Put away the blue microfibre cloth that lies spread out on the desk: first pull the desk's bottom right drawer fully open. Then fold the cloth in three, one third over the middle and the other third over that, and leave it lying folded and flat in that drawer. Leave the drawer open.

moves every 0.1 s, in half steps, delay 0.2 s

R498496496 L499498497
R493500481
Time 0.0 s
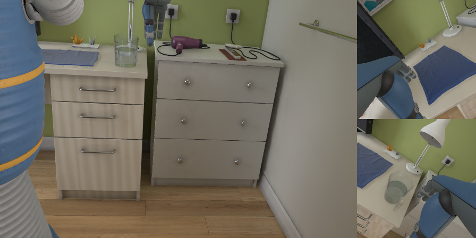C522 R471563641500600500490500599153t526483696i537667699m507668700r478668694e438422542 L330561633500600500510500401154t526517696i537333698m507332700r478331694e273425535

R484504457
R473512425e529482457 L497496498
R462516397e544474435
R457522378e526474438
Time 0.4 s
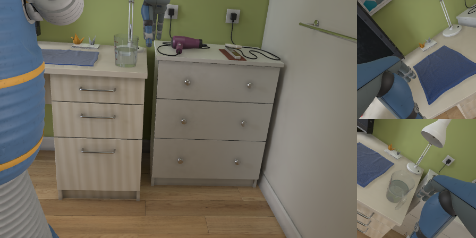C522 R470564639500600500490500599153t526483696i537667698m507668700r478668694e438421541 L330561633500600500510500401154t526517696i537333698m507332700r478331694e273425535

R451524372e471478466
R453530373e401488513
R451534377e351504552
R449550387e365520572
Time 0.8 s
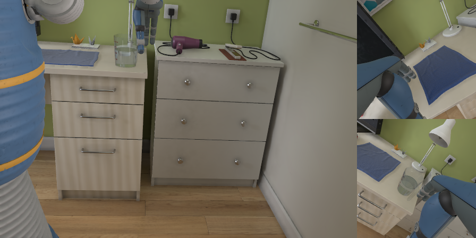C522 R463568618500600502490498600153t526483696i537667698m507668700r478668694e444415527 L330560632500600500510500401154t526517696i537333698m507332700r478331694e272425535

R446570400493496500500e409534580
R447592421490494501500
R448610443488492500500
R451620465490492501500
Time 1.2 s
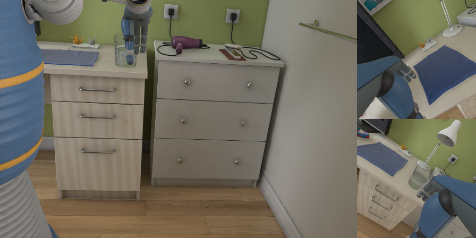C522 R455577599501600502490498599153t526483696i537667698m507668700r478668694e421416535 L329561633500600500510500401154t526517696i537333698m507332700r478331694e272425535

R450626482490490501500e487602637
R453626488493490500500e490612632
R454626491493490500500e486618623
R455626489496492500500e480626614
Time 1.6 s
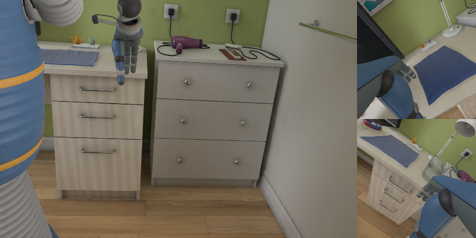C522 R447597593501600497485503599153t526483696i537667698m507668700r478668694e417429555 L329561633500600500510500401154t526517696i537333698m507332700r478331694e273425535

R456624492496492500500e478630601
R454624491497492498500e477634591
R456624492497492498500e465638581
R456624492497492498500e423658573
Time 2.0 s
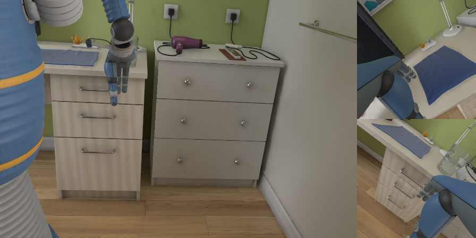C522 R439620591501600493480507598153t526483696i537667698m507668700r478668694e414450575 L329561633500600500510500401154t526517696i537333698m507332700r478331694e273425535

R456624492496492500500e389674559
R458612493497492501500e400656542
R464590494498494499500e433616525
R476558497
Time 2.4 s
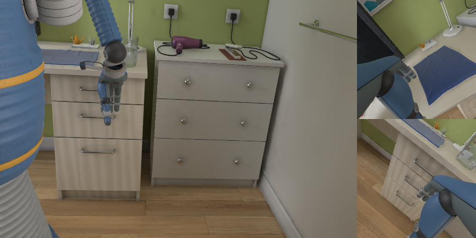C522 R433639590502600491476509597153t526483696i537667698m507668700r478668694e403475587 L329561633500600500510500401154t526517696i537333698m507332700r478331694e273425535

R488526497501498498500
hold
hold
hold
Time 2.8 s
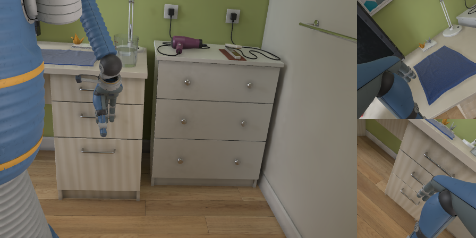C522 R428652589503599489474511596153t526483696i537667698m507668700r478668694e395491591 L329561633500600500510500401154t526517696i537333698m507332700r478331694e273425535

hold
L499498497
hold
R498494499
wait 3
R499496497
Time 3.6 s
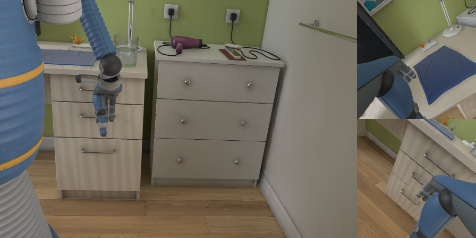C522 R428652590503599490473510596153t526483696i537667698m507668700r478669694e394490591 L330561633500600500510500401154t526517696i537333698m507332700r478331694e273425535

Rt511506502i500505498m500501500
Rt559542501i503523489m500514498r499506498
Rt592589479i506545473m500536493r498519493
Rt579627447i509554461m501554481r494546477
Rt515634426i507538470m501556468r494546474
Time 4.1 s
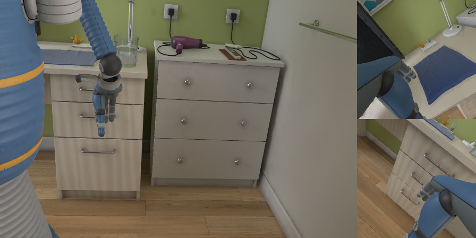C522 R428651589503599490473511596153t535487698i537669698m507669700r478669694e394490591 L330561633500600500510500401154t526517696i537333698m507332700r478331694e273425535

Rt471595443i504519482m501530479r494536473
Rt470544474i501508492m500515486r497514487
Rt485511495i501506494m500503498
Rt493494511i502491508m500456528r501481516
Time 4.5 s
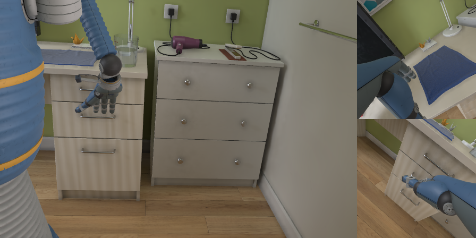C522 R428651590503599490474510596065t621636636i546720665m508733674r472718669e394490591 L329561633500600500510500401154t526517696i537333698m507332700r478331694e273425535

Rt487481522i504476520m501367523r506405533
Rt474472525i503461528m501334457r510345487
Rt465472517i503472517m501384410r510365420
Rt473483506i501485507r505437405
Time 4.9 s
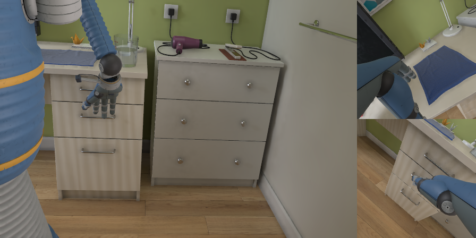C522 R428651589503599490473511596015t591653634i548710674m508679701r472693684e394490591 L329561633500600500510500401154t526517696i537333698m507332700r478331694e273425535

Rt488493501i501496501
Rt498496501i501501498m500500489
Rt500498500i501502498m500502492
R498510508t499498501i500504497
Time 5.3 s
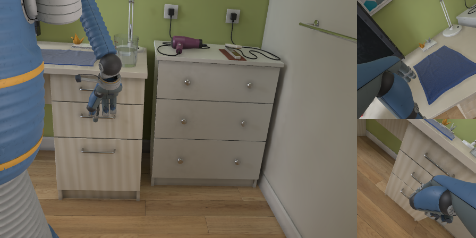C522 R428651589503599490473511596000t557626650i550674696m509563612r482560598e394490590 L329561633500600500510500401154t526517696i537333698m507332700r478331694e273425535

R496530521t500499500i500504497
R494558541t499500500i500505496
R494580557e508568514
R493594566i501504497e510576515
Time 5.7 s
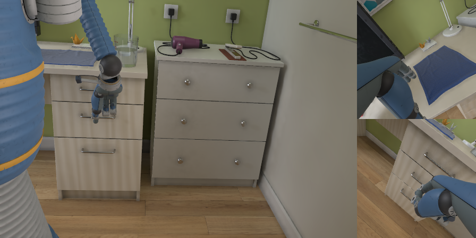C522 R428652590503599490473511596000t556624652i549670697m509565604r482560595e394492591 L329561633500600500510500401154t526517696i537333698m507332700r478331694e273425535

R492598570i501502498e511582513
R492600570e510590511
R492600568e509594508
R494596560e511592505 Le495510511
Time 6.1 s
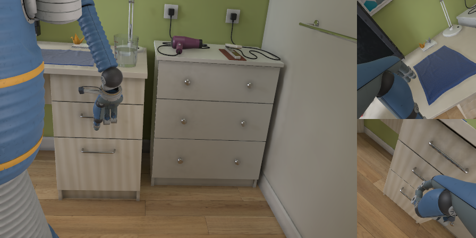C522 R427669601502599488473512596000t556624652i550675694m509565604r482560595e396503593 L330561633500600500510500401154t526517696i537333698m507332700r478331694e273425535

R495586546e512586503
R496576533
R498572522
R496570519
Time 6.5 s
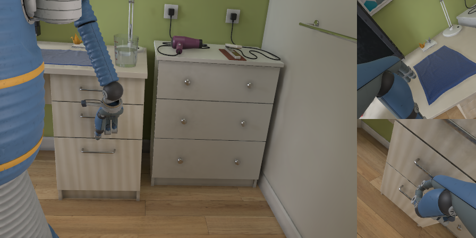C522 R426686612502599488473512596000t556624652i550675693m509565604r482560595e399518595 L329561633500600500510500401154t526517696i537333698m507332700r478331694e273425535

R498564515
R500550504
R500542500
R499538497
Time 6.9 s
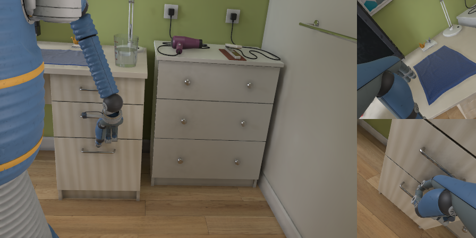C522 R426699615502599490473511596000t556624651i550675693m509565604r482560595e400530594 L329561633500600500510500401154t526517696i537333698m507332700r478331694e273425535

R498530499
R499520497
hold
hold
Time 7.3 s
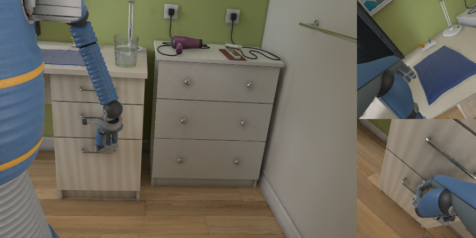C522 R426706615503599489473511596000t556624651i550675693m509565604r482560595e401537593 L329561633500600500510500401154t526517696i537333698m507332700r478331694e273425535

hold
R500498488e509504501
R502498473
R508500449500496500500
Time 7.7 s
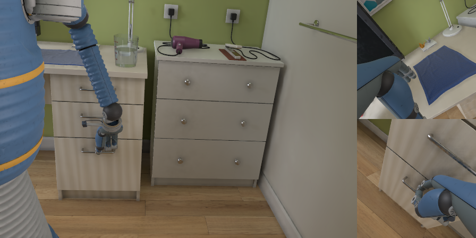C522 R426708615503599490473511596000t556624651i550675693m509565604r482560595e401538593 L330561633500600500510500401154t526517696i537333698m507332700r478331694e273425535

R512500426500492500500
R517502403500488500500i500495502
R521502384498484499500i501486507
R523502378497482501500i501482508e514540492
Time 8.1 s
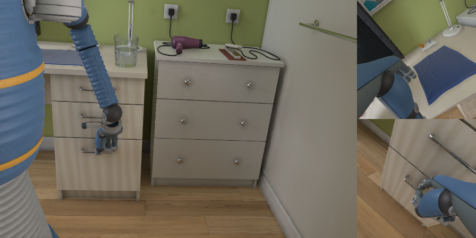C522 R426708612503600491473510596000t556624651i550685689m509565604r482560595e401539593 L329561633500600500510500401154t526517696i537333698m507332700r478331694e273425535

R523504378497480501500i501481509e519542493
R523504378497482501500i501478509
R521506377497482501500i501481507
R519506376496486500500i501479508
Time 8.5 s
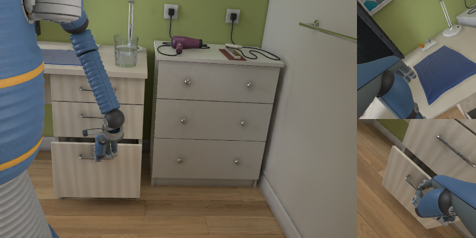C522 R430708594504600492466509593000t556624651i550687688m509565604r482560595e401544592 L329561633500600500510500401154t526517696i537333698m507332700r478331694e273425535

R517504375496488500500i501480507
R516504377i501479507
R515504376i501478507
R514504377i500478507
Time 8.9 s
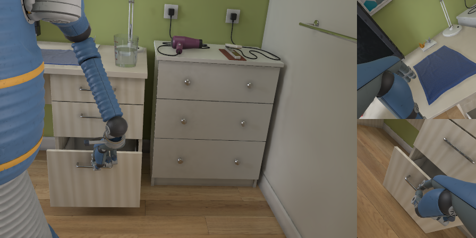C522 R433708579504600493460508591000t556624651i550682690m509565604r482560595e404552590 L329561633500600500510500401154t526517696i537333698m507332700r478331694e273425535

R512504376i500479507
R513504375i499480507e486568466
R513504375i499480507e477574460
R513504375e481574458
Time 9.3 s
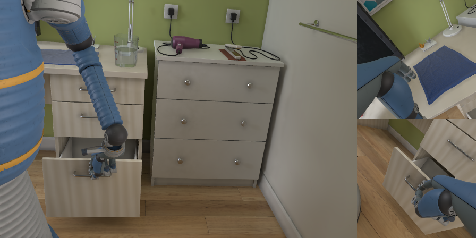C522 R435708559504600494459507591000t556624651i551677692m509565604r482560595e406561587 L329561633500600500510500401154t526517696i537333698m507332700r478331694e273425535

R514504380e498568461
R512504395i499482505e502556466
R510504415i499483505e496544472
R506504443e490526482
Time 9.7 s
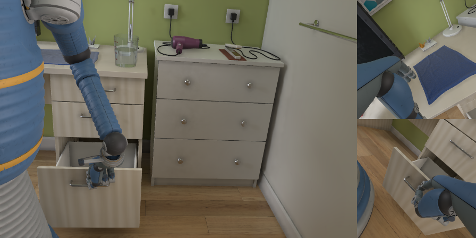C522 R436708543503600494459507591000t556624651i551674694m509565604r482560595e405573580 L329561633500600500510500401154t526517696i537333698m507332700r478331694e273425535

Ri499486504
R503502480
Ri499487503
Ri499488503
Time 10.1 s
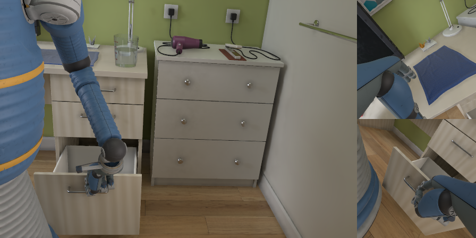C522 R438709531503600493459507591000t556624651i550672695m509565604r482560595e406580576 L329561633500600500510500401154t526517696i537333698m507332700r478331694e273425535

Ri499489503
R503500480495496497500
R503500476i500489503
R503500472i500489504
R504500470i501489504
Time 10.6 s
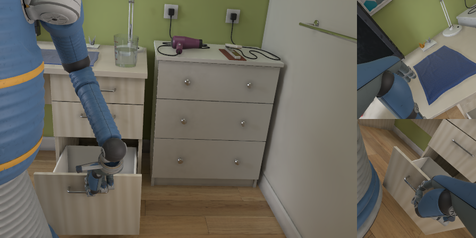C522 R438709531503600493458508591000t556624651i549673694m509565604r482560595e406580576 L330561633500600500510500401154t526517696i537333698m507332700r478331694e273425535

R504500470e493514489
R503502472e490514489
R502500471e488514488
R502500471i501485505e493512489
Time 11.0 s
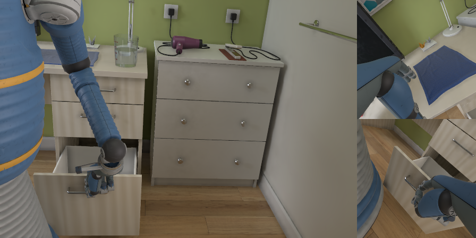C522 R438709529504600492459509591000t556624651i549677693m509565604r482560595e406581575 L329561633500600500510500401154t526517696i537333698m507332700r478331694e273425535

R502500471e495512490
R503502472i502485505e495512490
R504502470496496500500i502484505
R500498500500498500500i502483506
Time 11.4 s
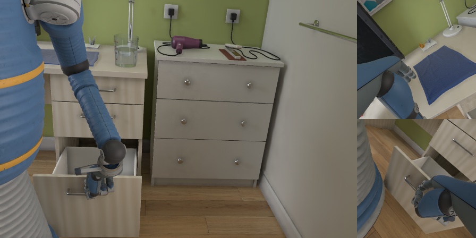C522 R438709526504600492459509591000t556624651i549677692m509565604r482560595e405583574 L329561633500600500510500401154t526517696i537333698m507332700r478331694e273425535

R498498503498496499500i502481507
Ri501480507
Ri500485504
Ri499487504
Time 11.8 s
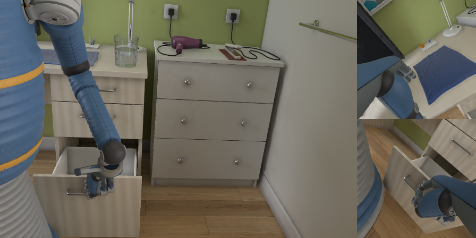C522 R438709527503600493460508591000t556624651i552674694m509565604r482560595e406583574 L329561633500600500510500401154t526517696i537333698m507332700r478331694e273425535

Ri499488503
R500498488497496498500i499489503
R501484491497494498500i499490503
R501460494i499491503
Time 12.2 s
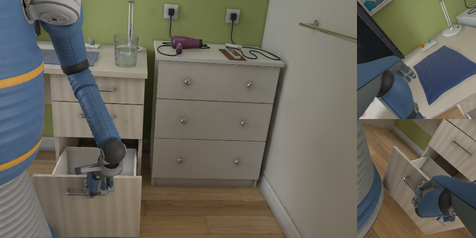C522 R438709528504600493459508591000t556624651i551672695m509565604r482560595e405582574 L330561633500600500510500401154t526517696i537333698m507332700r478331694e273425535

R500420496
R498386496i500492503
R499368502i501494502
R498374515499498502500i500506498
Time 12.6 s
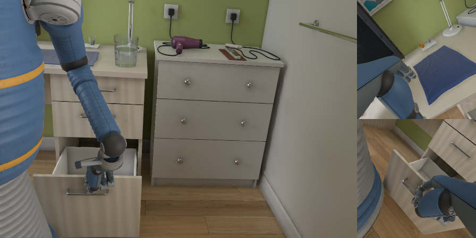C522 R438701527505599491458510590000t556624651i550667696m509565604r482560595e404579576 L330561633500600500510500401154t526517696i537333698m507332700r478331694e273425535

R498414515i500510497
R498456508i500509497
R497488501i500505498
hold
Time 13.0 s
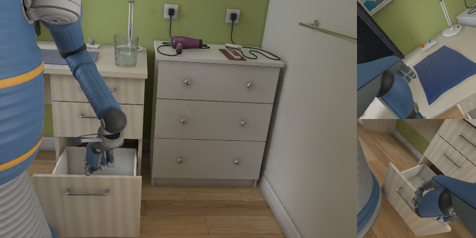C522 R438682529505599491457510590000t556624651i550673695m509565604r482560595e401568582 L329561633500600500510500401154t526517696i537333698m507332700r478331694e273425535

hold
Rt500499500
Rt500487514i496499501m501500501
Rt494447542i488496503m501501505r500501502
Rt485405548i482493504m501501509r500502506
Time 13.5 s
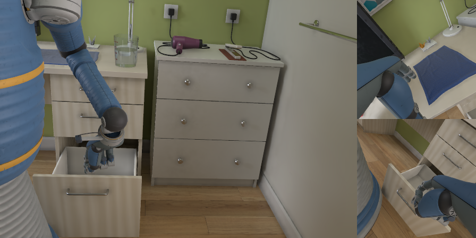C522 R438682529504599491457510590000t556624651i550676693m509565604r482560595e401567583 L329561633500600500510500401154t526517696i537333698m507332700r478331694e273425535

Rt475385529i486491504m501504513r500502507
Rt480419507i489494502m501504511r500502507
Rt486454494m500504507r500503506
Rt494479495
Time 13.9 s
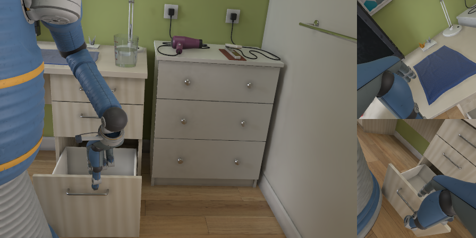C522 R438682529504599491457510590060t541532703i532670697m510566613r482562600e401567583 L329561633500600500510500401154t526517696i537333698m507332700r478331694e273425535

Rt496489497
hold
Li499500500m500506500r500501500
Li496500500m500537495r500525502
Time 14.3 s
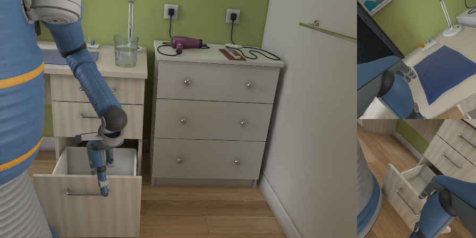C522 R438682529504599491457510590109t527483697i527665698m511570620r482565606e401567583 L329561633500600500510500401154t526517696i537333698m507332700r478331694e273425535

Li492500499m501580467r500568487
Li491500499m503580438r503596443
Lm503550434r504572418
Lm502518461r503529432
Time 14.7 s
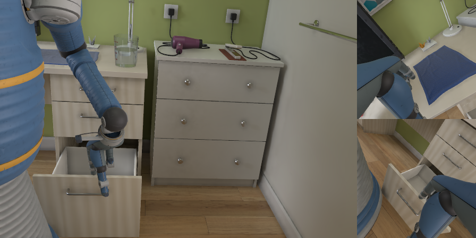C522 R438682529504599491457510590109t526483696i527665698m511570620r482565606e401567583 L329561633500600500510500401136t526517696i533333698m507378691r478365694e273425535

Lm501505487
Lm501502492
hold
hold
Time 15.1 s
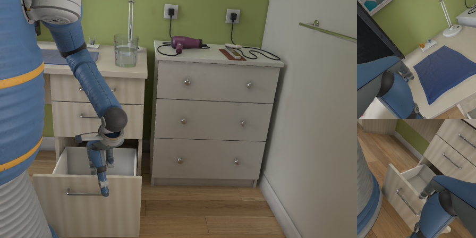C522 R438682529504599491457510590109t526483696i527665698m511570620r482565606e401567583 L329561633500600500510500401111t527518696i527333697m510429626r481435608e273425535

hold
R492484521500494500500t500512502i499493502 L500500496503506502500t500494502i500514502
R484468546500488500500t500517502i499488502 L503502495506512506500t500488502i500519502
R473448579502478501500t500515501i500488501 L504506493510520511500i500516501
R466434599502472501500t500510499i500493499 L506510494512524514500t500488500i500512500
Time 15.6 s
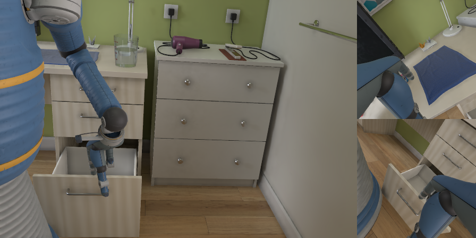C522 R438681530504599491456510589105t526486697i527663699m511570620r482565606e400567583 L329561633500600500510500400107t527517697i527337699m511430620r481436607e273425535

R463428611502470501500t500510500 L507512492514528516500t500490499i500513500
R462426613501468503500t500512500i500493499 L508512491514528516500t500490499i500513500
R462426613501470503500t500513500i500489500 L508510491514528516500t500489500i500513500
R462426613502468504500t500510500i500488500e453366509 L506512490514526516500t500487500i500512500
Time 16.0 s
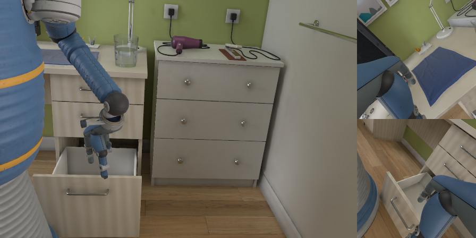C522 R433672545505600492444510582079t527504698i526649700m511570620r482565606e388551586 L330563633492599507496506400079t527500698i527359700m511430620r481436607e278424534

R462424613503470502500t500509500i500489500e479350511 L506514490514528516500t500487500i500512500
R460424612505470503500t500509500i500489500e515326518 L505514491514528516500t500489500i500512500
R461418607502468504500t500509500i500488500e532316513 L505514491514528516500t499489500i500512500
R459412602502468504500t500508500i500488500e549308504 L507512492514528516500t500489500i500505500
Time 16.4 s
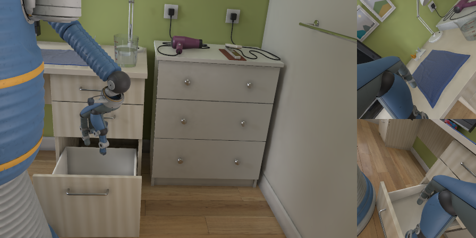C522 R427662562505600492431509572061t527517698i526637700m511570620r482565606e378528588 L331565632486598515481513403059t527487698i527374700m511430620r481436607e280424534

R459402594502466504500t500508500i500488500e548320490 L505514491514528516500t500490500i500505500
R457396586504466505500t500509500i501488500e548326478 L507514492514528516500t500490500
R456388576507466504500t500509500i500495500e551332466 L504514493514528516500t500499500r500500499
R458382566510468503500t500503500i500495500e550340456 L505514496514528516500t500492499i501510499m500500497r500500497
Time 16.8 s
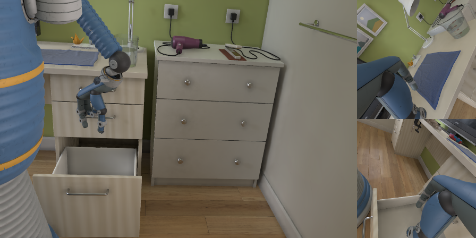C522 R420648580505600494418508557043t527527698i527622700m511570620r482565606e383496588 L332567632479594527463518409040t527473698i527385700m511430620r481436607e278426537

R457374551511470505500i500498500e548346445 L503514495512528514500t500497500i500501500m499500500r500500499
R458370538513470506500t500503499i500493499m500500498r500500499e546354436 L503516495512528514500t501490499i501507499m500500498r500500498
R458366526511470505500t500501500i500499500m500500499r500500501e552358426 L502516497514528516500t500498500i499496500m500500502r500500501
R460366520511470505500t500504499i500497499m500500499r500500499e552366419 L504520498514528516500m500500501
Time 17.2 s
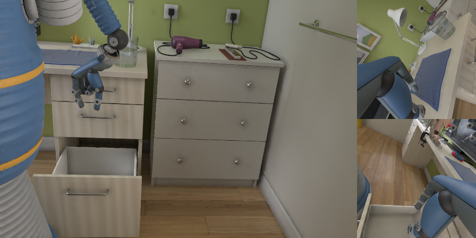C522 R413627595506600500407505537030t526535698i527613700m511570620r482565606e389468580 L333570632476588540444521419027t526464697i528392699m511430618r481435605e275429541

R458366519511470505500t500501500i500501500m500500501r500500501e556374412 L505520499514528516500
R460370523511470505500e557390413 L504522500512528514500t500501501
R462386535517470503500e559412426 L503522502514528516500
R468406549521474504500 L502522504512526514500
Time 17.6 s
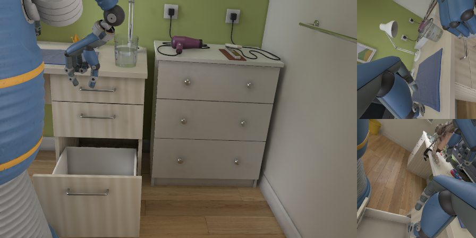C522 R406605599504600508402502520026t526538697i528610699m511570619r482565606e396443566 L334573632475582551430521432026t527461697i527389699m511430620r481435606e273433545

R476442544520482505500 L502518504510520511500
R485468533516490505500 L501510503506514509500
R494490517511496505500e552494503 L500506500504510505500
R497496512512498503500e609486498 L500502500504508505500
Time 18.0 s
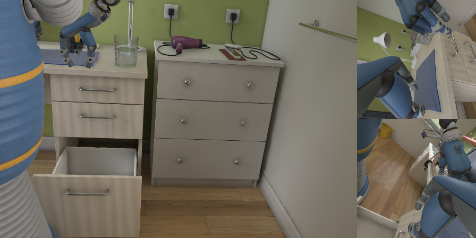C522 R400588607501598520400501504027t526538698i528612700m511570619r482565607e403429553 L335577634476576561418518445027t527462698i527389699m511430620r481435606e271437550

R495494511512498503500e666482489 L500504500502506504500
R495492511512496503500e696490481 L500504500502506504500
R494488513512496503500e705508479 L500504500502506504500
R494490517514496504500e703528481 L500506500504508505500
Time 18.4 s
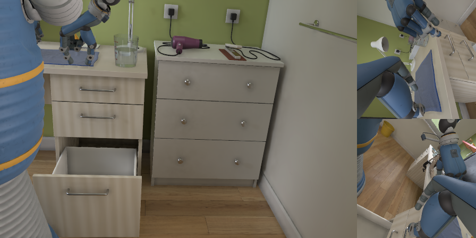C522 R400587611500596526400500501027t526538698i528612700m511570619r482565607e417426551 L335578634477573564415517450027t527462698i527389699m511430620r481435606e271439551

R493492524517498503500e699548485 L499506502506510506500
R492494528519496504500e686566491 L499508502506510506500
R496496530519496504500e669578495 L499506502506510506500
R496496530520496505500e648586499 L499506502506510506500
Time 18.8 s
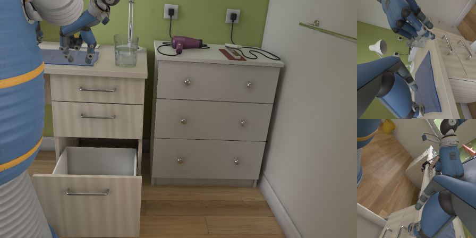C522 R399586614499595533400499499027t526538698i528612700m511570619r482565607e451428547 L336579635478572566413516454027t527462698i527389699m511430620r481435606e270440552

R495498535520496505500e640598501 L499508502506512506500
R494500541525494506500e639616502 L499512502506516509500
R493504550529492506500e635632505 L499514502508518510500
R495506558534492506500 L498516503510520511500
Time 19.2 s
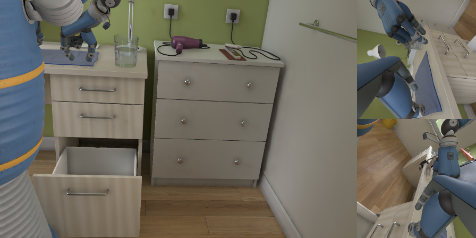C522 R398586620497590543400499497027t526538698i528612700m511570619r482565607e477441545 L336581636480569570409514460027t527462698i527389699m511430620r481435606e269442554

R493508566538490507500 L499516506512522512500
R492508570541490506500 L499520506510520511500
R494510564540490508500 L499524509508516510500
R496514556535492507500 L498528511505510508500
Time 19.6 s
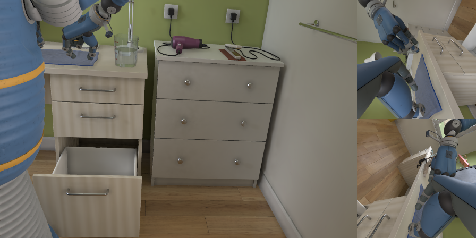C522 R397587632493581559400498492027t526538698i528612700m511570619r482565607e499463545 L336584637484563576404510472027t527462698i527389699m511430620r481435606e267446557

R498520546531492507500 L500532512504508505500
R497528540525494506500 L498536511502506504500
R496536533520496505500 L497538512502506504500
R494536522516498505500 L495534511502506504500
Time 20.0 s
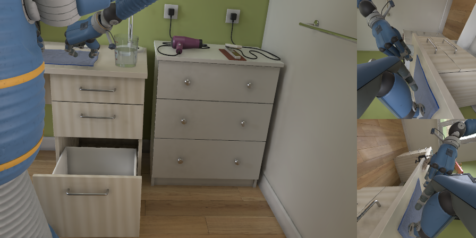C522 R396588644489567574401498487027t526538698i528612700m511570619r482565607e510487546 L337588639488559580402505481027t527462698i527389699m511430620r481435606e267450560

R494532513511498505500e512584503 L498524508503506502500
R496518502e506552501
Re500526504 L498502499
hold
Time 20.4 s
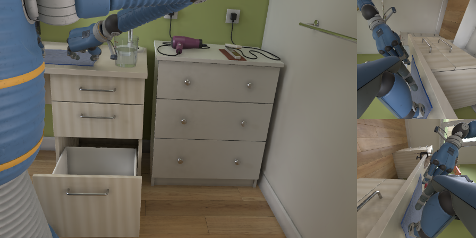C522 R396594650488559580401498487027t526538698i528612700m511570619r482565607e514504546 L336595642489558581401503484027t527462698i527389699m511430620r481435606e268456564

hold
hold
hold
hold
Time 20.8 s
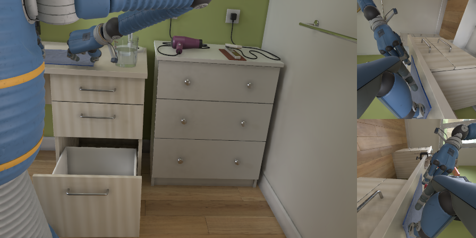C522 R395595650486558580401497485027t526538698i528612700m511570619r482565607e515506545 L336595642490557581401504485027t527462698i527389699m511430620r481435606e267457565

R495498497 L498494496
hold
L498494496
R498496496
hold
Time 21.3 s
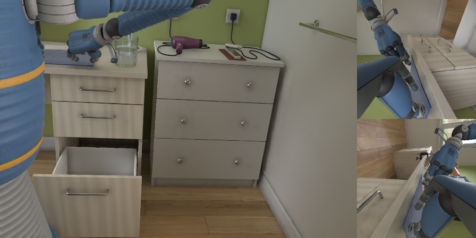C522 R395595650486558580401497485027t526538698i528612700m511570619r482565607e515507546 L336595642490557581401504485027t527462698i527389699m511430620r481435606e267456564

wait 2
R498502499 L498502499
R499512502 L498510499
R498518503 L498514496
R498516503 L499512495
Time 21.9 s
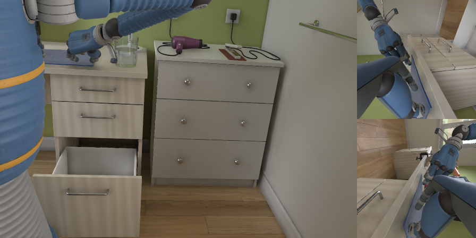C522 R395596650486558580401497485027t526538698i528612700m511570619r482565607e515507546 L336595642490557581401504485027t527462698i527389699m511430620r481435606e267456564

R498508503
R497502501
R499500502 L498498499
R496500502
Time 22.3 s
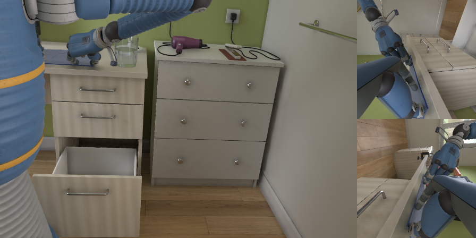C522 R394599651486558580401497485027t526538698i528612700m511570619r482565607e514510547 L336598641490557581401504485027t527462698i527389699m511430620r481435606e268458566

R495500501 L502500501
R487500499 L509498501
R483500497t501500501i499500500 L515498502
R479498496 L518496501t500497500
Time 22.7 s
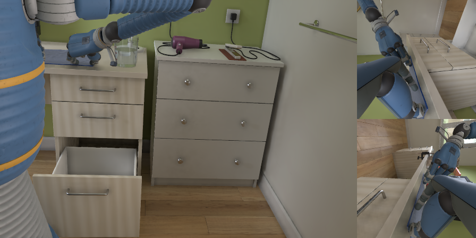C522 R394599651486558580401497485027t525538698i528612700m511570619r482565607e514510547 L337598641490557581401504485027t527462698i527389699m511430620r481435606e268459566

R479498496t502505500i500496500 L518498501t500495500i500503501
R477498495t502507500i501495501 L518496501t500494500i501505501
R481500496 L513496501t500495500
R488500497t501505500i500495500 Lt500495500i501507500
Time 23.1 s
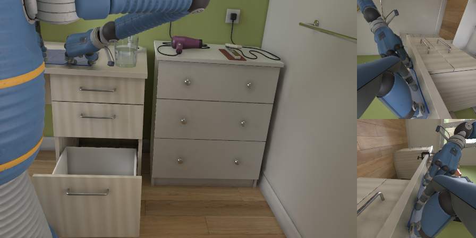C522 R391599651486558580401497485024t525539698i527609700m511570619r482565607e513511549 L340598642490557581401503485023t527458698i527390700m511430620r481435606e271459566

Rt501502499 Lt500496499i500506499m500500499
Rt502510498i501489498m500500497r500500497 L498498499t499500500i500503500m500500501
R498502499t503517496i503483496m500499495r500500495 Lt500499500i500501500m500500501
Rt503516496i503484495m500499495
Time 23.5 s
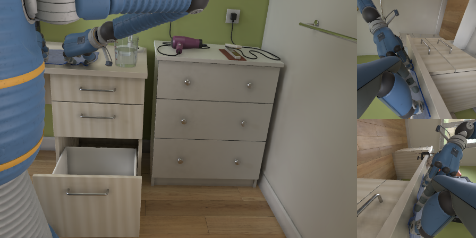C522 R389599651486558581401497485017t525544698i528604700m511570619r482565607e512511550 L341598642490557581401503485014t527453698i529397700m511430619r481435606e273459566

R500502500t501509498i501491497m500500495r500500495 L500498500t500499500
Rt500499501i500499500m500500495r500500495 L500498500
Rt500495502i499503502m500500495r500500495
R500502500t500495502i499504502m500500495r500501496 L498498499
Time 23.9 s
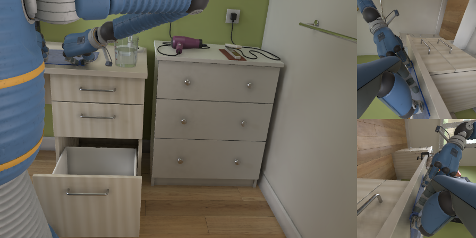C522 R389599651486558580401496485000t527559695i530590696m511569612r482565600e512512550 L341598643490557581401504485013t527453698i529397700m511430620r481435606e272459566

Rt500496502i499504502m500500495r500501496 L498500499
Rm500501497r499502497 L497500501t500498500i500503500
Rt501503500i500499500 Li500503499m500500499
Ri500498500m500502498r500502498 Lt501489497i502512497m500500496r500500497
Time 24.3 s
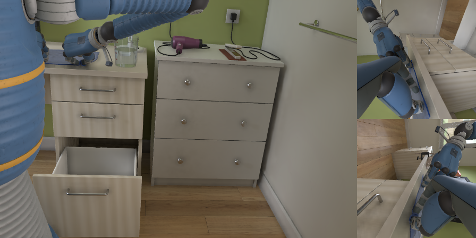C522 R389599651486558580401496485000t526555697i530592698m511570606r482566595e512512550 L341598643490557581401504485013t527453698i529397700m511430620r481435606e272459567

Rt501502500i500499501m500501497 Lt502481495i503519495m500501495r500500495
Rt501500500i500501501m500501499 L498498499t502481495i503518495m500501495
Rm500500502r500499501 Lt500489497i501510497m500500495r500500495
Rm500499505r500499504 L499498502t499496499i500503499m500500495r500499495
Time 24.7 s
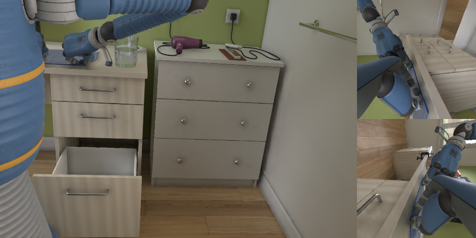C522 R389599651486558580401496485000t526556697i530591699m511571603r482568592e512511550 L341598643490557581401504485000t528438695i531413697m511431616r481435602e272460567

Rt500498501m500499506r500498505 Lt499500500i500500501m500500495
Ri499502501m500499506r500499505 Lt500502501i500498501m500500495r500499496
Ri499503501m500500505r500499505 L498498499t499504502i499497502m500500495r500499496
Rm500500505r500499504 Lt500505502i499496502m500500495r500499496
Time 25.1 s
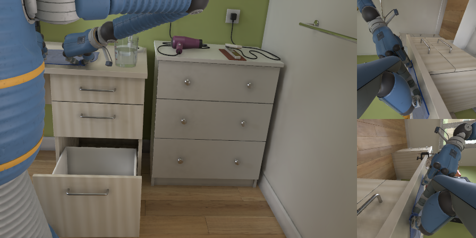C522 R389599651485558580401496485000t526556697i530591699m511570608r482567596e512511550 L341599644490557581401504485000t527436695i531414697m511431610r481435597e272460567

Rr500499504 L497500501i499496502m500499497r500498498
Rm499500503 Lt500502501m500499501r500499501
Rr500500502 Lm500500504r500501504
Rm500500502r500500502 Lt500501501m500500506r500502505
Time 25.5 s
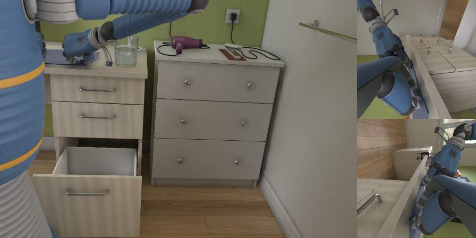C522 R389599651486558580401496485000t526555698i530592699m511570614r482565601e512511550 L341599644490557581401504485000t527441697i530411699m511430604r481433593e272460567

Rm500500502 Lm500500506r500501505
Lm500500505r500501505
L500500500m500500504r500501504
Lm500500504r500501503
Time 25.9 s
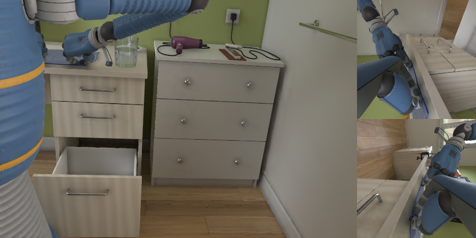C522 R389599651486558580401496485000t526555698i530592699m511570617r482565604e512511550 L341599644490557581401504485000t527441697i530410699m511430611r481434599e272460567

Rr500500501 Li500498501r500500503
Lm500500502
Rt501503499i500498500r500500499 L497498501m500500502
Rt501508498i501494498m500500496r500500496 Lt500502500m500500502r500500502
Rt502512497i502490497m500500495r500500495 Li499497501m500500503r500500503
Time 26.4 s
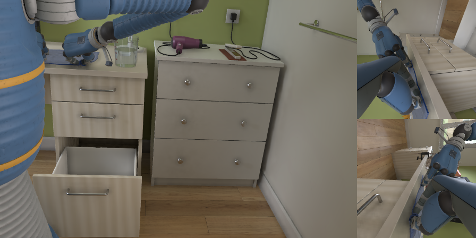C522 R389599651486558580401496485000t526555698i530592699m511570617r482565605e512511550 L341599644490557581401504485000t527441697i530410700m511430616r481435604e272460567

Ri502490497m500500495r500500495 L498500499t500500501i500500501
Rt502515495i503484495m500500495r500500495 Lt500497501i500504501
Rt502518494i503482493m500500495r500501496 Li501505500
Ri503482493m500500495r500501496 L498500499t500495500i501507499
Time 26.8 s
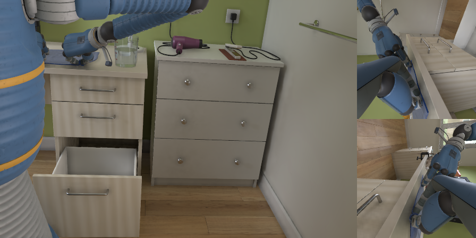C522 R389599651485558580401496485000t527560696i530589699m511570613r482565600e512512550 L341599644490557581401504485000t526442697i530409700m511430619r481435606e272460567

Rt502518494i503482493m500500495r500501496 Lt500494500i501508499
Rm500500495r500501496
R500504500m500501496r500501497 L498502499t501494500
Rm500501497r500502497 Lt501497499
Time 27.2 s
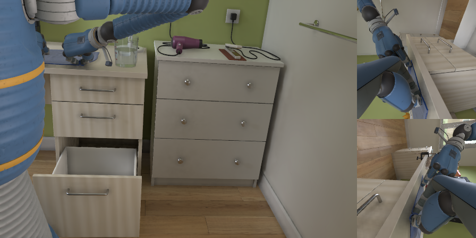C522 R389599652485557581401496485000t527561696i530588698m511570606r482566594e512512550 L341599644490557582401504485000t526437698i530414701m511430619r481435607e272460567

Rt502518494m500501498 Lt502486496i502513496m500500497r500500497
Lt503477492i504522492m500501495r500500495
Lt504472490i505526490m500501495
Lt504472490m500500495r500500495
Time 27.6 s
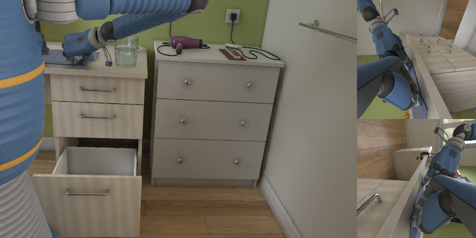C522 R389599652485557581401496485000t527561696i530588698m511572602r482568591e512512551 L341599644490557582401504485000t526437699i531417700m511430619r481435607e272460567

R502506501 Lm500500495r500500495
Lm500500495
Lm500500495r500499496
Lm500500495r500499496
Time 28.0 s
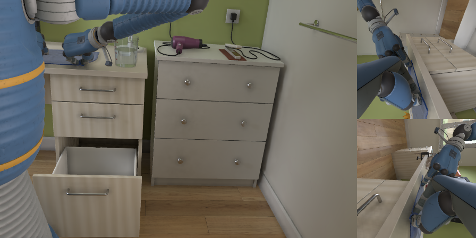C522 R389599652485558580401496485000t527561696i530588698m511572602r482568590e512512551 L341599644490557582401504485000t525436699i531418700m511430612r481435599e272460567

Lm500500495r500499496
Lm500499496r500499496
Lm500499497r500499497
L495496497t503480492i502514495m500500501r500499500
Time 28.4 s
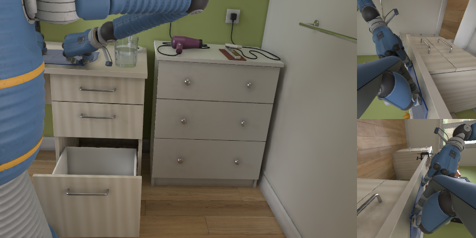C522 R389599652485558580401496485000t527561696i530588698m511572602r482568590e512512551 L341599644490557582401504485000t525436699i531418700m511430605r481434594e272460567

L496488495t502501497i499496499m500501508r500502507
L492482490500498500500t502517499i497476500m500500510r500502509
L488478488500494496500t502522501i497474501m500500510r500501509
L483478490501492494500t500522501i497480500m499499510r500501509
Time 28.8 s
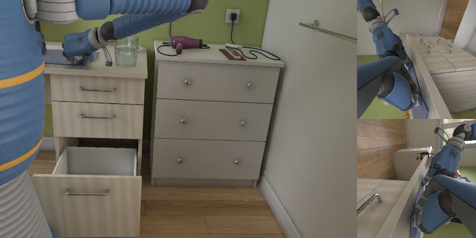C522 R389599652485558580401496485000t527561696i530588698m511572602r482568590e512512551 L341598644490557581401504485000t525437698i531417700m511430606r481433594e272460567

L479484492501492494500i499489499m500501505
L483490497i499495499m500500503
L489496498m500500501
L496496500500498500500
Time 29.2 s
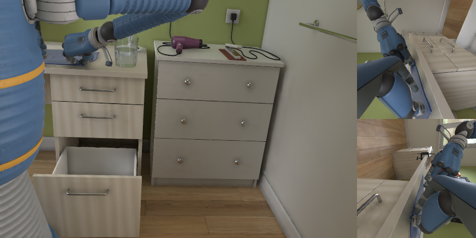C522 R389599652485558580401496485000t527561696i530588698m511572602r482568590e512512551 L339595643489557581402507482023t526460698i528392700m511430619r481436606e270458565

hold
hold
L499498497
hold
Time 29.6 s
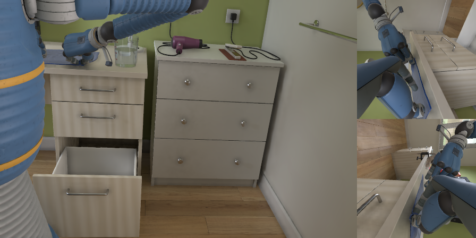C522 R389599652485558580401496485000t527561696i530588698m511572602r482568590e512512550 L337595643488557581402507480027t526462698i527389700m511430620r481436607e270457565

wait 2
L498500499
L498508499501500503500
L497514501499500506500
L498514499
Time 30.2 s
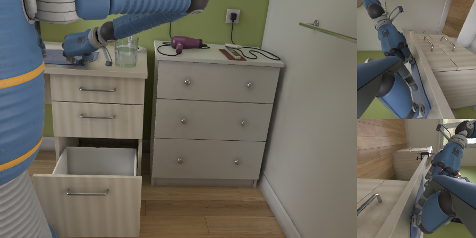C522 R389599652485558580401496485000t527561696i530588698m511572602r482568590e512512550 L337595643488557581402507480027t526462698i527389700m511430620r481436607e270458565

L499508497
hold
hold
L497498501
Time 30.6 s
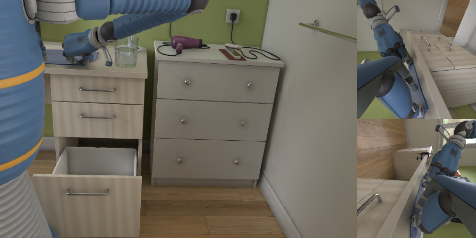C522 R389599652485558580401496485000t527561696i530588698m511572602r482568590e512512550 L337598643486557581402504480027t526462698i527389700m511430620r481436607e273458566

L499500502
L504500505
L511500505
L517498503
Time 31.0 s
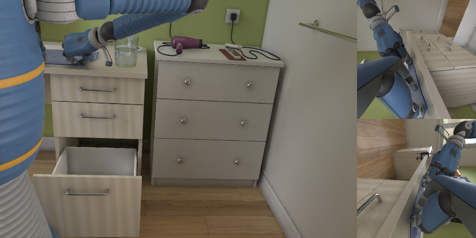C522 R389599652485558580401496485000t527561696i530588698m511572602r482568590e512512550 L337598643486557581402504480027t526462698i527389700m511430620r481436607e273458566

L518498501t500495500i500504500
L518498501
L518498501t500495500i500504500
Lt500496500i500504500
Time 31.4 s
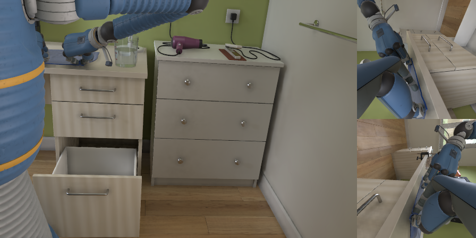C522 R389599652485558580401496485000t527561696i530588698m511572602r482568590e512512550 L340598644486557581402504480026t526461698i527389700m511430620r481436607e275459566

Lt500496500i500504500
L498498499t500496500i500505500
L497498501t501495499i501505499m500500499r500500499
L498500503t502487497i502513497m500500495r500500496
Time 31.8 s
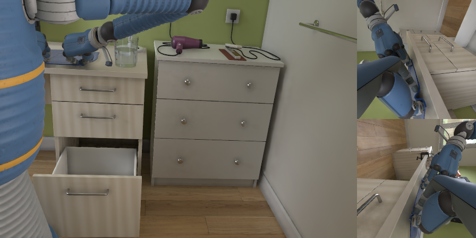C522 R389599652485558580401496485000t527561696i530588698m511572602r482568590e512512551 L342599644486557581402504480016t526455698i528395700m511430620r481436607e278459567

Lt502482495i503517495m500501495r500500495
Lt501488497i501511497m500501495r500500495
L498500499t500497500i500503500m500500495r500500495
L497500501t500503501i500498501m500500495r500499495
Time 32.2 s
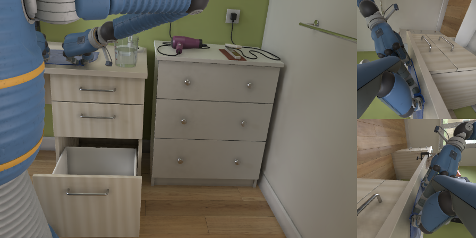C522 R389599652485558580401496485000t527561696i530588698m511572602r482568590e512512550 L342599645486557581402504480000t528440694i530409696m511431615r481436602e277460567

Lt499504502i499497502m500500495r500499495
L496500502i499496502m500500495r500499496
Lt500504502m500500496r500499496
Lt500502501m500499498r500498499
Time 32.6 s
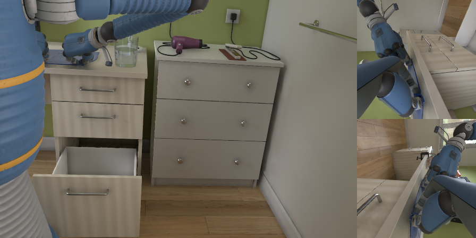C522 R389599652485558580401496485000t527561696i530588698m511572602r482568590e512512551 L342599645486557581402504480000t527443696i530407698m511431609r481435596e277460567

Lm500499502r500499502
L499502502i500498501m500499504r500500505
Lt501501501m500500506r500501505
Lm500500506r500501505
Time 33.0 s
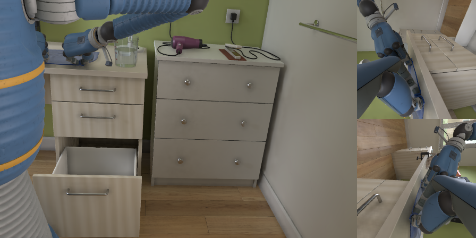C522 R389599652485558580401496485000t527561696i530588698m511572602r482568590e512512551 L342599646486557581402504480002t526445697i529405699m511430607r481433595e277460567

Lm499500505r500501504
Lm499500504r500501503
L498502499
Lt501501500m500500502r500500502
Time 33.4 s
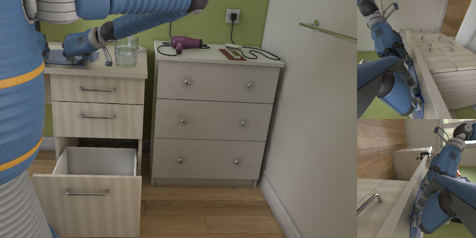C522 R389599652485558580401496485000t527561696i530588698m511572602r482568590e512512551 L342599646486557581402504480002t526445698i529404700m511430614r481435601e277460567

L497502501t501498500i500502500m500500504r500500504
Lt501495499i500503499m500500503r500500503
Lt502488497i502510497m500500497r500500497
Lt502483495i502515495m500501495
Lt503483494i503517494m500501495r500500495
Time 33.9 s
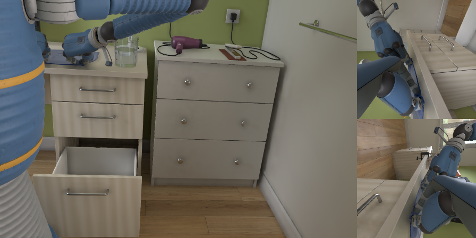C522 R389599652485558580401496485000t527561696i530588698m511572602r482568590e512512551 L342599646486557581402504480000t526444698i529405700m511430619r481435605e277460567

L497504498t502483494i503517494m500500495r500500495
Lt502483494i503517494m500500495
L498504499m500500495r500499496
Lt502483494m500500495r500499496
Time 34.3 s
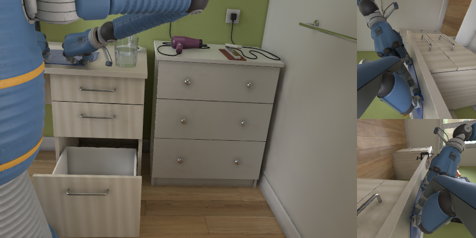C522 R389599652485558580401496485000t527561696i530588698m511572602r482568590e512512551 L342599646486557581402504480000t527438696i530409698m511430613r481435599e277460567

Li503518494m500500495r500499496
L496504500m500500495r500499496
Lm500499496r500498497
Lt502482494
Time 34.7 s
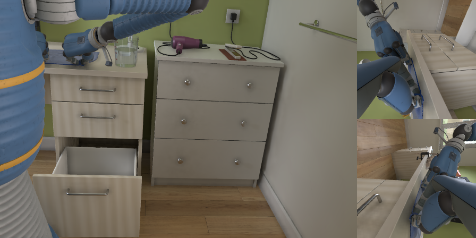C522 R389599652485558580401496485000t527561696i530588698m511572602r482568590e512512551 L342599646486557581402504480000t527438696i530410698m511430606r481434594e277461567

Lm500498498r500498498
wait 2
R501494494t502516495i503484495m500500499 L497494493497500501500t502484495i503516495
R503484488497502498500t501512496i502487496 L497484486496502500500t501487496i502513496
R504472474494504499500t501510497i502489497 L497470477493502500500t501489497i502511497
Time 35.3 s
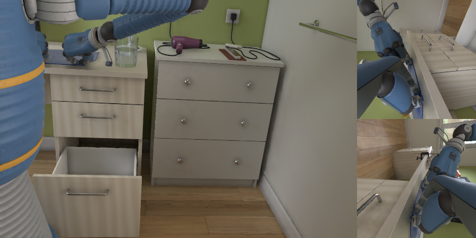C522 R389599652485558580401496485000t527561696i530588698m511572602r482568590e512512551 L342599646486557581402505480000t527438696i530410698m511428601r481431590e277461567

R504460463492504498500t501510497i501490497e496430495 L497460466493504500500t501490497i501509497
R502458447489504498500t501509498i501492498e491420495 L500456453491504499500t501491498i501508498
R503464437488504497500t501508498e491412492 L502466443488504500500t501492498i501507498
R504476428485506498500i501493498e490418489 L502476438487504499500
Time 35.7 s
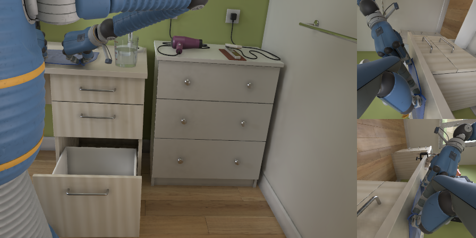C522 R390596649487560579401496486000t527560697i530588699m511572601r482568590e512506549 L342596644487560579402504481000t527439697i530410699m511428601r481431590e275456564

R506482424486506496500e488422488 L502482436487504499500
R506484424486506496500e489424487 L503484434487506499500t501493498
R505484426488506497500t501508498e490432485 L503484434488506500500i501507498
R503486437488506497500e491444488 L502486443491504499500
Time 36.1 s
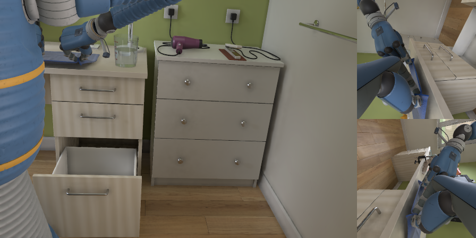C522 R391592637489565575401495489000t527559697i530588699m511572601r482568590e513494545 L342592633490565575401503484000t527439697i530409699m511428601r481431590e272449559

R502490450489504498500i501494498e491458492 L501488456493502500500
R502492471 L501492475
R499494486 L500496488
L499498497498500499500t500494498i501506498
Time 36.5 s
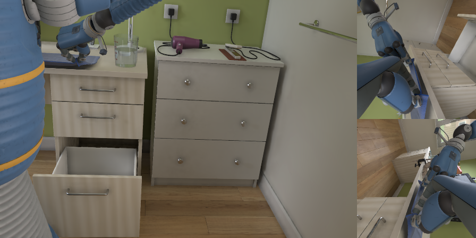C522 R392590626491570571400495492000t526559698i530588699m511572601r482568590e513485541 L343590623492569572401503486000t527439697i530409699m511428601r481431590e270444556

hold
Rt501507498
hold
hold
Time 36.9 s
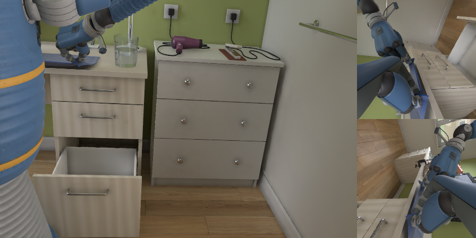C522 R392590624491571570400496492000t526559698i530588699m511572601r482568590e512483541 L343590622492570571401502486000t527439697i530409699m511428601r481431590e270443555

hold
R501498498
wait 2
R499490506491502499500 L498490508491500499500
R496482519482504499500 L497482520482498499500
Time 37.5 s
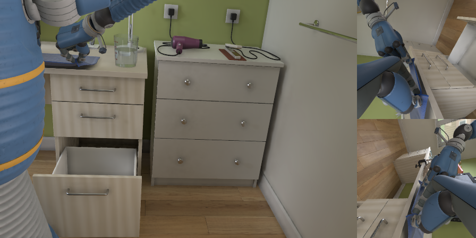C522 R392590624492571570400496492000t526559698i530588699m511572601r482568590e512483541 L343590622492571570401503486000t527439697i530409699m511428601r481431590e270443555

R495470535471506498500 L496470537471496498500
R494464545463508499500 L494466545462496498500
R494464552459510498500 L494464552457496497500
R495468555456510499500 L494468552455496496500
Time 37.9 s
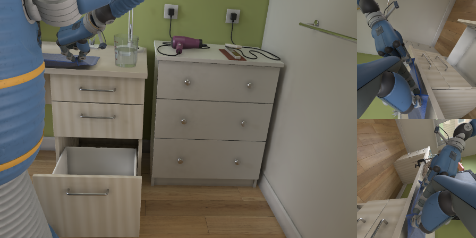C522 R392588626492576564400495494000t526559698i530588699m511572601r482568590e506474544 L343588625492576564401502485000t527439697i530409699m511428601r481431590e267442553

R495476555458510500500 L494474552456496495500
R496482553458510500500 L493482550458496493500
R495488551461510499500e357450563 L495488551458496493500
R495492551461510499500e361472568 L495492551459494494500
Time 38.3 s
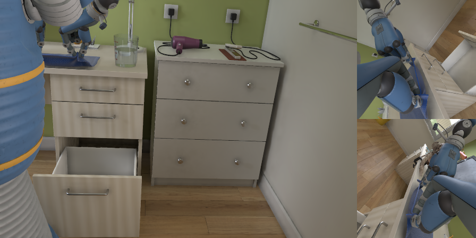C522 R392584634494590543400494500000t526559698i530588699m511572601r482568590e484452552 L343584633491590542402498483000t527439697i530409699m511428601r481431590e260443553

R495494551461510499500e371496569 L495494551459494494500
R497498552460512501500e384520575 L495500551459494494500
R495506558460510501500 L494508557459494494500
R494516564461510502500 L493516566461494495500
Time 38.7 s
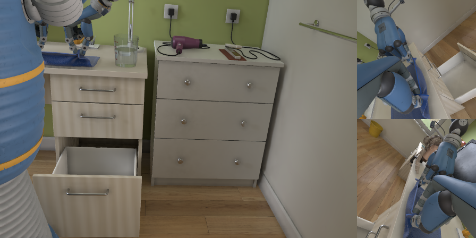C522 R391583642495598519400493507000t526559697i530588699m511572601r482568590e462445561 L342583640493598516402496481000t527439697i530409699m511428601r481431590e257453560

R496526568466508503500 L493524569465494495500
R496532565470508503500 L493528566468496495500
R496532561476508502500 L494530560474496496500
R496532556483506501500 L494530557482498499500
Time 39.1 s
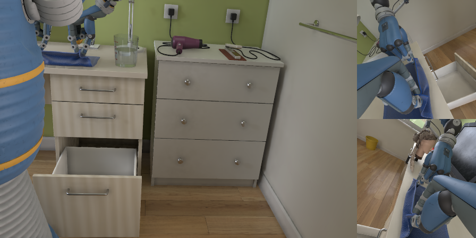C522 R390585652493600495401494513000t526559697i530588699m511572601r482568590e446454574 L341586650496600491402494480000t527439697i530409699m511428601r481431590e262470571

R496528549490506501500 L496528549488498500500
R497524540496504500500 L497524540495498501500
R498516527t501506498i501495498m500500502r500500501 L498516522497498501500t500495499i500505499m500500501r500501502
R499506513500502500500t501501499i500501499m500501506r500498507 L499508509t500501500i500500499m500500503r500503507
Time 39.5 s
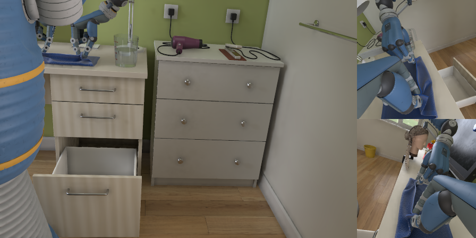C522 R389591661492598481402495517000t526559697i530588699m511572601r482568590e439469585 L340591660499597477402494479000t527439697i530409699m511428601r481431590e271490579

Rt501495500i499507500m500499513r500496511 Lt500507500i499495500m500501510r500500510
Rt500492501i498509501m500498514r500498509 Lt500509501i499493501m500502510r500503513
Rt500492501i498508501m500499510r500499509 Li499493501r500502510
Rt500496501i499504501m500499506r500500507 Li500497501m500500503
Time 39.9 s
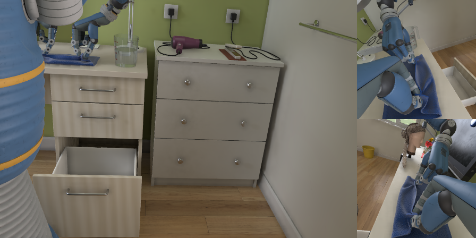C522 R389593665491597479402495518000t526559697i530591699m511572608r482566597e438474587 L340593663499597475403494479000t527441697i530408699m511428605r481433596e275498581

R502498497t500493500i499507500m500500503 L493496496t500507500i499493500m500500504
R507498497 L489496495i499494500
R514496497 L484496495m500500504
R515496498 L483496494m500500504
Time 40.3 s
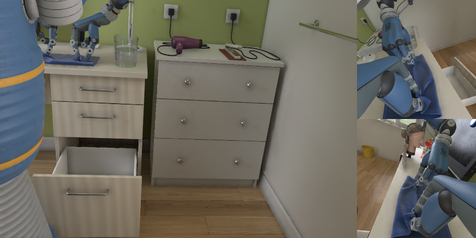C522 R389593665491598480402495518008t526550698i529600700m511570619r482565607e438474587 L340593663499597475403493479009t527449698i529400700m511430613r481435606e275497581

R514496497 L483498494
R508496498 Lm499500502
hold
Lm500500501
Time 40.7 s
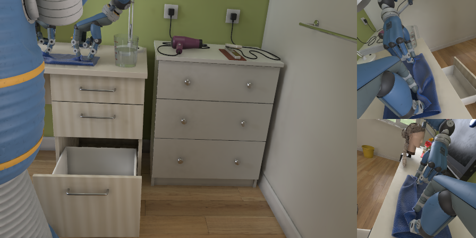C522 R392593665491598480402495518015t526546698i528604700m511570619r482565607e440474587 L338593663499597475403493479015t526454698i528396700m511430619r481435606e273496580

hold
hold
R497488505510496499500t501492500i499508500e487510506 L496488502507502500500t500508500i499493500
R498480515518492497500 L495480511517504499500
R497470528530488497500 L492470525529508499500
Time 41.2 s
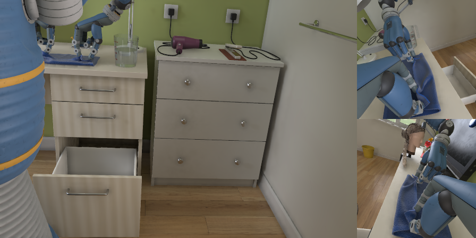C522 R392593665491598480402495518015t526546698i528604700m511570619r482565607e440474587 L337593663499597475403493479015t526454698i528396700m511430620r481435606e273496581

R498468541537484497500t500498500 L491468534536510498500
R499476556542482497500 L489476549539510498500
R499488567542482497500 L487486560540510496500
R499496579543482495500 L484498570540510496500
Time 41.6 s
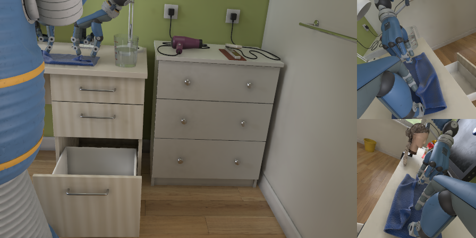C522 R392591669493599490401494513026t527538698i527611700m511570619r482565607e440470585 L336591667498599485402495481026t526462698i527389700m511430620r481435606e269490579

R499506579542484497500 L484506572540510496500
R498512573537486497500 L486514566537510497500
R500520561531490500500 L486518557530508497500
R501522545522492499500 L490522540522506499500
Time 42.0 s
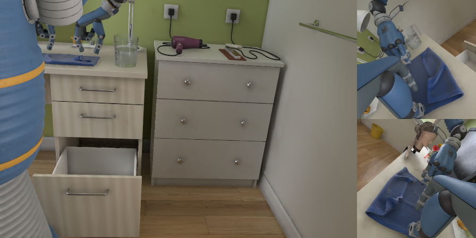C522 R392589685495598517400495499027t527538698i527611700m511570619r482565607e441472586 L334590681499599511401501488027t526462698i527389700m511430620r481435606e266489578

R500520531516494500500 L491522527513502498500
L497510512508500498500
R498502503
L498498496503500499500
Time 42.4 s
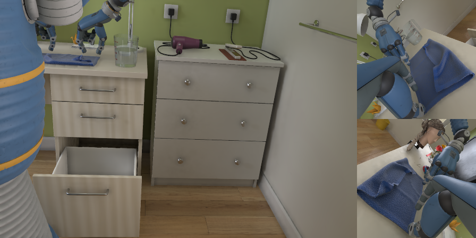C522 R392593695494595530400496492027t527538698i527612700m511570619r482565607e443478588 L332593691501597525400503492027t526462698i527389700m511430620r481435606e264495580

R498496496
hold
R499496495t500504500i500496500 L499496495t500494500i500505500
R498484485t500512500i501488500 L505494489500494500500t500486500i501513500
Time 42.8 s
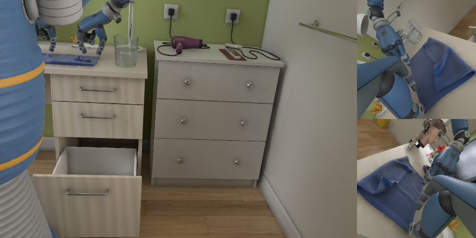C522 R392594696494594532400496492027t527538698i527612700m511570619r482565607e443479588 L332594691501596527400504492027t526462698i527389700m511430620r481435606e263495580

R497468470t500512500e494480494 L508492479499486502500t500495499i500504499m500500499
R497452451t499500500i500499500 L514490466498476503500t500498500i500503500m499500500
R496442437t500503499i501496499m500500498r500500498 L517488457498470503500t500497500i501504500
R496448422t500502500i501497500m499500500r500499500 L518486450498466503500t500497500i500504500
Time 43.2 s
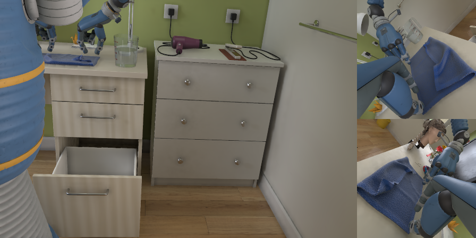C522 R392593694494594532400496492012t527548698i528602700m511570619r482565607e444476587 L333594691500596526401504489012t526452698i528398700m511430620r481435606e263493579

R495458415i500496500 L520486451498466503500t500495500i500504500
R492476409t500503500r500500501 L518490455496466502500t500498499i500503499
R491486408t500501500i500498500r500500499 L516494458496466502500t501495499i501506499m501500496r500500497
R489494407t500504499i501495499m500500497r500501496e520466470 L512504461496472502500t500500499i500501500m501500500r500501500
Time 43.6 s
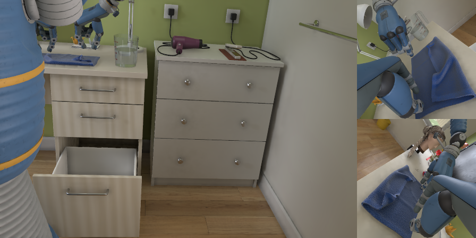C522 R392584683494594533400496492009t527550698i529599700m510570619r482564607e449462579 L336593683494597525405501470009t526450698i529400700m510430620r481435606e264478575

R489496407t500501500i500499500m500500501r500500499e519470472 L508512463498478503500t500498500i500502500m500500499r500500499
R492498406t500504499i500497499m500500499r500500499e519474472 L504520470498486503500t499501501i499497501m500500502r500500502
R489504409t500499500i500501500m500500502r500500502 L502524478499490502500i500501499r500500501
R492518425t500499501i500502501r500500502 L498522487i500498500
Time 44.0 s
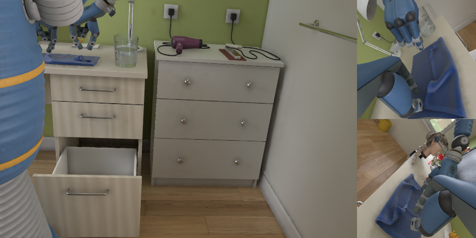C522 R390583669494594534400496492005t527552697i530596699m510570618r482565604e455453571 L338593677489597521411500454005t527448697i529404700m511430618r481436605e272467571

R493530446 L501516491t500503500i499496500
R495542469 L499508495499496502500i499496501
R497544489 L497502493500490500500t501505500i499495500
R501536505 L496502491500486500500t501506500i499495500
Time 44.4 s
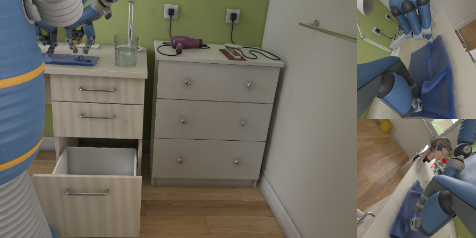C522 R389586654494594534400496492006t527552698i529598700m510570619r482565606e461450566 L338597674487597520414499449006t526448698i529402700m511430619r481436606e275466570

R504522524 L493502489500486500500t501507501i499493501
R505510531 L493500489500488500500t502509501i499492501
R505504534 L493500489500490500500t502511501i499490500
R505502534 L495502490500490500500t502511501i499490500
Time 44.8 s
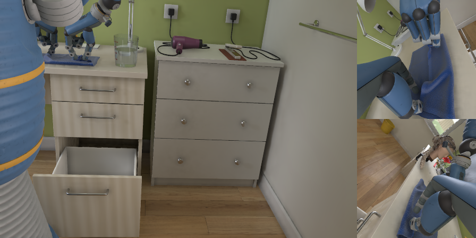C522 R389593654494594532400496492006t527552698i529598700m510570620r482565607e462455569 L338598673485597519418499443011t525451697i528398699m511430619r481436606e278464569

R506502536 L495502490500492500500t502510501i499492500
R506500536e476526528 L495500490500492500500t502510501i499493501
R507502535 L493502489500492500500t502512501i499492500
R507500535 L493502489500492500500i499494500
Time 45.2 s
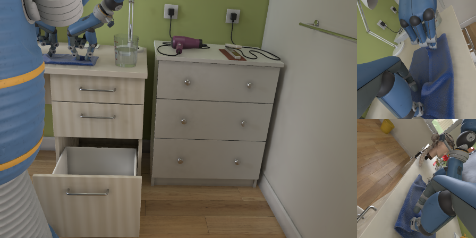C522 R390594659493595532400496492006t527552698i529598700m510570620r482565607e460458572 L337598672484597519421499439023t526459697i528390700m511430619r481436606e281461568

R506500536 L493502489500494500500t501511500i498493499
R506500536 L493502489500494500500
R506500536 L492500490t501502500
R505498534 L494488494500500500500t501492500i501505500m500500499r500500499
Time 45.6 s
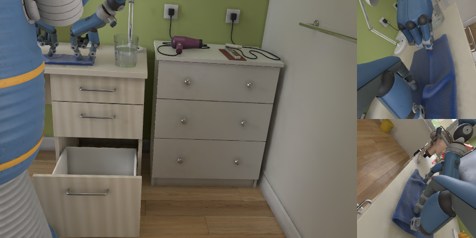C522 R392595666493595532400496492006t527552698i529598700m510570620r482565607e457461576 L337597671484597518424499435035t527467698i527382700m511430619r481436606e284459567

R507498535t500497500i499503500 L497476498500506500500t500488500i501509500m500501495r500500495
R506494536t500489500i498511500 L497464510501516498500t500488499i501510500
R507488539t500487500i498513500 L495460520501526498500t500491499i501508500m500501495r500500495
R506480541 L493468531502534497500t501493499i501507499m500500495r500500495
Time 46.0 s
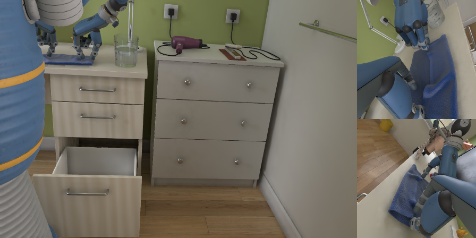C522 R393595673493595532400496492007t527551698i529598700m510570620r482565607e455465578 L336596670483597518425499434032t527465698i527383699m511430617r481435605e284458566

R504476535 L490482532502534497500t500504501i500499501m500500504r500500506
R503480523 Lm500501505r500500507
L495496509i499497501
Lm499499503
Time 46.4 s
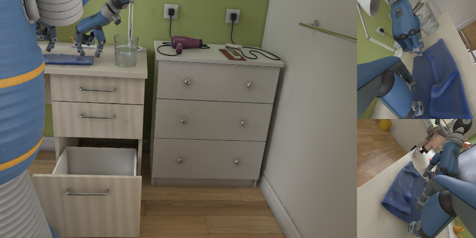C522 R394594679493595532400496492025t527539698i528610700m510570620r482565607e452467581 L336592674486597521416499446018t527455697i528392699m511431612r481435599e272462568

R500496496 Lt500501500
hold
Lm500499501
R497496498 Lm500499501
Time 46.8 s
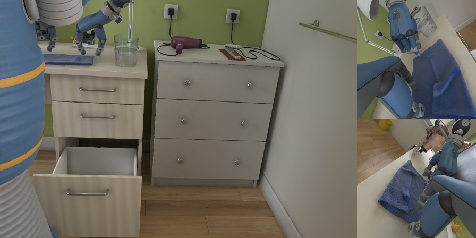C522 R394592681494594532400496492026t527538698i528611700m510570620r482565607e452468581 L335591676488597522412501452026t526461698i527388700m511431618r481435606e269465569

hold
hold
hold
hold
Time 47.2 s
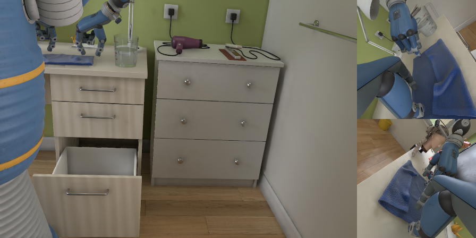C522 R394592682494594532400496492026t527538698i528611700m510570620r482565607e452468581 L335591676489597522412501452027t526462698i527388700m511431619r481435606e269465569

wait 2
Ri501501500
R499496497m499500500
hold
R494496506500498500500 L493496503498506499500
R484496518500494500500 L487496511497514498500
R471496536500490500500 L478498521495526497500
R459496548500488500500 L470500531492534493500
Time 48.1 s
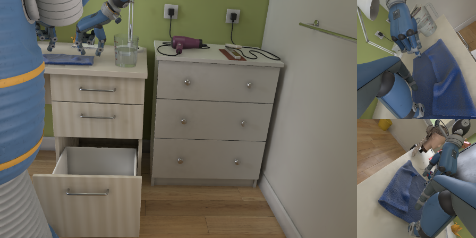C522 R394592682494594532400496492027t527538698i529611700m510570620r482565607e452468581 L335591676489597522412501452027t526462698i527388700m511430619r481435606e268465570

R458498554500488500500 L465502535494536491500
R459502552501490498500 L464506537494534491500
R467506543501492498500 L469510528494526494500
R472508530503494499500 L478512521496516495500
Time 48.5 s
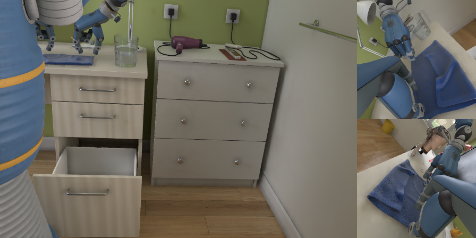C522 R389592689491595531401495485027t527538698i529612700m510570620r482565607e445475586 L332592681494598520405501468027t526462698i527388700m511430619r481435606e260478574

R485506517 L485508510
L493502503501502498500
R498498499 L497498498
hold
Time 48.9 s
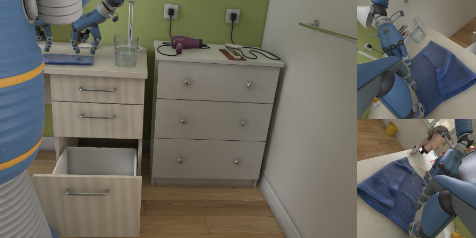C522 R384594695490595530402496481027t527538698i529612700m510570620r482565607e438484591 L328594685500599517402503481027t526462698i527388700m511430619r481435606e259491578

R498496496500500500500
hold
hold
R499498497
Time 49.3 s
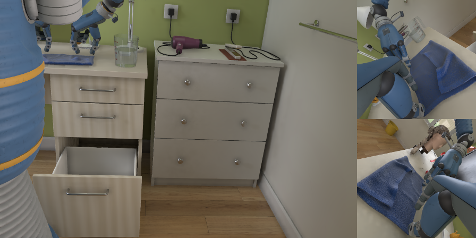C522 R383594696490595531402496481027t527538698i529612700m510570620r482565607e438484591 L328594686500598518402504481027t526462698i527388700m511430619r481435606e258491578

R501504498500502500500 L497504498
R501514498 L497514501500502500500
R501520498500504500500 L496522502
R500520500 L497522501
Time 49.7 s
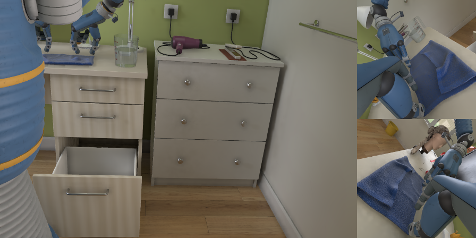C522 R383594696490595531402496481027t527538698i529612700m510570620r482565607e437485591 L328594686500598518402504481027t526462698i527388700m511430619r481435606e259491578

R498512499 L498516499
R498508499t500499500i499500499 L497510498
R498506499 L498508499t500501500
R499504497
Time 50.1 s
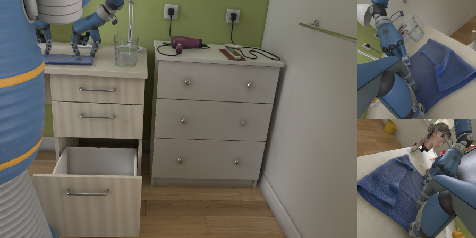C522 R384597697491595531402496482026t526539698i529612700m510570620r482565607e437486592 L327597687500598517402504482027t526462698i527388700m511430619r481435606e260494579

R495504497 L504504498
R489504495i499501500m501500500 L508504498
R483504494 L515504498t499501501
R478504494t501501500i499500500 L517504499i500503500
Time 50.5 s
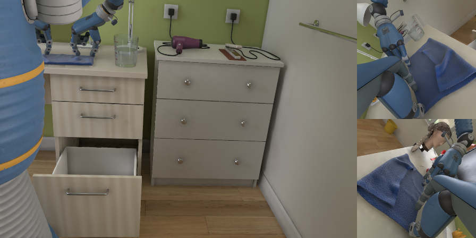C522 R384597697491595531402497482026t526538698i528611700m510570620r482565607e437487592 L327598687500598517402503481027t527462698i527388700m511430619r481435606e261495579

R476504493t501506500i500496500 L520504498t500495500i500505500
R476502490i500495500 L520504498t501493500i500506500
R480502490t502506500 L515504498t502492500i501506500
R486504492t502506500i500496500 Lt502493500i501505500
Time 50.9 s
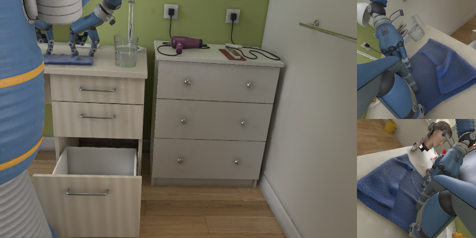C522 R381598697492595531402497483027t525537698i528611700m511570620r482565607e436486592 L330598687499598517402503482028t525464698i527390700m511430619r481435606e263495579

Rt502506500 Lt501493500
Rt502506500i500496501 Lt501496499i500503499
Rt502507498i500496499m500500499r500500499 Lt502488497i501511497m500500497r500500497
Rt503516497i502486497m500500495r500500496 Lt503483496i502517496m500501495r500500495
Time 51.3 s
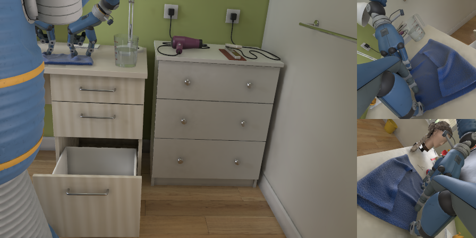C522 R379598696492595531402497482020t524542698i528606700m511570620r482565607e435486592 L332598688499598518402503482018t525457699i529396700m511430619r481435606e264496580

Rt504520495i503482495m500499495r500500495 Lt502487497i501512497m500501495
Rt503514497i502488497m500499495r500500495 Lt501494499m500500495r500500495
Rt502505499i501495499m500500495r500500495 L499500495t500501501i500499501m500500495r500499495
Rt501498501i500501501m500500495r500500495 L498502496t500504502i499497502m500500495
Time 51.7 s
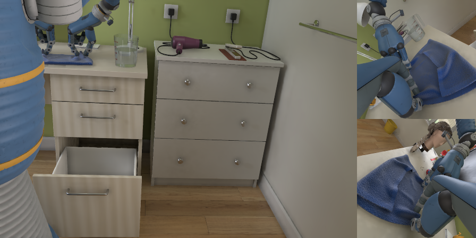C522 R379598696491595531402496482000t526557696i530594698m511570615r482565603e435486592 L332598688500598518402503482000t527442695i530410697m511431615r481435602e264496580

R499502497t500496501i499503501m500500495r500501496 L498502496t500505502i499496502m500500495r500499496
Rt500495502m500500495r500501496 Lm500500495r500499496
R498504499i499504502m500500495r500501496 L498504496m500499498r500499498
Rt500496502m500501498r500502499 Lm500499501r500500501
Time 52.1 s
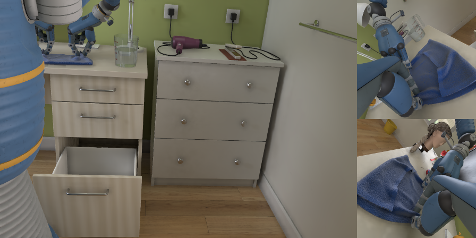C522 R379598696491595531402496482000t527558695i530592698m511570609r482565597e435486592 L332598688500598518402504482000t527443696i530408698m511431609r481434596e264496580

Rt500501500i500498500m500501501r500501501 Lm500500503r500500503
R498506496t501505499i501493498m500501500r500501500 Lt500503502i500497502m500500513r500502512
Rt502512497i502486496 Lt500500502i500500502
Rt502518495i503482494m500501498r500501498 Lt500503501i500498500
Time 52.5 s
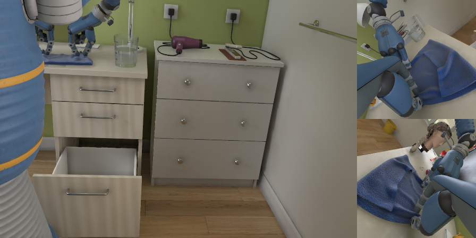C522 R379598696490595531402496482000t526557696i529595699m511570606r482567594e435487592 L332598688500598518402504482000t527443696i530407699m511430608r481434596e264496580

Rm500501497r500501497 Lt500492498i501509497m500500499r500500499
Rt503516495i503485495m500501497 Lt501485495i502517494m500501495r500500495
Rt503516495 L499504495t502479494i503522493
R499506495t503517495i503484495m500500498r500501499 Li503520493m500500495r500500495
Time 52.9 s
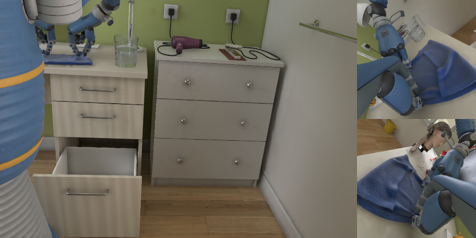C522 R379598696490595531402496482000t526561696i530589698m511572604r482568593e435487592 L332598688500598518402503482000t527442697i530407699m511430619r481436606e264496580

Ri502484494 Lt502482494m500500495r500499495
Ri502483494 Lt502482494m500500495
R499506495t503518494 Lm500500495r500499496
Lm500500495r500499496
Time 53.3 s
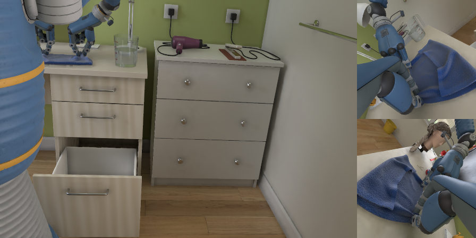C522 R379598696490595531402496483000t526561696i531589698m511572601r482569591e435487592 L332598688500598518402504482000t527438696i530410699m511430612r481435599e264496580

Lt502482494m500500495r500499496
Ri503482494 Lm500500495r500499496
Lm500499496r500498497
Ri503483494 Lm500498497
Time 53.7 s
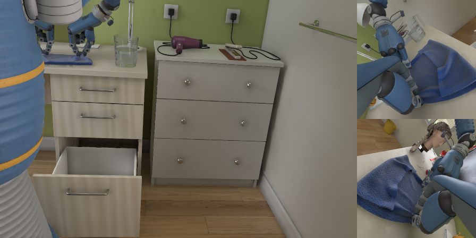C522 R379598696490595531402496482000t526561696i530589698m511572601r482569591e435487592 L332598688500598518402504482000t527438696i530410699m511430606r481434593e264496580

R500494493503500499500t502515495i502487495r500500499 L498492492503500502500t502486496i503515495r500498499
R503476488507500500500t502512497i502490497 L497474486508500502500t501489497i502513496
R506458478515500502500t502510497i501492497 L498458476517500503500t501491498i502511497
R508444467524500503500t502509498i501493498 L500444465527500505500t500492498i501510497
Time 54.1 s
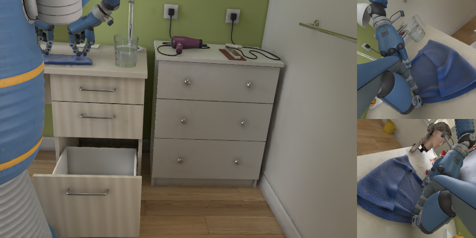C522 R379598696490595531402496482000t526561696i530588699m511572601r482569591e435486592 L332598688500598518402504482000t527438696i530410699m511429601r481432591e264496580

R510444457532498505500t502508498 L502444454536502506500t501492498
R510452450536498506500t502507498i501493498 L505452449542502507500
R509464447537498508500i501493498 L505464445544502508500t501493498i502509498
R507470446539498509500i501494498 L508470444544502508500
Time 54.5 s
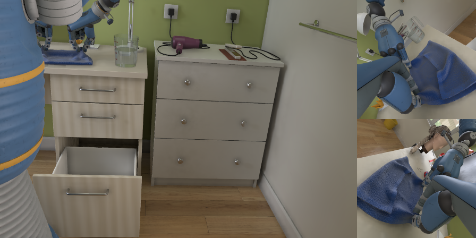C522 R379592694490591540402496482000t525560697i530589699m511572601r482569590e445474586 L332592685498596528402503482000t527439697i530410700m511428601r481431590e256481574

R508478444537498508500t502507498 L508478441544502508500
R508482444539498509500 L509482442542502507500i501509497
R509490442537498508500e647602451 L506490443542502507500
R509496442539498509500t502506498e642634451 L507496446542500507500
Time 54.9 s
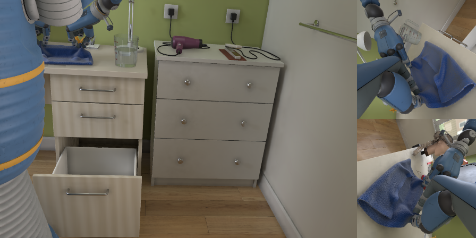C522 R381586686486579560402497481000t525560697i530589699m511572601r482569590e468471576 L334585678493584553402503483000t527439698i531410700m511428601r481431590e250466566

R509498447537498508500e626648450 L506504448541500509500
R507500453535496507500 L508506451539500509500
R508502456533496508500 L506508455534500509500
R510508457529496506500i501495499 L505512456530500509500
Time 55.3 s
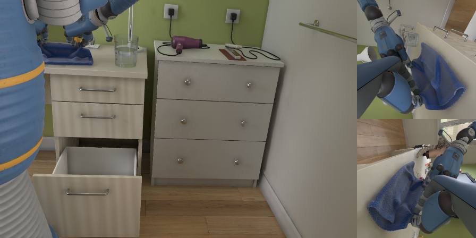C522 R382583678484563576402498481000t525560697i530589699m511572601r482569590e493488566 L335583669491567574401504484000t527439698i530410700m511428601r481431590e252459563

R511512455526498507500 L505516456526500507500e533526522
R509514454525498506500 L506520455525500506500
R509518454520498505500e539610451 L505522456523500505500
R509522454519498504500e532600451 L505526456520500505500
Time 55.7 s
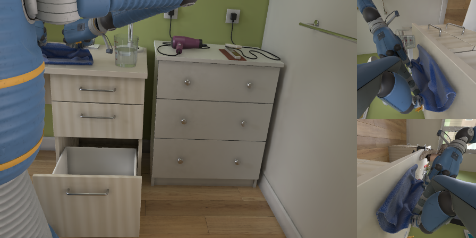C522 R383584670481546587402498480000t526560697i530589699m511572601r482569590e506509557 L336584661488548587401503485000t527439698i530410700m511428601r481431590e259460565

R508526456519498504500e526592453 L507528458519500504500
R509530454517500503500e522590452 L508530456516500505500
R508532449515500502500e519580453 L508534451514498504500
R508530449511500502500e514568457 L507532450511498502500i501508498
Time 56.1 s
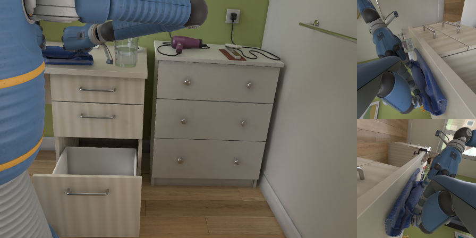C522 R385587662480536591402498479000t526560697i530589699m511572601r482569590e513525549 L338587654488536593401503486000t527439698i530410700m511428601r481431590e263465569

R505526454509500501500e513552463 L505530456508498502500
R504518467t501506499m500500501r500500501e506540475 L503520469506500501500t500493498i501507498m500500501
R501510482t501501500i499500499m500501505r500498506e503522488 L501512482t500498499i500502499m500499505r500502505
R500502493t501495501i499506500m500496510r500499510e499512497 Lt500505500i499495500m500504510r500502508
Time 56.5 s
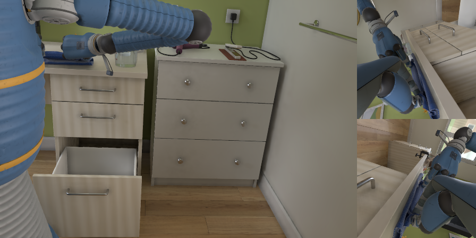C522 R387592654480529594402499479000t526560697i530589699m511572601r482569590e516536541 L339592646487529595401503485000t527440698i530410700m511428601r481431590e267473573

Rt501492501i499508501m499498515r500496514e499504502 Lt500508500i499492500m499502515r501505512
Rt501492501i499507501r500497511 Lt500509501i499492500r500503511
Rm500501507 Lt500505500m500499507r500501508
Rt500499500i500501500m500501504 Li500499500m500499504
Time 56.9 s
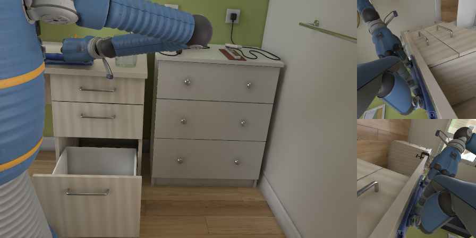C522 R387594652480527594402499480000t526558698i530593699m511569609r482567598e517538539 L339594644487527595401502486000t526442697i530408700m511431609r481433597e268475574

Lm500500502
R501496498t500494500i499505500m500500501 L497496498t500506500i499494500
R505496499 L492496498i499494500
R512496500 L486498496
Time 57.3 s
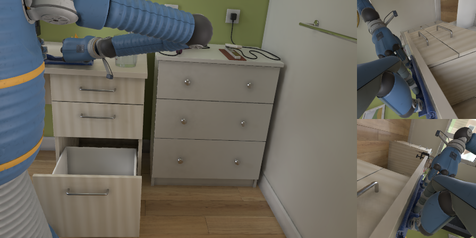C522 R387594652480528594402499480007t527552698i529599700m511570620r482564606e517538539 L339594644487527595401502486007t527448697i529402700m511430620r481435606e269475574

R513496501 L481498496
R513498501 L481498496
hold
hold
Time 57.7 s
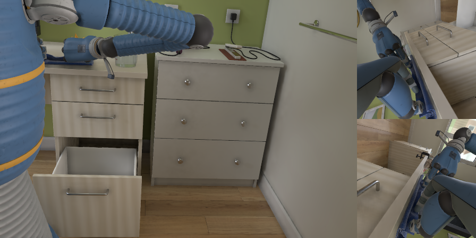C522 R389594653480528594402499479015t526546698i528603700m511570620r482564606e518538537 L338594644487527595401502486015t526454698i528397700m511430620r481435606e267475574

hold
hold
hold
hold
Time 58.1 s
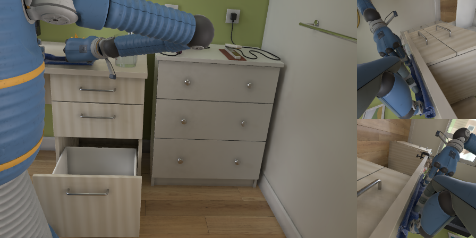C522 R390594653480528594402499479015t526546698i528603700m511570620r482564606e518538537 L336594644487527595401502486015t526454698i528397700m511430620r481435606e266474574

R500494488498500499500 L500496488498500499500
R501492479496500500500 L502494478496500500500
R504486470491500499500 L503488469492500498500
R504480467489500498500 L502482466488500497500
R503478472486498496500 L502480471486500496500
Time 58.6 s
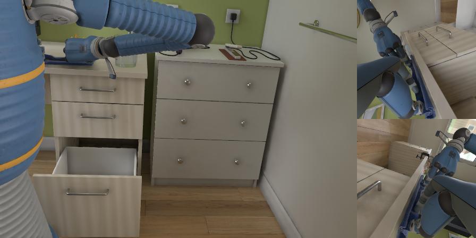C522 R390594651480529594402499480015t526546698i528603700m511570620r482564606e519537536 L337594642487529595401502486015t526454698i528397700m511430620r481435606e267474573

R503478480485498498500 L501478479485500498500
R502478489485500498500 L498478487485500498500
R502478492485500498500 L497478493485500498500e479466480
R501476494486500496500 L497476493486500496500e475468480
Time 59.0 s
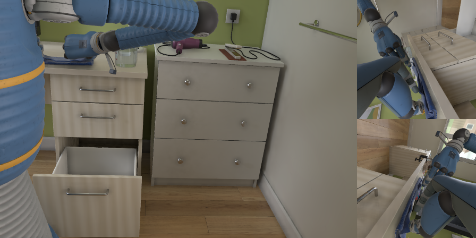C522 R391591647480536591402498479015t527546698i528603700m511570620r482564606e520528536 L337591637487537592401503485015t526454698i528397700m511430620r481435606e265468571

R500476493483500497500 L496476491486500496500e477470479
R500474493483500497500 L498474492486500496500e479468478
R501474494483502497500 L498476492485500498500e480468476
R503478495 L499480495489500498500e484478483
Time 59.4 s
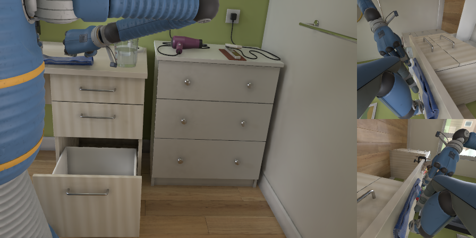C522 R392588645480544588402498479015t527546698i528603700m511570620r482564606e520517538 L337589636488544589401503485015t526454698i528397700m511430620r481435606e262461567

Le491490492
hold
hold
hold
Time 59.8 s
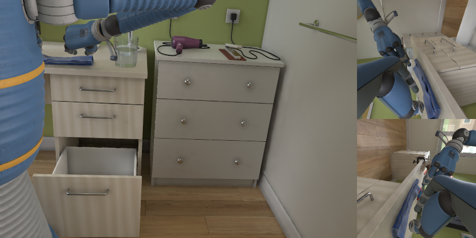C522 R392586645481549585402497480015t527546698i528603700m511570620r482564606e518506540 L337586635488550586401503485015t526454698i528397700m511430620r481435606e259456563

hold
hold
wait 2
R496494502493506503500t500494500i499506500 L495492497498500499500
R495492504489514507500t500487500i498513500 L490488497
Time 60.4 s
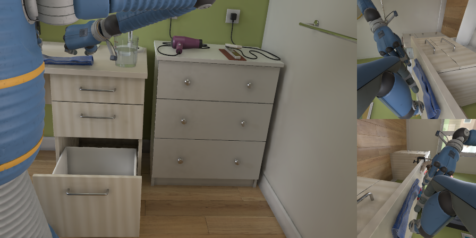C522 R392586645481549585402498480015t527546698i528603700m511570620r482564606e518506540 L337586636488550586401503485015t526454698i528397700m511430620r481435606e259456563

R494490510484524511500e482480526 L485482498494500499500
R493488512480532514500e475472534 L483480497494500499500
R493486515479536515500 L482478499492500498500
R494486513476536516500 L481478496492500498500
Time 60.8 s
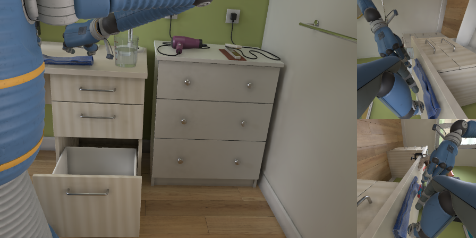C522 R392586646486555583401492489033t526534698i527615700m511570620r482564606e517504542 L336585635489551585401503485015t526454698i528397700m511430620r481435606e257455562

R494488513476534516500 L480478497491500499500
R494488513476534516500 L480478497491500499500
R495488516476536516500 L482478499491500499500
R495488516478536517500 L482478499492500498500
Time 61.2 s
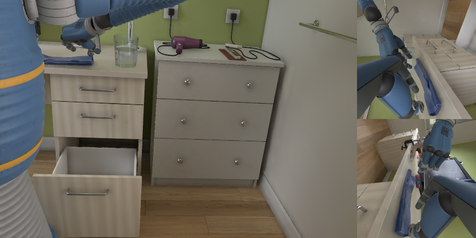C522 R392585648498565576402483512034t526533698i527616700m511570620r482564606e513499547 L333582635489556582401503485015t526454698i528397700m511430620r481435606e253451558

R497490517478536517500 L482478499494500499500
R497490517478536517500e470488533 L480478497494500499500
R497490517476536516500e470486533 L481476496494500499500
R495490516476534516500e465482535 L481476496492500498500
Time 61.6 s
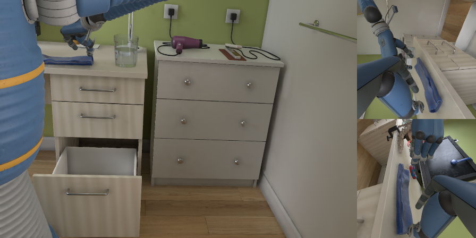C522 R392584651506576565410476536034t526533698i527616700m511570620r482564606e508495552 L330579635490559580401503485015t526454698i528397700m511430620r481435606e248447553

R496492519479534515500e465482535 L480476497492500498500
R497494520479536515500e465482535 L479476499489500498500
R499494521479536515500e463484534 L478476498489500498500
R497494520476536516500e464484532 L478474498491498499500
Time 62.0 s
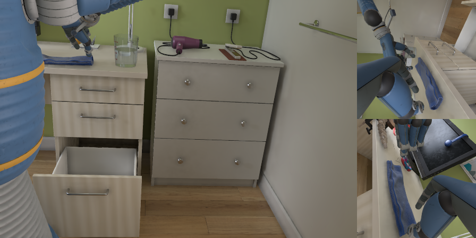C522 R392584653510584553420475555034t526533698i527616700m511570620r482564606e503492557 L327576634490563577401503485015t526454698i528397700m511430620r481435606e244444549

R499496521476534516500 L479474496492498498500
R497498520478536517500 L480474497492498498500
R501498522479536515500 L479474499492500498500
R499498521479536515500 L478476498491500499500
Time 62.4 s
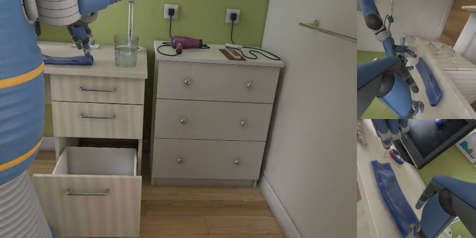C522 R392585656511593535439478576034t526533698i527616700m511570620r482564606e498488561 L324572634491567573401503484015t526454698i528397700m511430620r481435606e240441544

R500498519477536514500 L478476498491500499500
R500500516478536517500 L479476496492500498500
R501504517478536517500 L482478499492500498500
R501510517479534515500e473506526 L485482498494500499500
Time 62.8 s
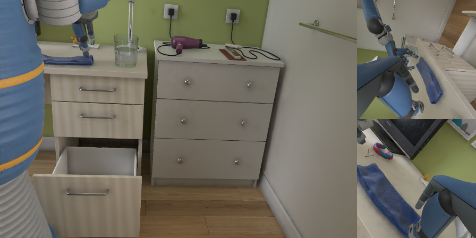C522 R392585659508598520459485590034t526533698i527616700m511570620r482564606e492486566 L320569634491571569401503484015t526454698i528396700m511430620r481435606e235439540

R502514513483528513500e476512525 L491486499
R500514507487522511500e480514521
R502510501492514505500e486510515 L497496498m499500500
L498498496
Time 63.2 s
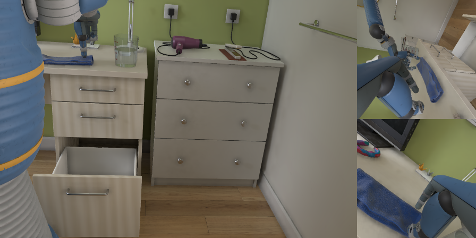C522 R392588661501600506478494597034t526533698i527616700m511570620r482564606e488485569 L318566634492574567401504484015t526454698i528396700m511430620r481435606e232438536

hold
Li501500500
hold
hold
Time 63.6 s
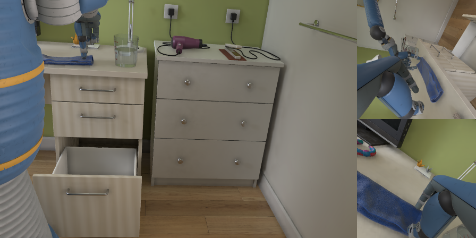C522 R392589662499600503483497598034t526533698i527616700m511570620r482564606e487486570 L318566634492574567401503484015t526454698i528397700m510430620r481435606e232438536

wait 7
Lm499500500
hold
hold
Lm499500500
Li500499500
Li501499500m499500500
Lm499500500
R496512500 Li501499500
R491538504500504500500 Li501499500m499500500
R488552504 Li501499500m499500499
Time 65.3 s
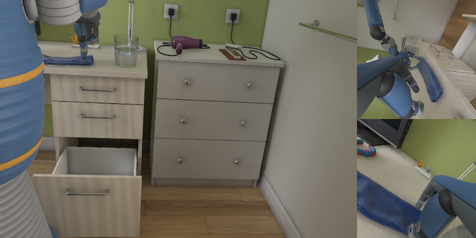C522 R392589662500600504482496598034t526533698i527616700m511570620r482564606e487486570 L318566634492574567401503484015t526454698i531397700m508430620r481435606e232438536

R491546504 Li501499500m499500499
R496524500 Li501499500m499500500
R499510497
R500508496i500502500 Lm499501500
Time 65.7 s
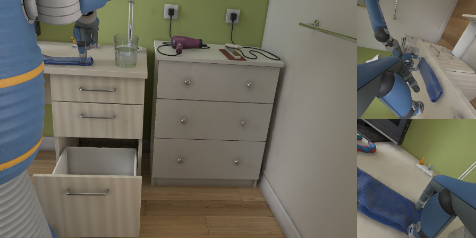C522 R391595662500600503484497599034t526533698i527616700m511570620r482564606e484489573 L318566634492574567401503484015t526454698i532397700m507429620r481435606e232438536

R501504498i500502499 L498498499
Li501500500m499500500
Rt501503500i500500499 Lm499500500
R500504496t500507500i500495501 Lm499500500
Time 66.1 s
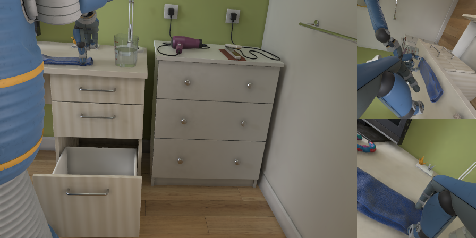C522 R391596663500600503484497599035t526532698i527616700m511570620r482564606e484489573 L318566634492574567401503484015t526454698i534396700m506430620r481435606e232438536

Ri501492501 Lm499500500
Rt500506500i500497501
Rt501501500i500498500 Li500499500m499500500
Rt501510498i501490498m500500498r500500498 Li501499500m498500500
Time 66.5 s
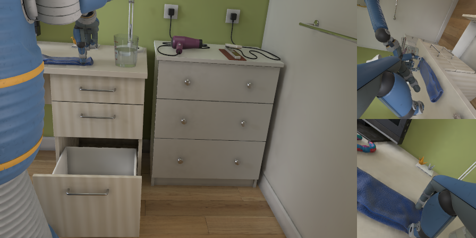C522 R390596663500600503484497599031t526535698i527615700m511570619r482564606e484489573 L318566634492574567401503484015t526454698i535396700m506430620r481435606e232438536

Rt502518496i503482496m500499495r500500495
Rt502524494i503477494m500499495
Rt502518496i503483496m500500495r500500495
R499502497t501512497i502489497m500500495r500500495 Li501500500m498500500
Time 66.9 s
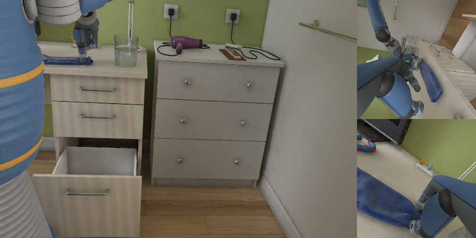C522 R391597663500600503484497599009t527550696i529600698m511569616r482565603e484489573 L318566634492574567401503484015t526454698i536396700m504430620r481435607e232438536

R499502497t501511498i501490498m500500495
Rt501512497i501488497m500500495r500501496
R499504497t501513497m500500495r500501496
Rt501514496i502486496m500500495r500501496
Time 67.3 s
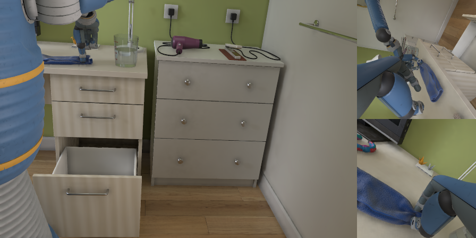C522 R390597663500600504484496599000t527556695i530594697m511569609r482565597e484489573 L318566634492574567401503484015t526454698i538396700m503430620r481435607e232438536

Rt502514496m500501496r500501496
R502506497t502515496i502486496m500501497r500502497
Ri502485496m500502498
Rm500502498r499502498
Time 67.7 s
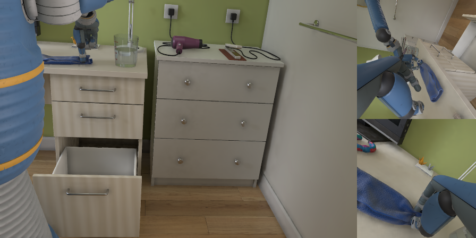C522 R390597663500600504484496599000t527557695i530593697m511570604r482566592e484489573 L318566634492574567401503484015t526454698i538396700m502430620r481435607e232438536

R500504496t502516496i503484495
Rt502517495
Ri503484495
Rt502518495
Ri502483494
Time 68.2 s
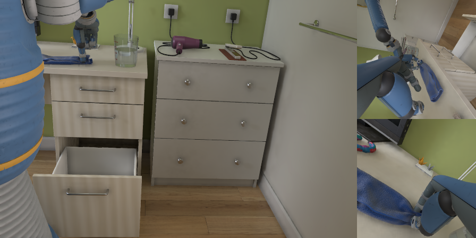C522 R390597663499600504484496599000t527558696i530592698m511572601r481569590e484489573 L318566634492574567401503484015t526454698i538396700m502430620r481435607e232438536

hold
Rt502518494i503482494
R502506497
hold
R500498496t502519494
R499484495
R496462495
R493442496500500500500i502481493
R491418495501500498500
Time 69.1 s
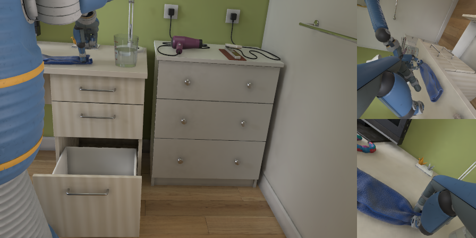C522 R390596663500600504484496599000t527558696i530592699m511572601r481569590e484489573 L318566634492574567401503484015t526454698i538396700m502430620r481435607e232438536

R490402494500502496500e488458493
R486388492500502493500e481450493
R486376492499504490500e473442495
R483368490497504489500e466434494
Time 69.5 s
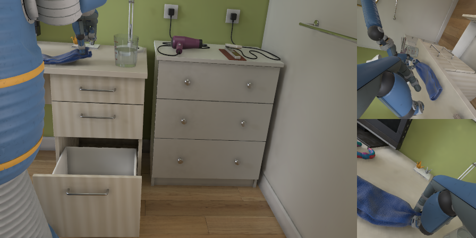C522 R390585662500600504484496599000t526558696i530592699m511572601r481569590e485483571 L318566634492574567401503484015t526454698i538396700m502430620r481435607e232438536

R484364488498504487500
R485364486497504486500
R485366486498504487500
R487366478497504486500
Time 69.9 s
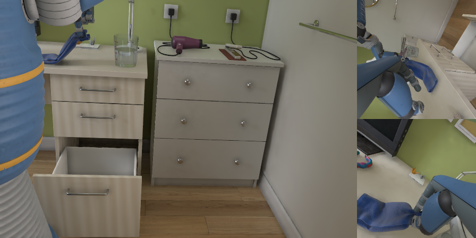C522 R388564661505600504487497599000t526558696i530592699m511572601r481569590e481472568 L318566634492574567401503484015t526454698i538396700m502430620r481435607e232438536

R489370465498504487500e462440486
R495380443498504485500
R500394418499504483500
R508420395499502483500
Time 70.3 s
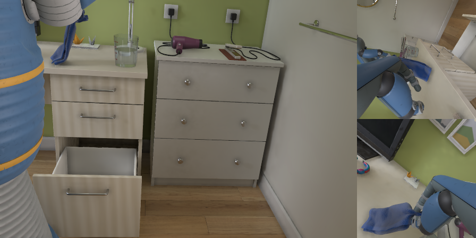C522 R386542658512599503489499599000t526558697i530592699m511572601r481569590e476460565 L318566634492574567401503484015t526454698i538396700m502430620r481435607e232438536

R515444378500500481500
R520470367499500483500
R525492363499500483500e515474460
R524514365496500484500e511480470
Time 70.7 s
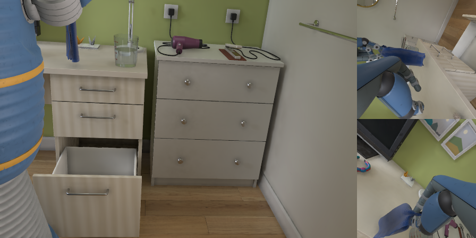C522 R388527642521598504490498600000t526558697i530592699m511572601r481569590e476450557 L318566634492574567401504484015t526454698i538396700m502430620r481435607e232438536

R523536369497500482500e503486480
R520564386496502484500
R517592407
R513614436
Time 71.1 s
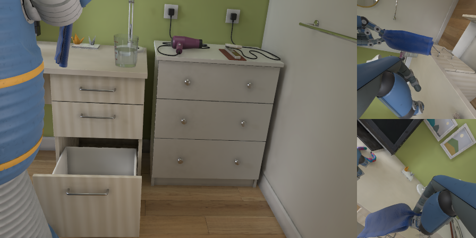C522 R392528620529596506490497599000t526558696i530592699m511572601r481569590e480446549 L318566634492574567401504484015t526454698i538396700m502430620r481435607e232438537

R509630461
R507636481494500499500e483548562
R502638492e478556571
R502636497e477562573
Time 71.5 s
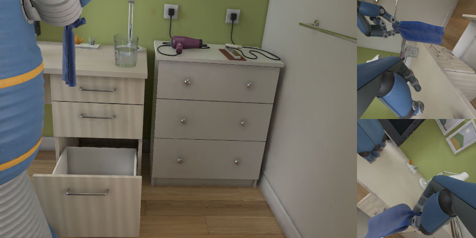C522 R395543608533594506491497600000t526558697i530592699m511572601r481569590e479447551 L318566634492574567401504484015t526454698i538396700m502430620r481435607e232438537

R500636496e471562571
R500634496e471568571
R500636496e468574572
R502636497e469582570
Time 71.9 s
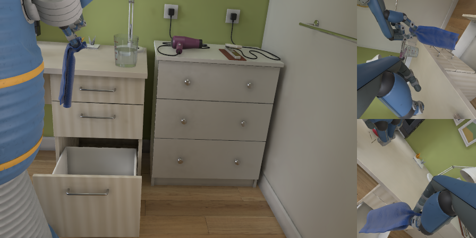C522 R396570607534594503491500600000t526558697i530592699m511572601r481569590e475456562 L318566634492574567401503484015t526454698i538396700m502430620r481435607e232438537

R502636497e468588567
R501636498e468594565
R501636498e468598560
R501636498e469602556
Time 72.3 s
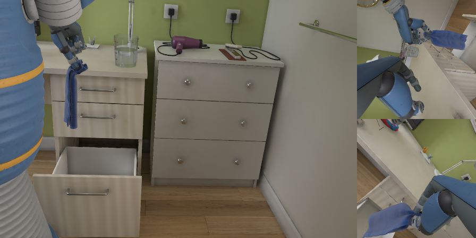C522 R397594607535594503491500600000t526558697i530592698m511572601r481569590e468468574 L318566634492574567401503484015t526454698i538396700m502430620r481435607e232438536

R503636499e473604549
R501636498e469608544
R503636499e470608538
R501636498e470608533
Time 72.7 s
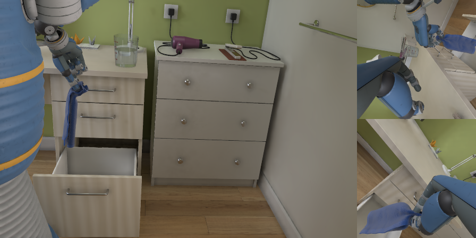C522 R397618607535594503491501600000t526558697i530592698m511572601r481569590e462485584 L318566634492574567401503484015t526454698i538396700m502430620r481435607e232438536

R496634500e469612528
R490628501e465610523
R483620501e460602520
R477610503e456594515
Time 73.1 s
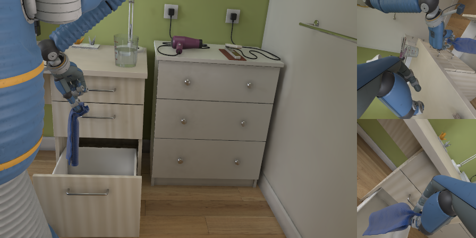C522 R397638607535594503491501600000t526558697i530592698m511572601r481569590e456503591 L318566634492574567401503484015t526454698i538396700m502430620r481435607e232438536

R472602504e456590511
R469598505e456590506
R466596505
R465596504
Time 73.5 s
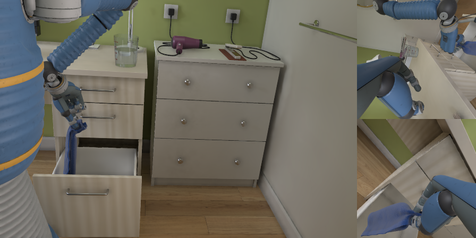C522 R394662607535594502491501600000t526558697i530592698m511572601r481569590e448520594 L318566634492574567401503484015t526454698i538396700m502430620r481435607e232438536

R464598506
R466588505e460582492
R474570505e470566491
R483544501
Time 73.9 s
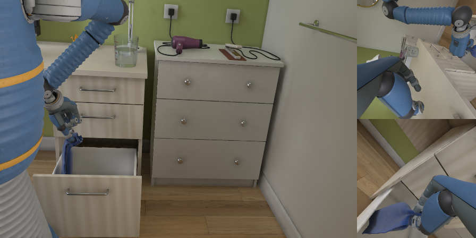C522 R388679608535594502491501600000t526558697i530592698m511572601r481569590e439534594 L318566634492574567401503484015t526454698i538396700m502430620r481435607e232438536

hold
hold
hold
R500498500
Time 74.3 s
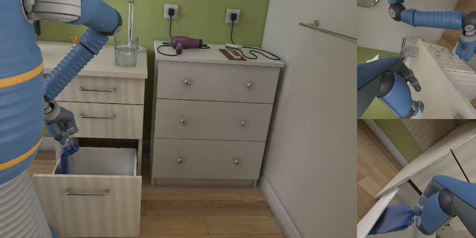C522 R384689608535594503491500600000t526558697i530592698m511572601r481569590e434543593 L318566634492574567401504484015t526454698i538396700m502430620r481435607e232438536

hold
hold
hold
hold
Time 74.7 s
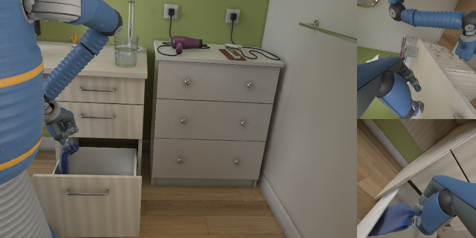C522 R384690609534594503490500600000t526558697i530592698m511572601r481569590e434543593 L318566634492574567401504484015t526454698i538396700m502430620r481435607e232438536

hold
R509510501
R517526503
R527548505
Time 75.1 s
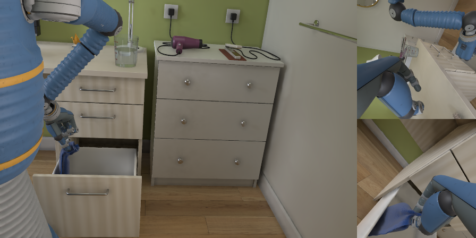C522 R384690609534594503490500600000t526558697i530592698m511572601r481569590e434543593 L318566634492574567401504484015t526454698i538396700m502430620r481435607e232438536

R534560506
R549568508e519548484
R560572509
R572574509
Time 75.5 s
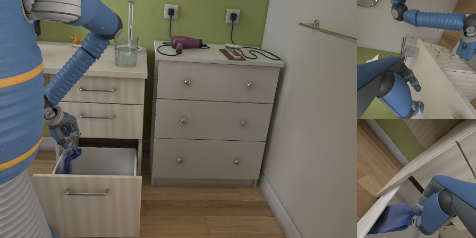C522 R387695609534594503491500600000t526558697i530592698m511572601r481569590e435547592 L318566634492574567401504484015t526454698i538396700m502430620r481435607e232438536

R576576509
R578574510
R579574508e533550473
R576574509e532552470
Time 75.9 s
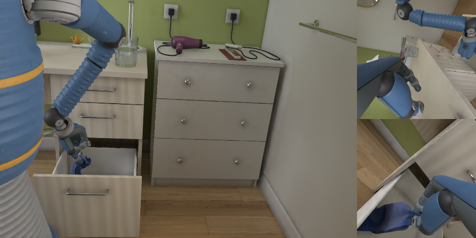C522 R399710611534594503491501600000t526558697i530592698m511572601r481569590e439555589 L318566634492574567401504484015t526454698i538396700m502430620r481435607e232438536

R575572508
R570570508
R566564507
R560562506
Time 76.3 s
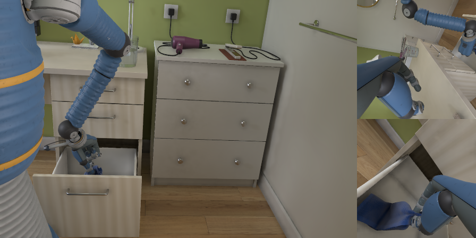C522 R412723613534594503491501600000t526558697i530592698m511572601r481569590e444563584 L318566634492574567401504484015t526454698i538396700m502430620r481435607e232438536

R558560505
R558560505
R558558505
R558558505e510552464
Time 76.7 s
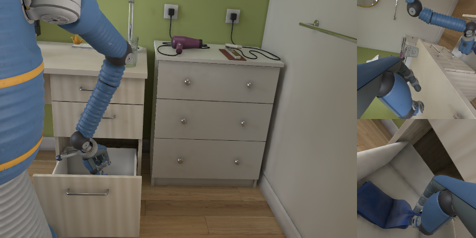C522 R423735615534594502491501600000t526558697i530592698m511572601r481569590e446570580 L318566634492574567401504484015t526454698i538396700m502430620r481435607e232438536

R558558505
R557558506
R555556505
R546548505
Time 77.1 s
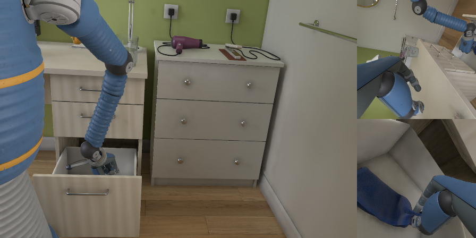C522 R433746616534594502491501600000t526558697i530592698m511572601r481569590e448578575 L318566634492574567401504484015t526454698i538396700m502430620r481435607e232438536

R536536503
R521518501
hold
hold
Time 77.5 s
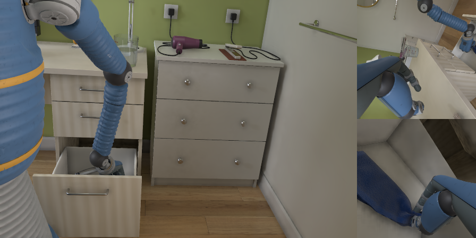C522 R441755617534594502491501600000t526558697i530592698m511572601r481569590e448586569 L318566634492574567401503484015t526454698i538396700m502430620r481435607e232438536

hold
hold
R500498500
Ri503482494
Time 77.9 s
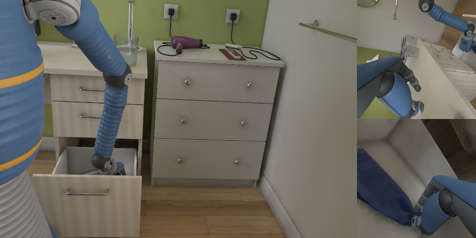C522 R443757617534594503491500600000t526558697i530592698m511572601r481569590e448587568 L318566634492574567401503484015t526454698i538396700m502430620r481435607e232438536

Rt502508497i501492497m500500503r501499504
Rt501488501i498512501m500499507r501498508
Rt501475501i497523501m500496513r501497514
Rt501474501m499499514r500496511
Rt500481500i497522500m499500509r500499508
Rt500494500i498516499m500500504
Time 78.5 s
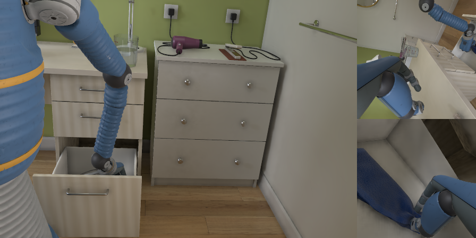C522 R443757617534594503491500600014t526547697i528602699m511570609r482566598e447587568 L318566634492574567401503484015t526454698i538396700m502430620r481435607e232438536

Rm500500503
Ri500500501
Rt500506500i501497501m500501500
Rt501512499i502491500m500500496r500500497
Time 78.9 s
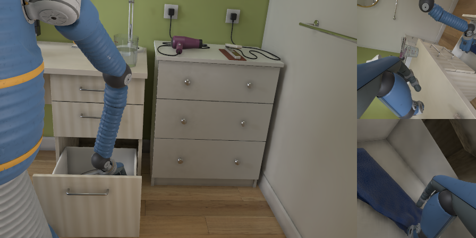C522 R443757617534594503490500600042t526529698i526625699m511569618r482565606e447588568 L318566634492574567401503484015t526454698i538396700m502430620r481435607e232438536

Rt501517498i502486498m500499495r500500495
Rm500499495
Rt500506500i500494500m500500495r500500495
Rt499500501i499500501m500500495r500500495
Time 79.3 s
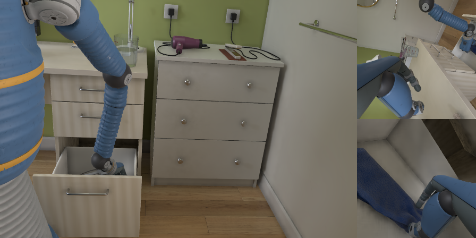C522 R443757617534594503490500600026t527541697i527617699m511570616r482565603e447588568 L318566634492574567401503484015t526454698i538396700m502430620r481435607e232438536

Rm500500495
Rm500500495r500501496
R502496501m500501498r500502498
Rt500499500i500501500m500501502r500501501
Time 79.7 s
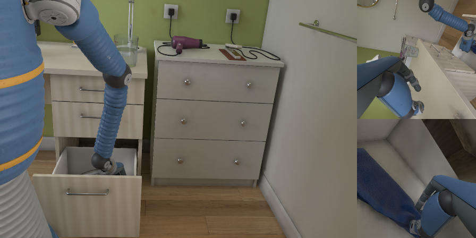C522 R443757617534594503490500600019t527546697i527612699m511569610r482565598e447588568 L318566634492574567401503484015t526454698i538396700m502430620r481435607e232438536

Rm500501504r500500504
Rt500498501m500500505r500499505
Rm500500505r500499504
Ri500501500m500500504r500499503
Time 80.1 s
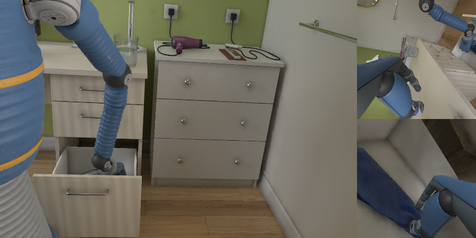C522 R443757617534594503490500600020t526545697i527613699m511570609r482567597e447588568 L318566634492574567401503484015t526454698i538396700m502430620r481435607e232438536

Rm500500503r500499503
R498492499m500500503
R497478498r500500502
R492462498
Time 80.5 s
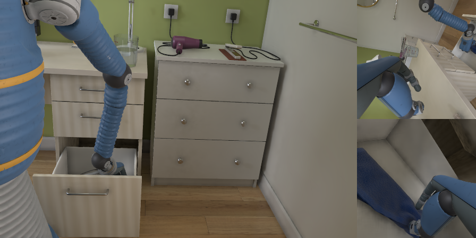C522 R443757617534594503490500600023t526544698i527615699m511570615r482565603e447587568 L318566634492574567401503484015t526454698i538396700m502430620r481435607e232438536

R488442497m500500501
R483424497t500489500i499502500m500500503r500500503e528440535
R480404490t500487500i499504500e536422541
R478390487e540410543
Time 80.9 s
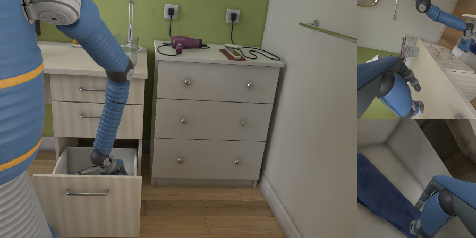C522 R441751617534594504490499600023t526543698i527615699m511570617r482565604e449583570 L318566634492574567401503484015t526454698i538396700m502430620r481435607e232438536

R478380482e537404543
R478378482e534404540
R479378480e533404534
R481378481e532406529
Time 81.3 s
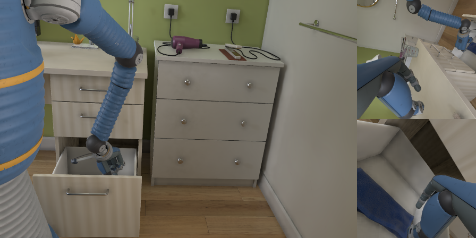C522 R437732614533594505490498599037t526531698i526619699m511570619r482565607e457569577 L318566634492574567401503484015t526454698i538396700m502430620r481435607e232438536

R481380481e527406526
R481378481e527406521
R479378480e522410518
R481384481e522414513
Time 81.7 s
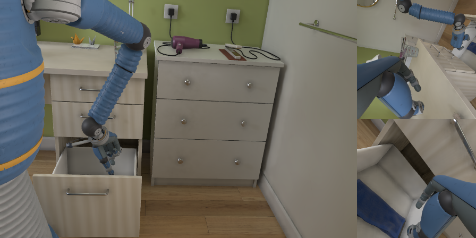C522 R434712611533594505490498599038t526531698i526619699m511570619r482565607e463553582 L318566634492574567401503484015t526454698i538396700m502430620r481435607e232438536

R484402483
R488426488
R494458491
hold
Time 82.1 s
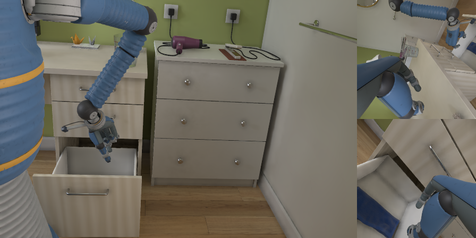C522 R431694608533594504490499600038t526531698i526619699m511570619r482565607e468538584 L318566634492574567401503484015t526454698i538396700m502430620r481435607e232438536

hold
hold
hold
hold
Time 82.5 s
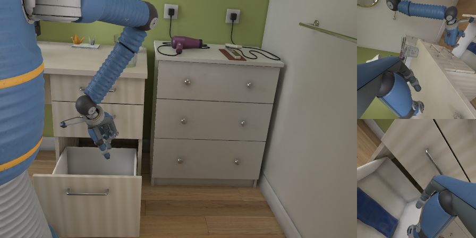C522 R430690608534594504490500600038t526531698i526619699m511570619r482565607e469534585 L318566634492574567401503484015t526454698i538396700m502430620r481435607e232438536

hold
R498496499
hold
hold
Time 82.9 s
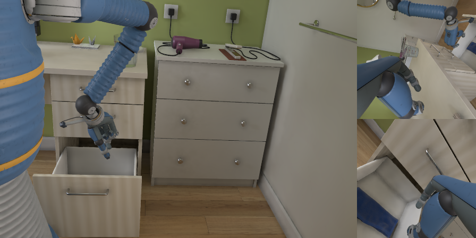C522 R430690608534594503490500600038t526531698i526619699m511570619r482565607e468534585 L318566634492574567401503484015t526454698i538396700m502430620r481435607e232438536

hold
hold
hold
hold
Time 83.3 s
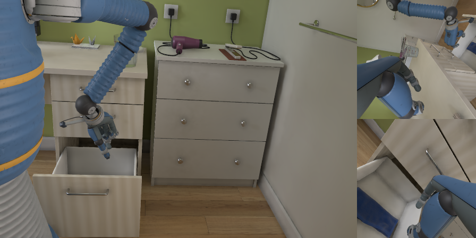C522 R430690608534594503490500600038t526531698i526619699m511570619r482565607e468534585 L318566634492574567401503484015t526454698i538396700m502430620r481435607e232438536

done
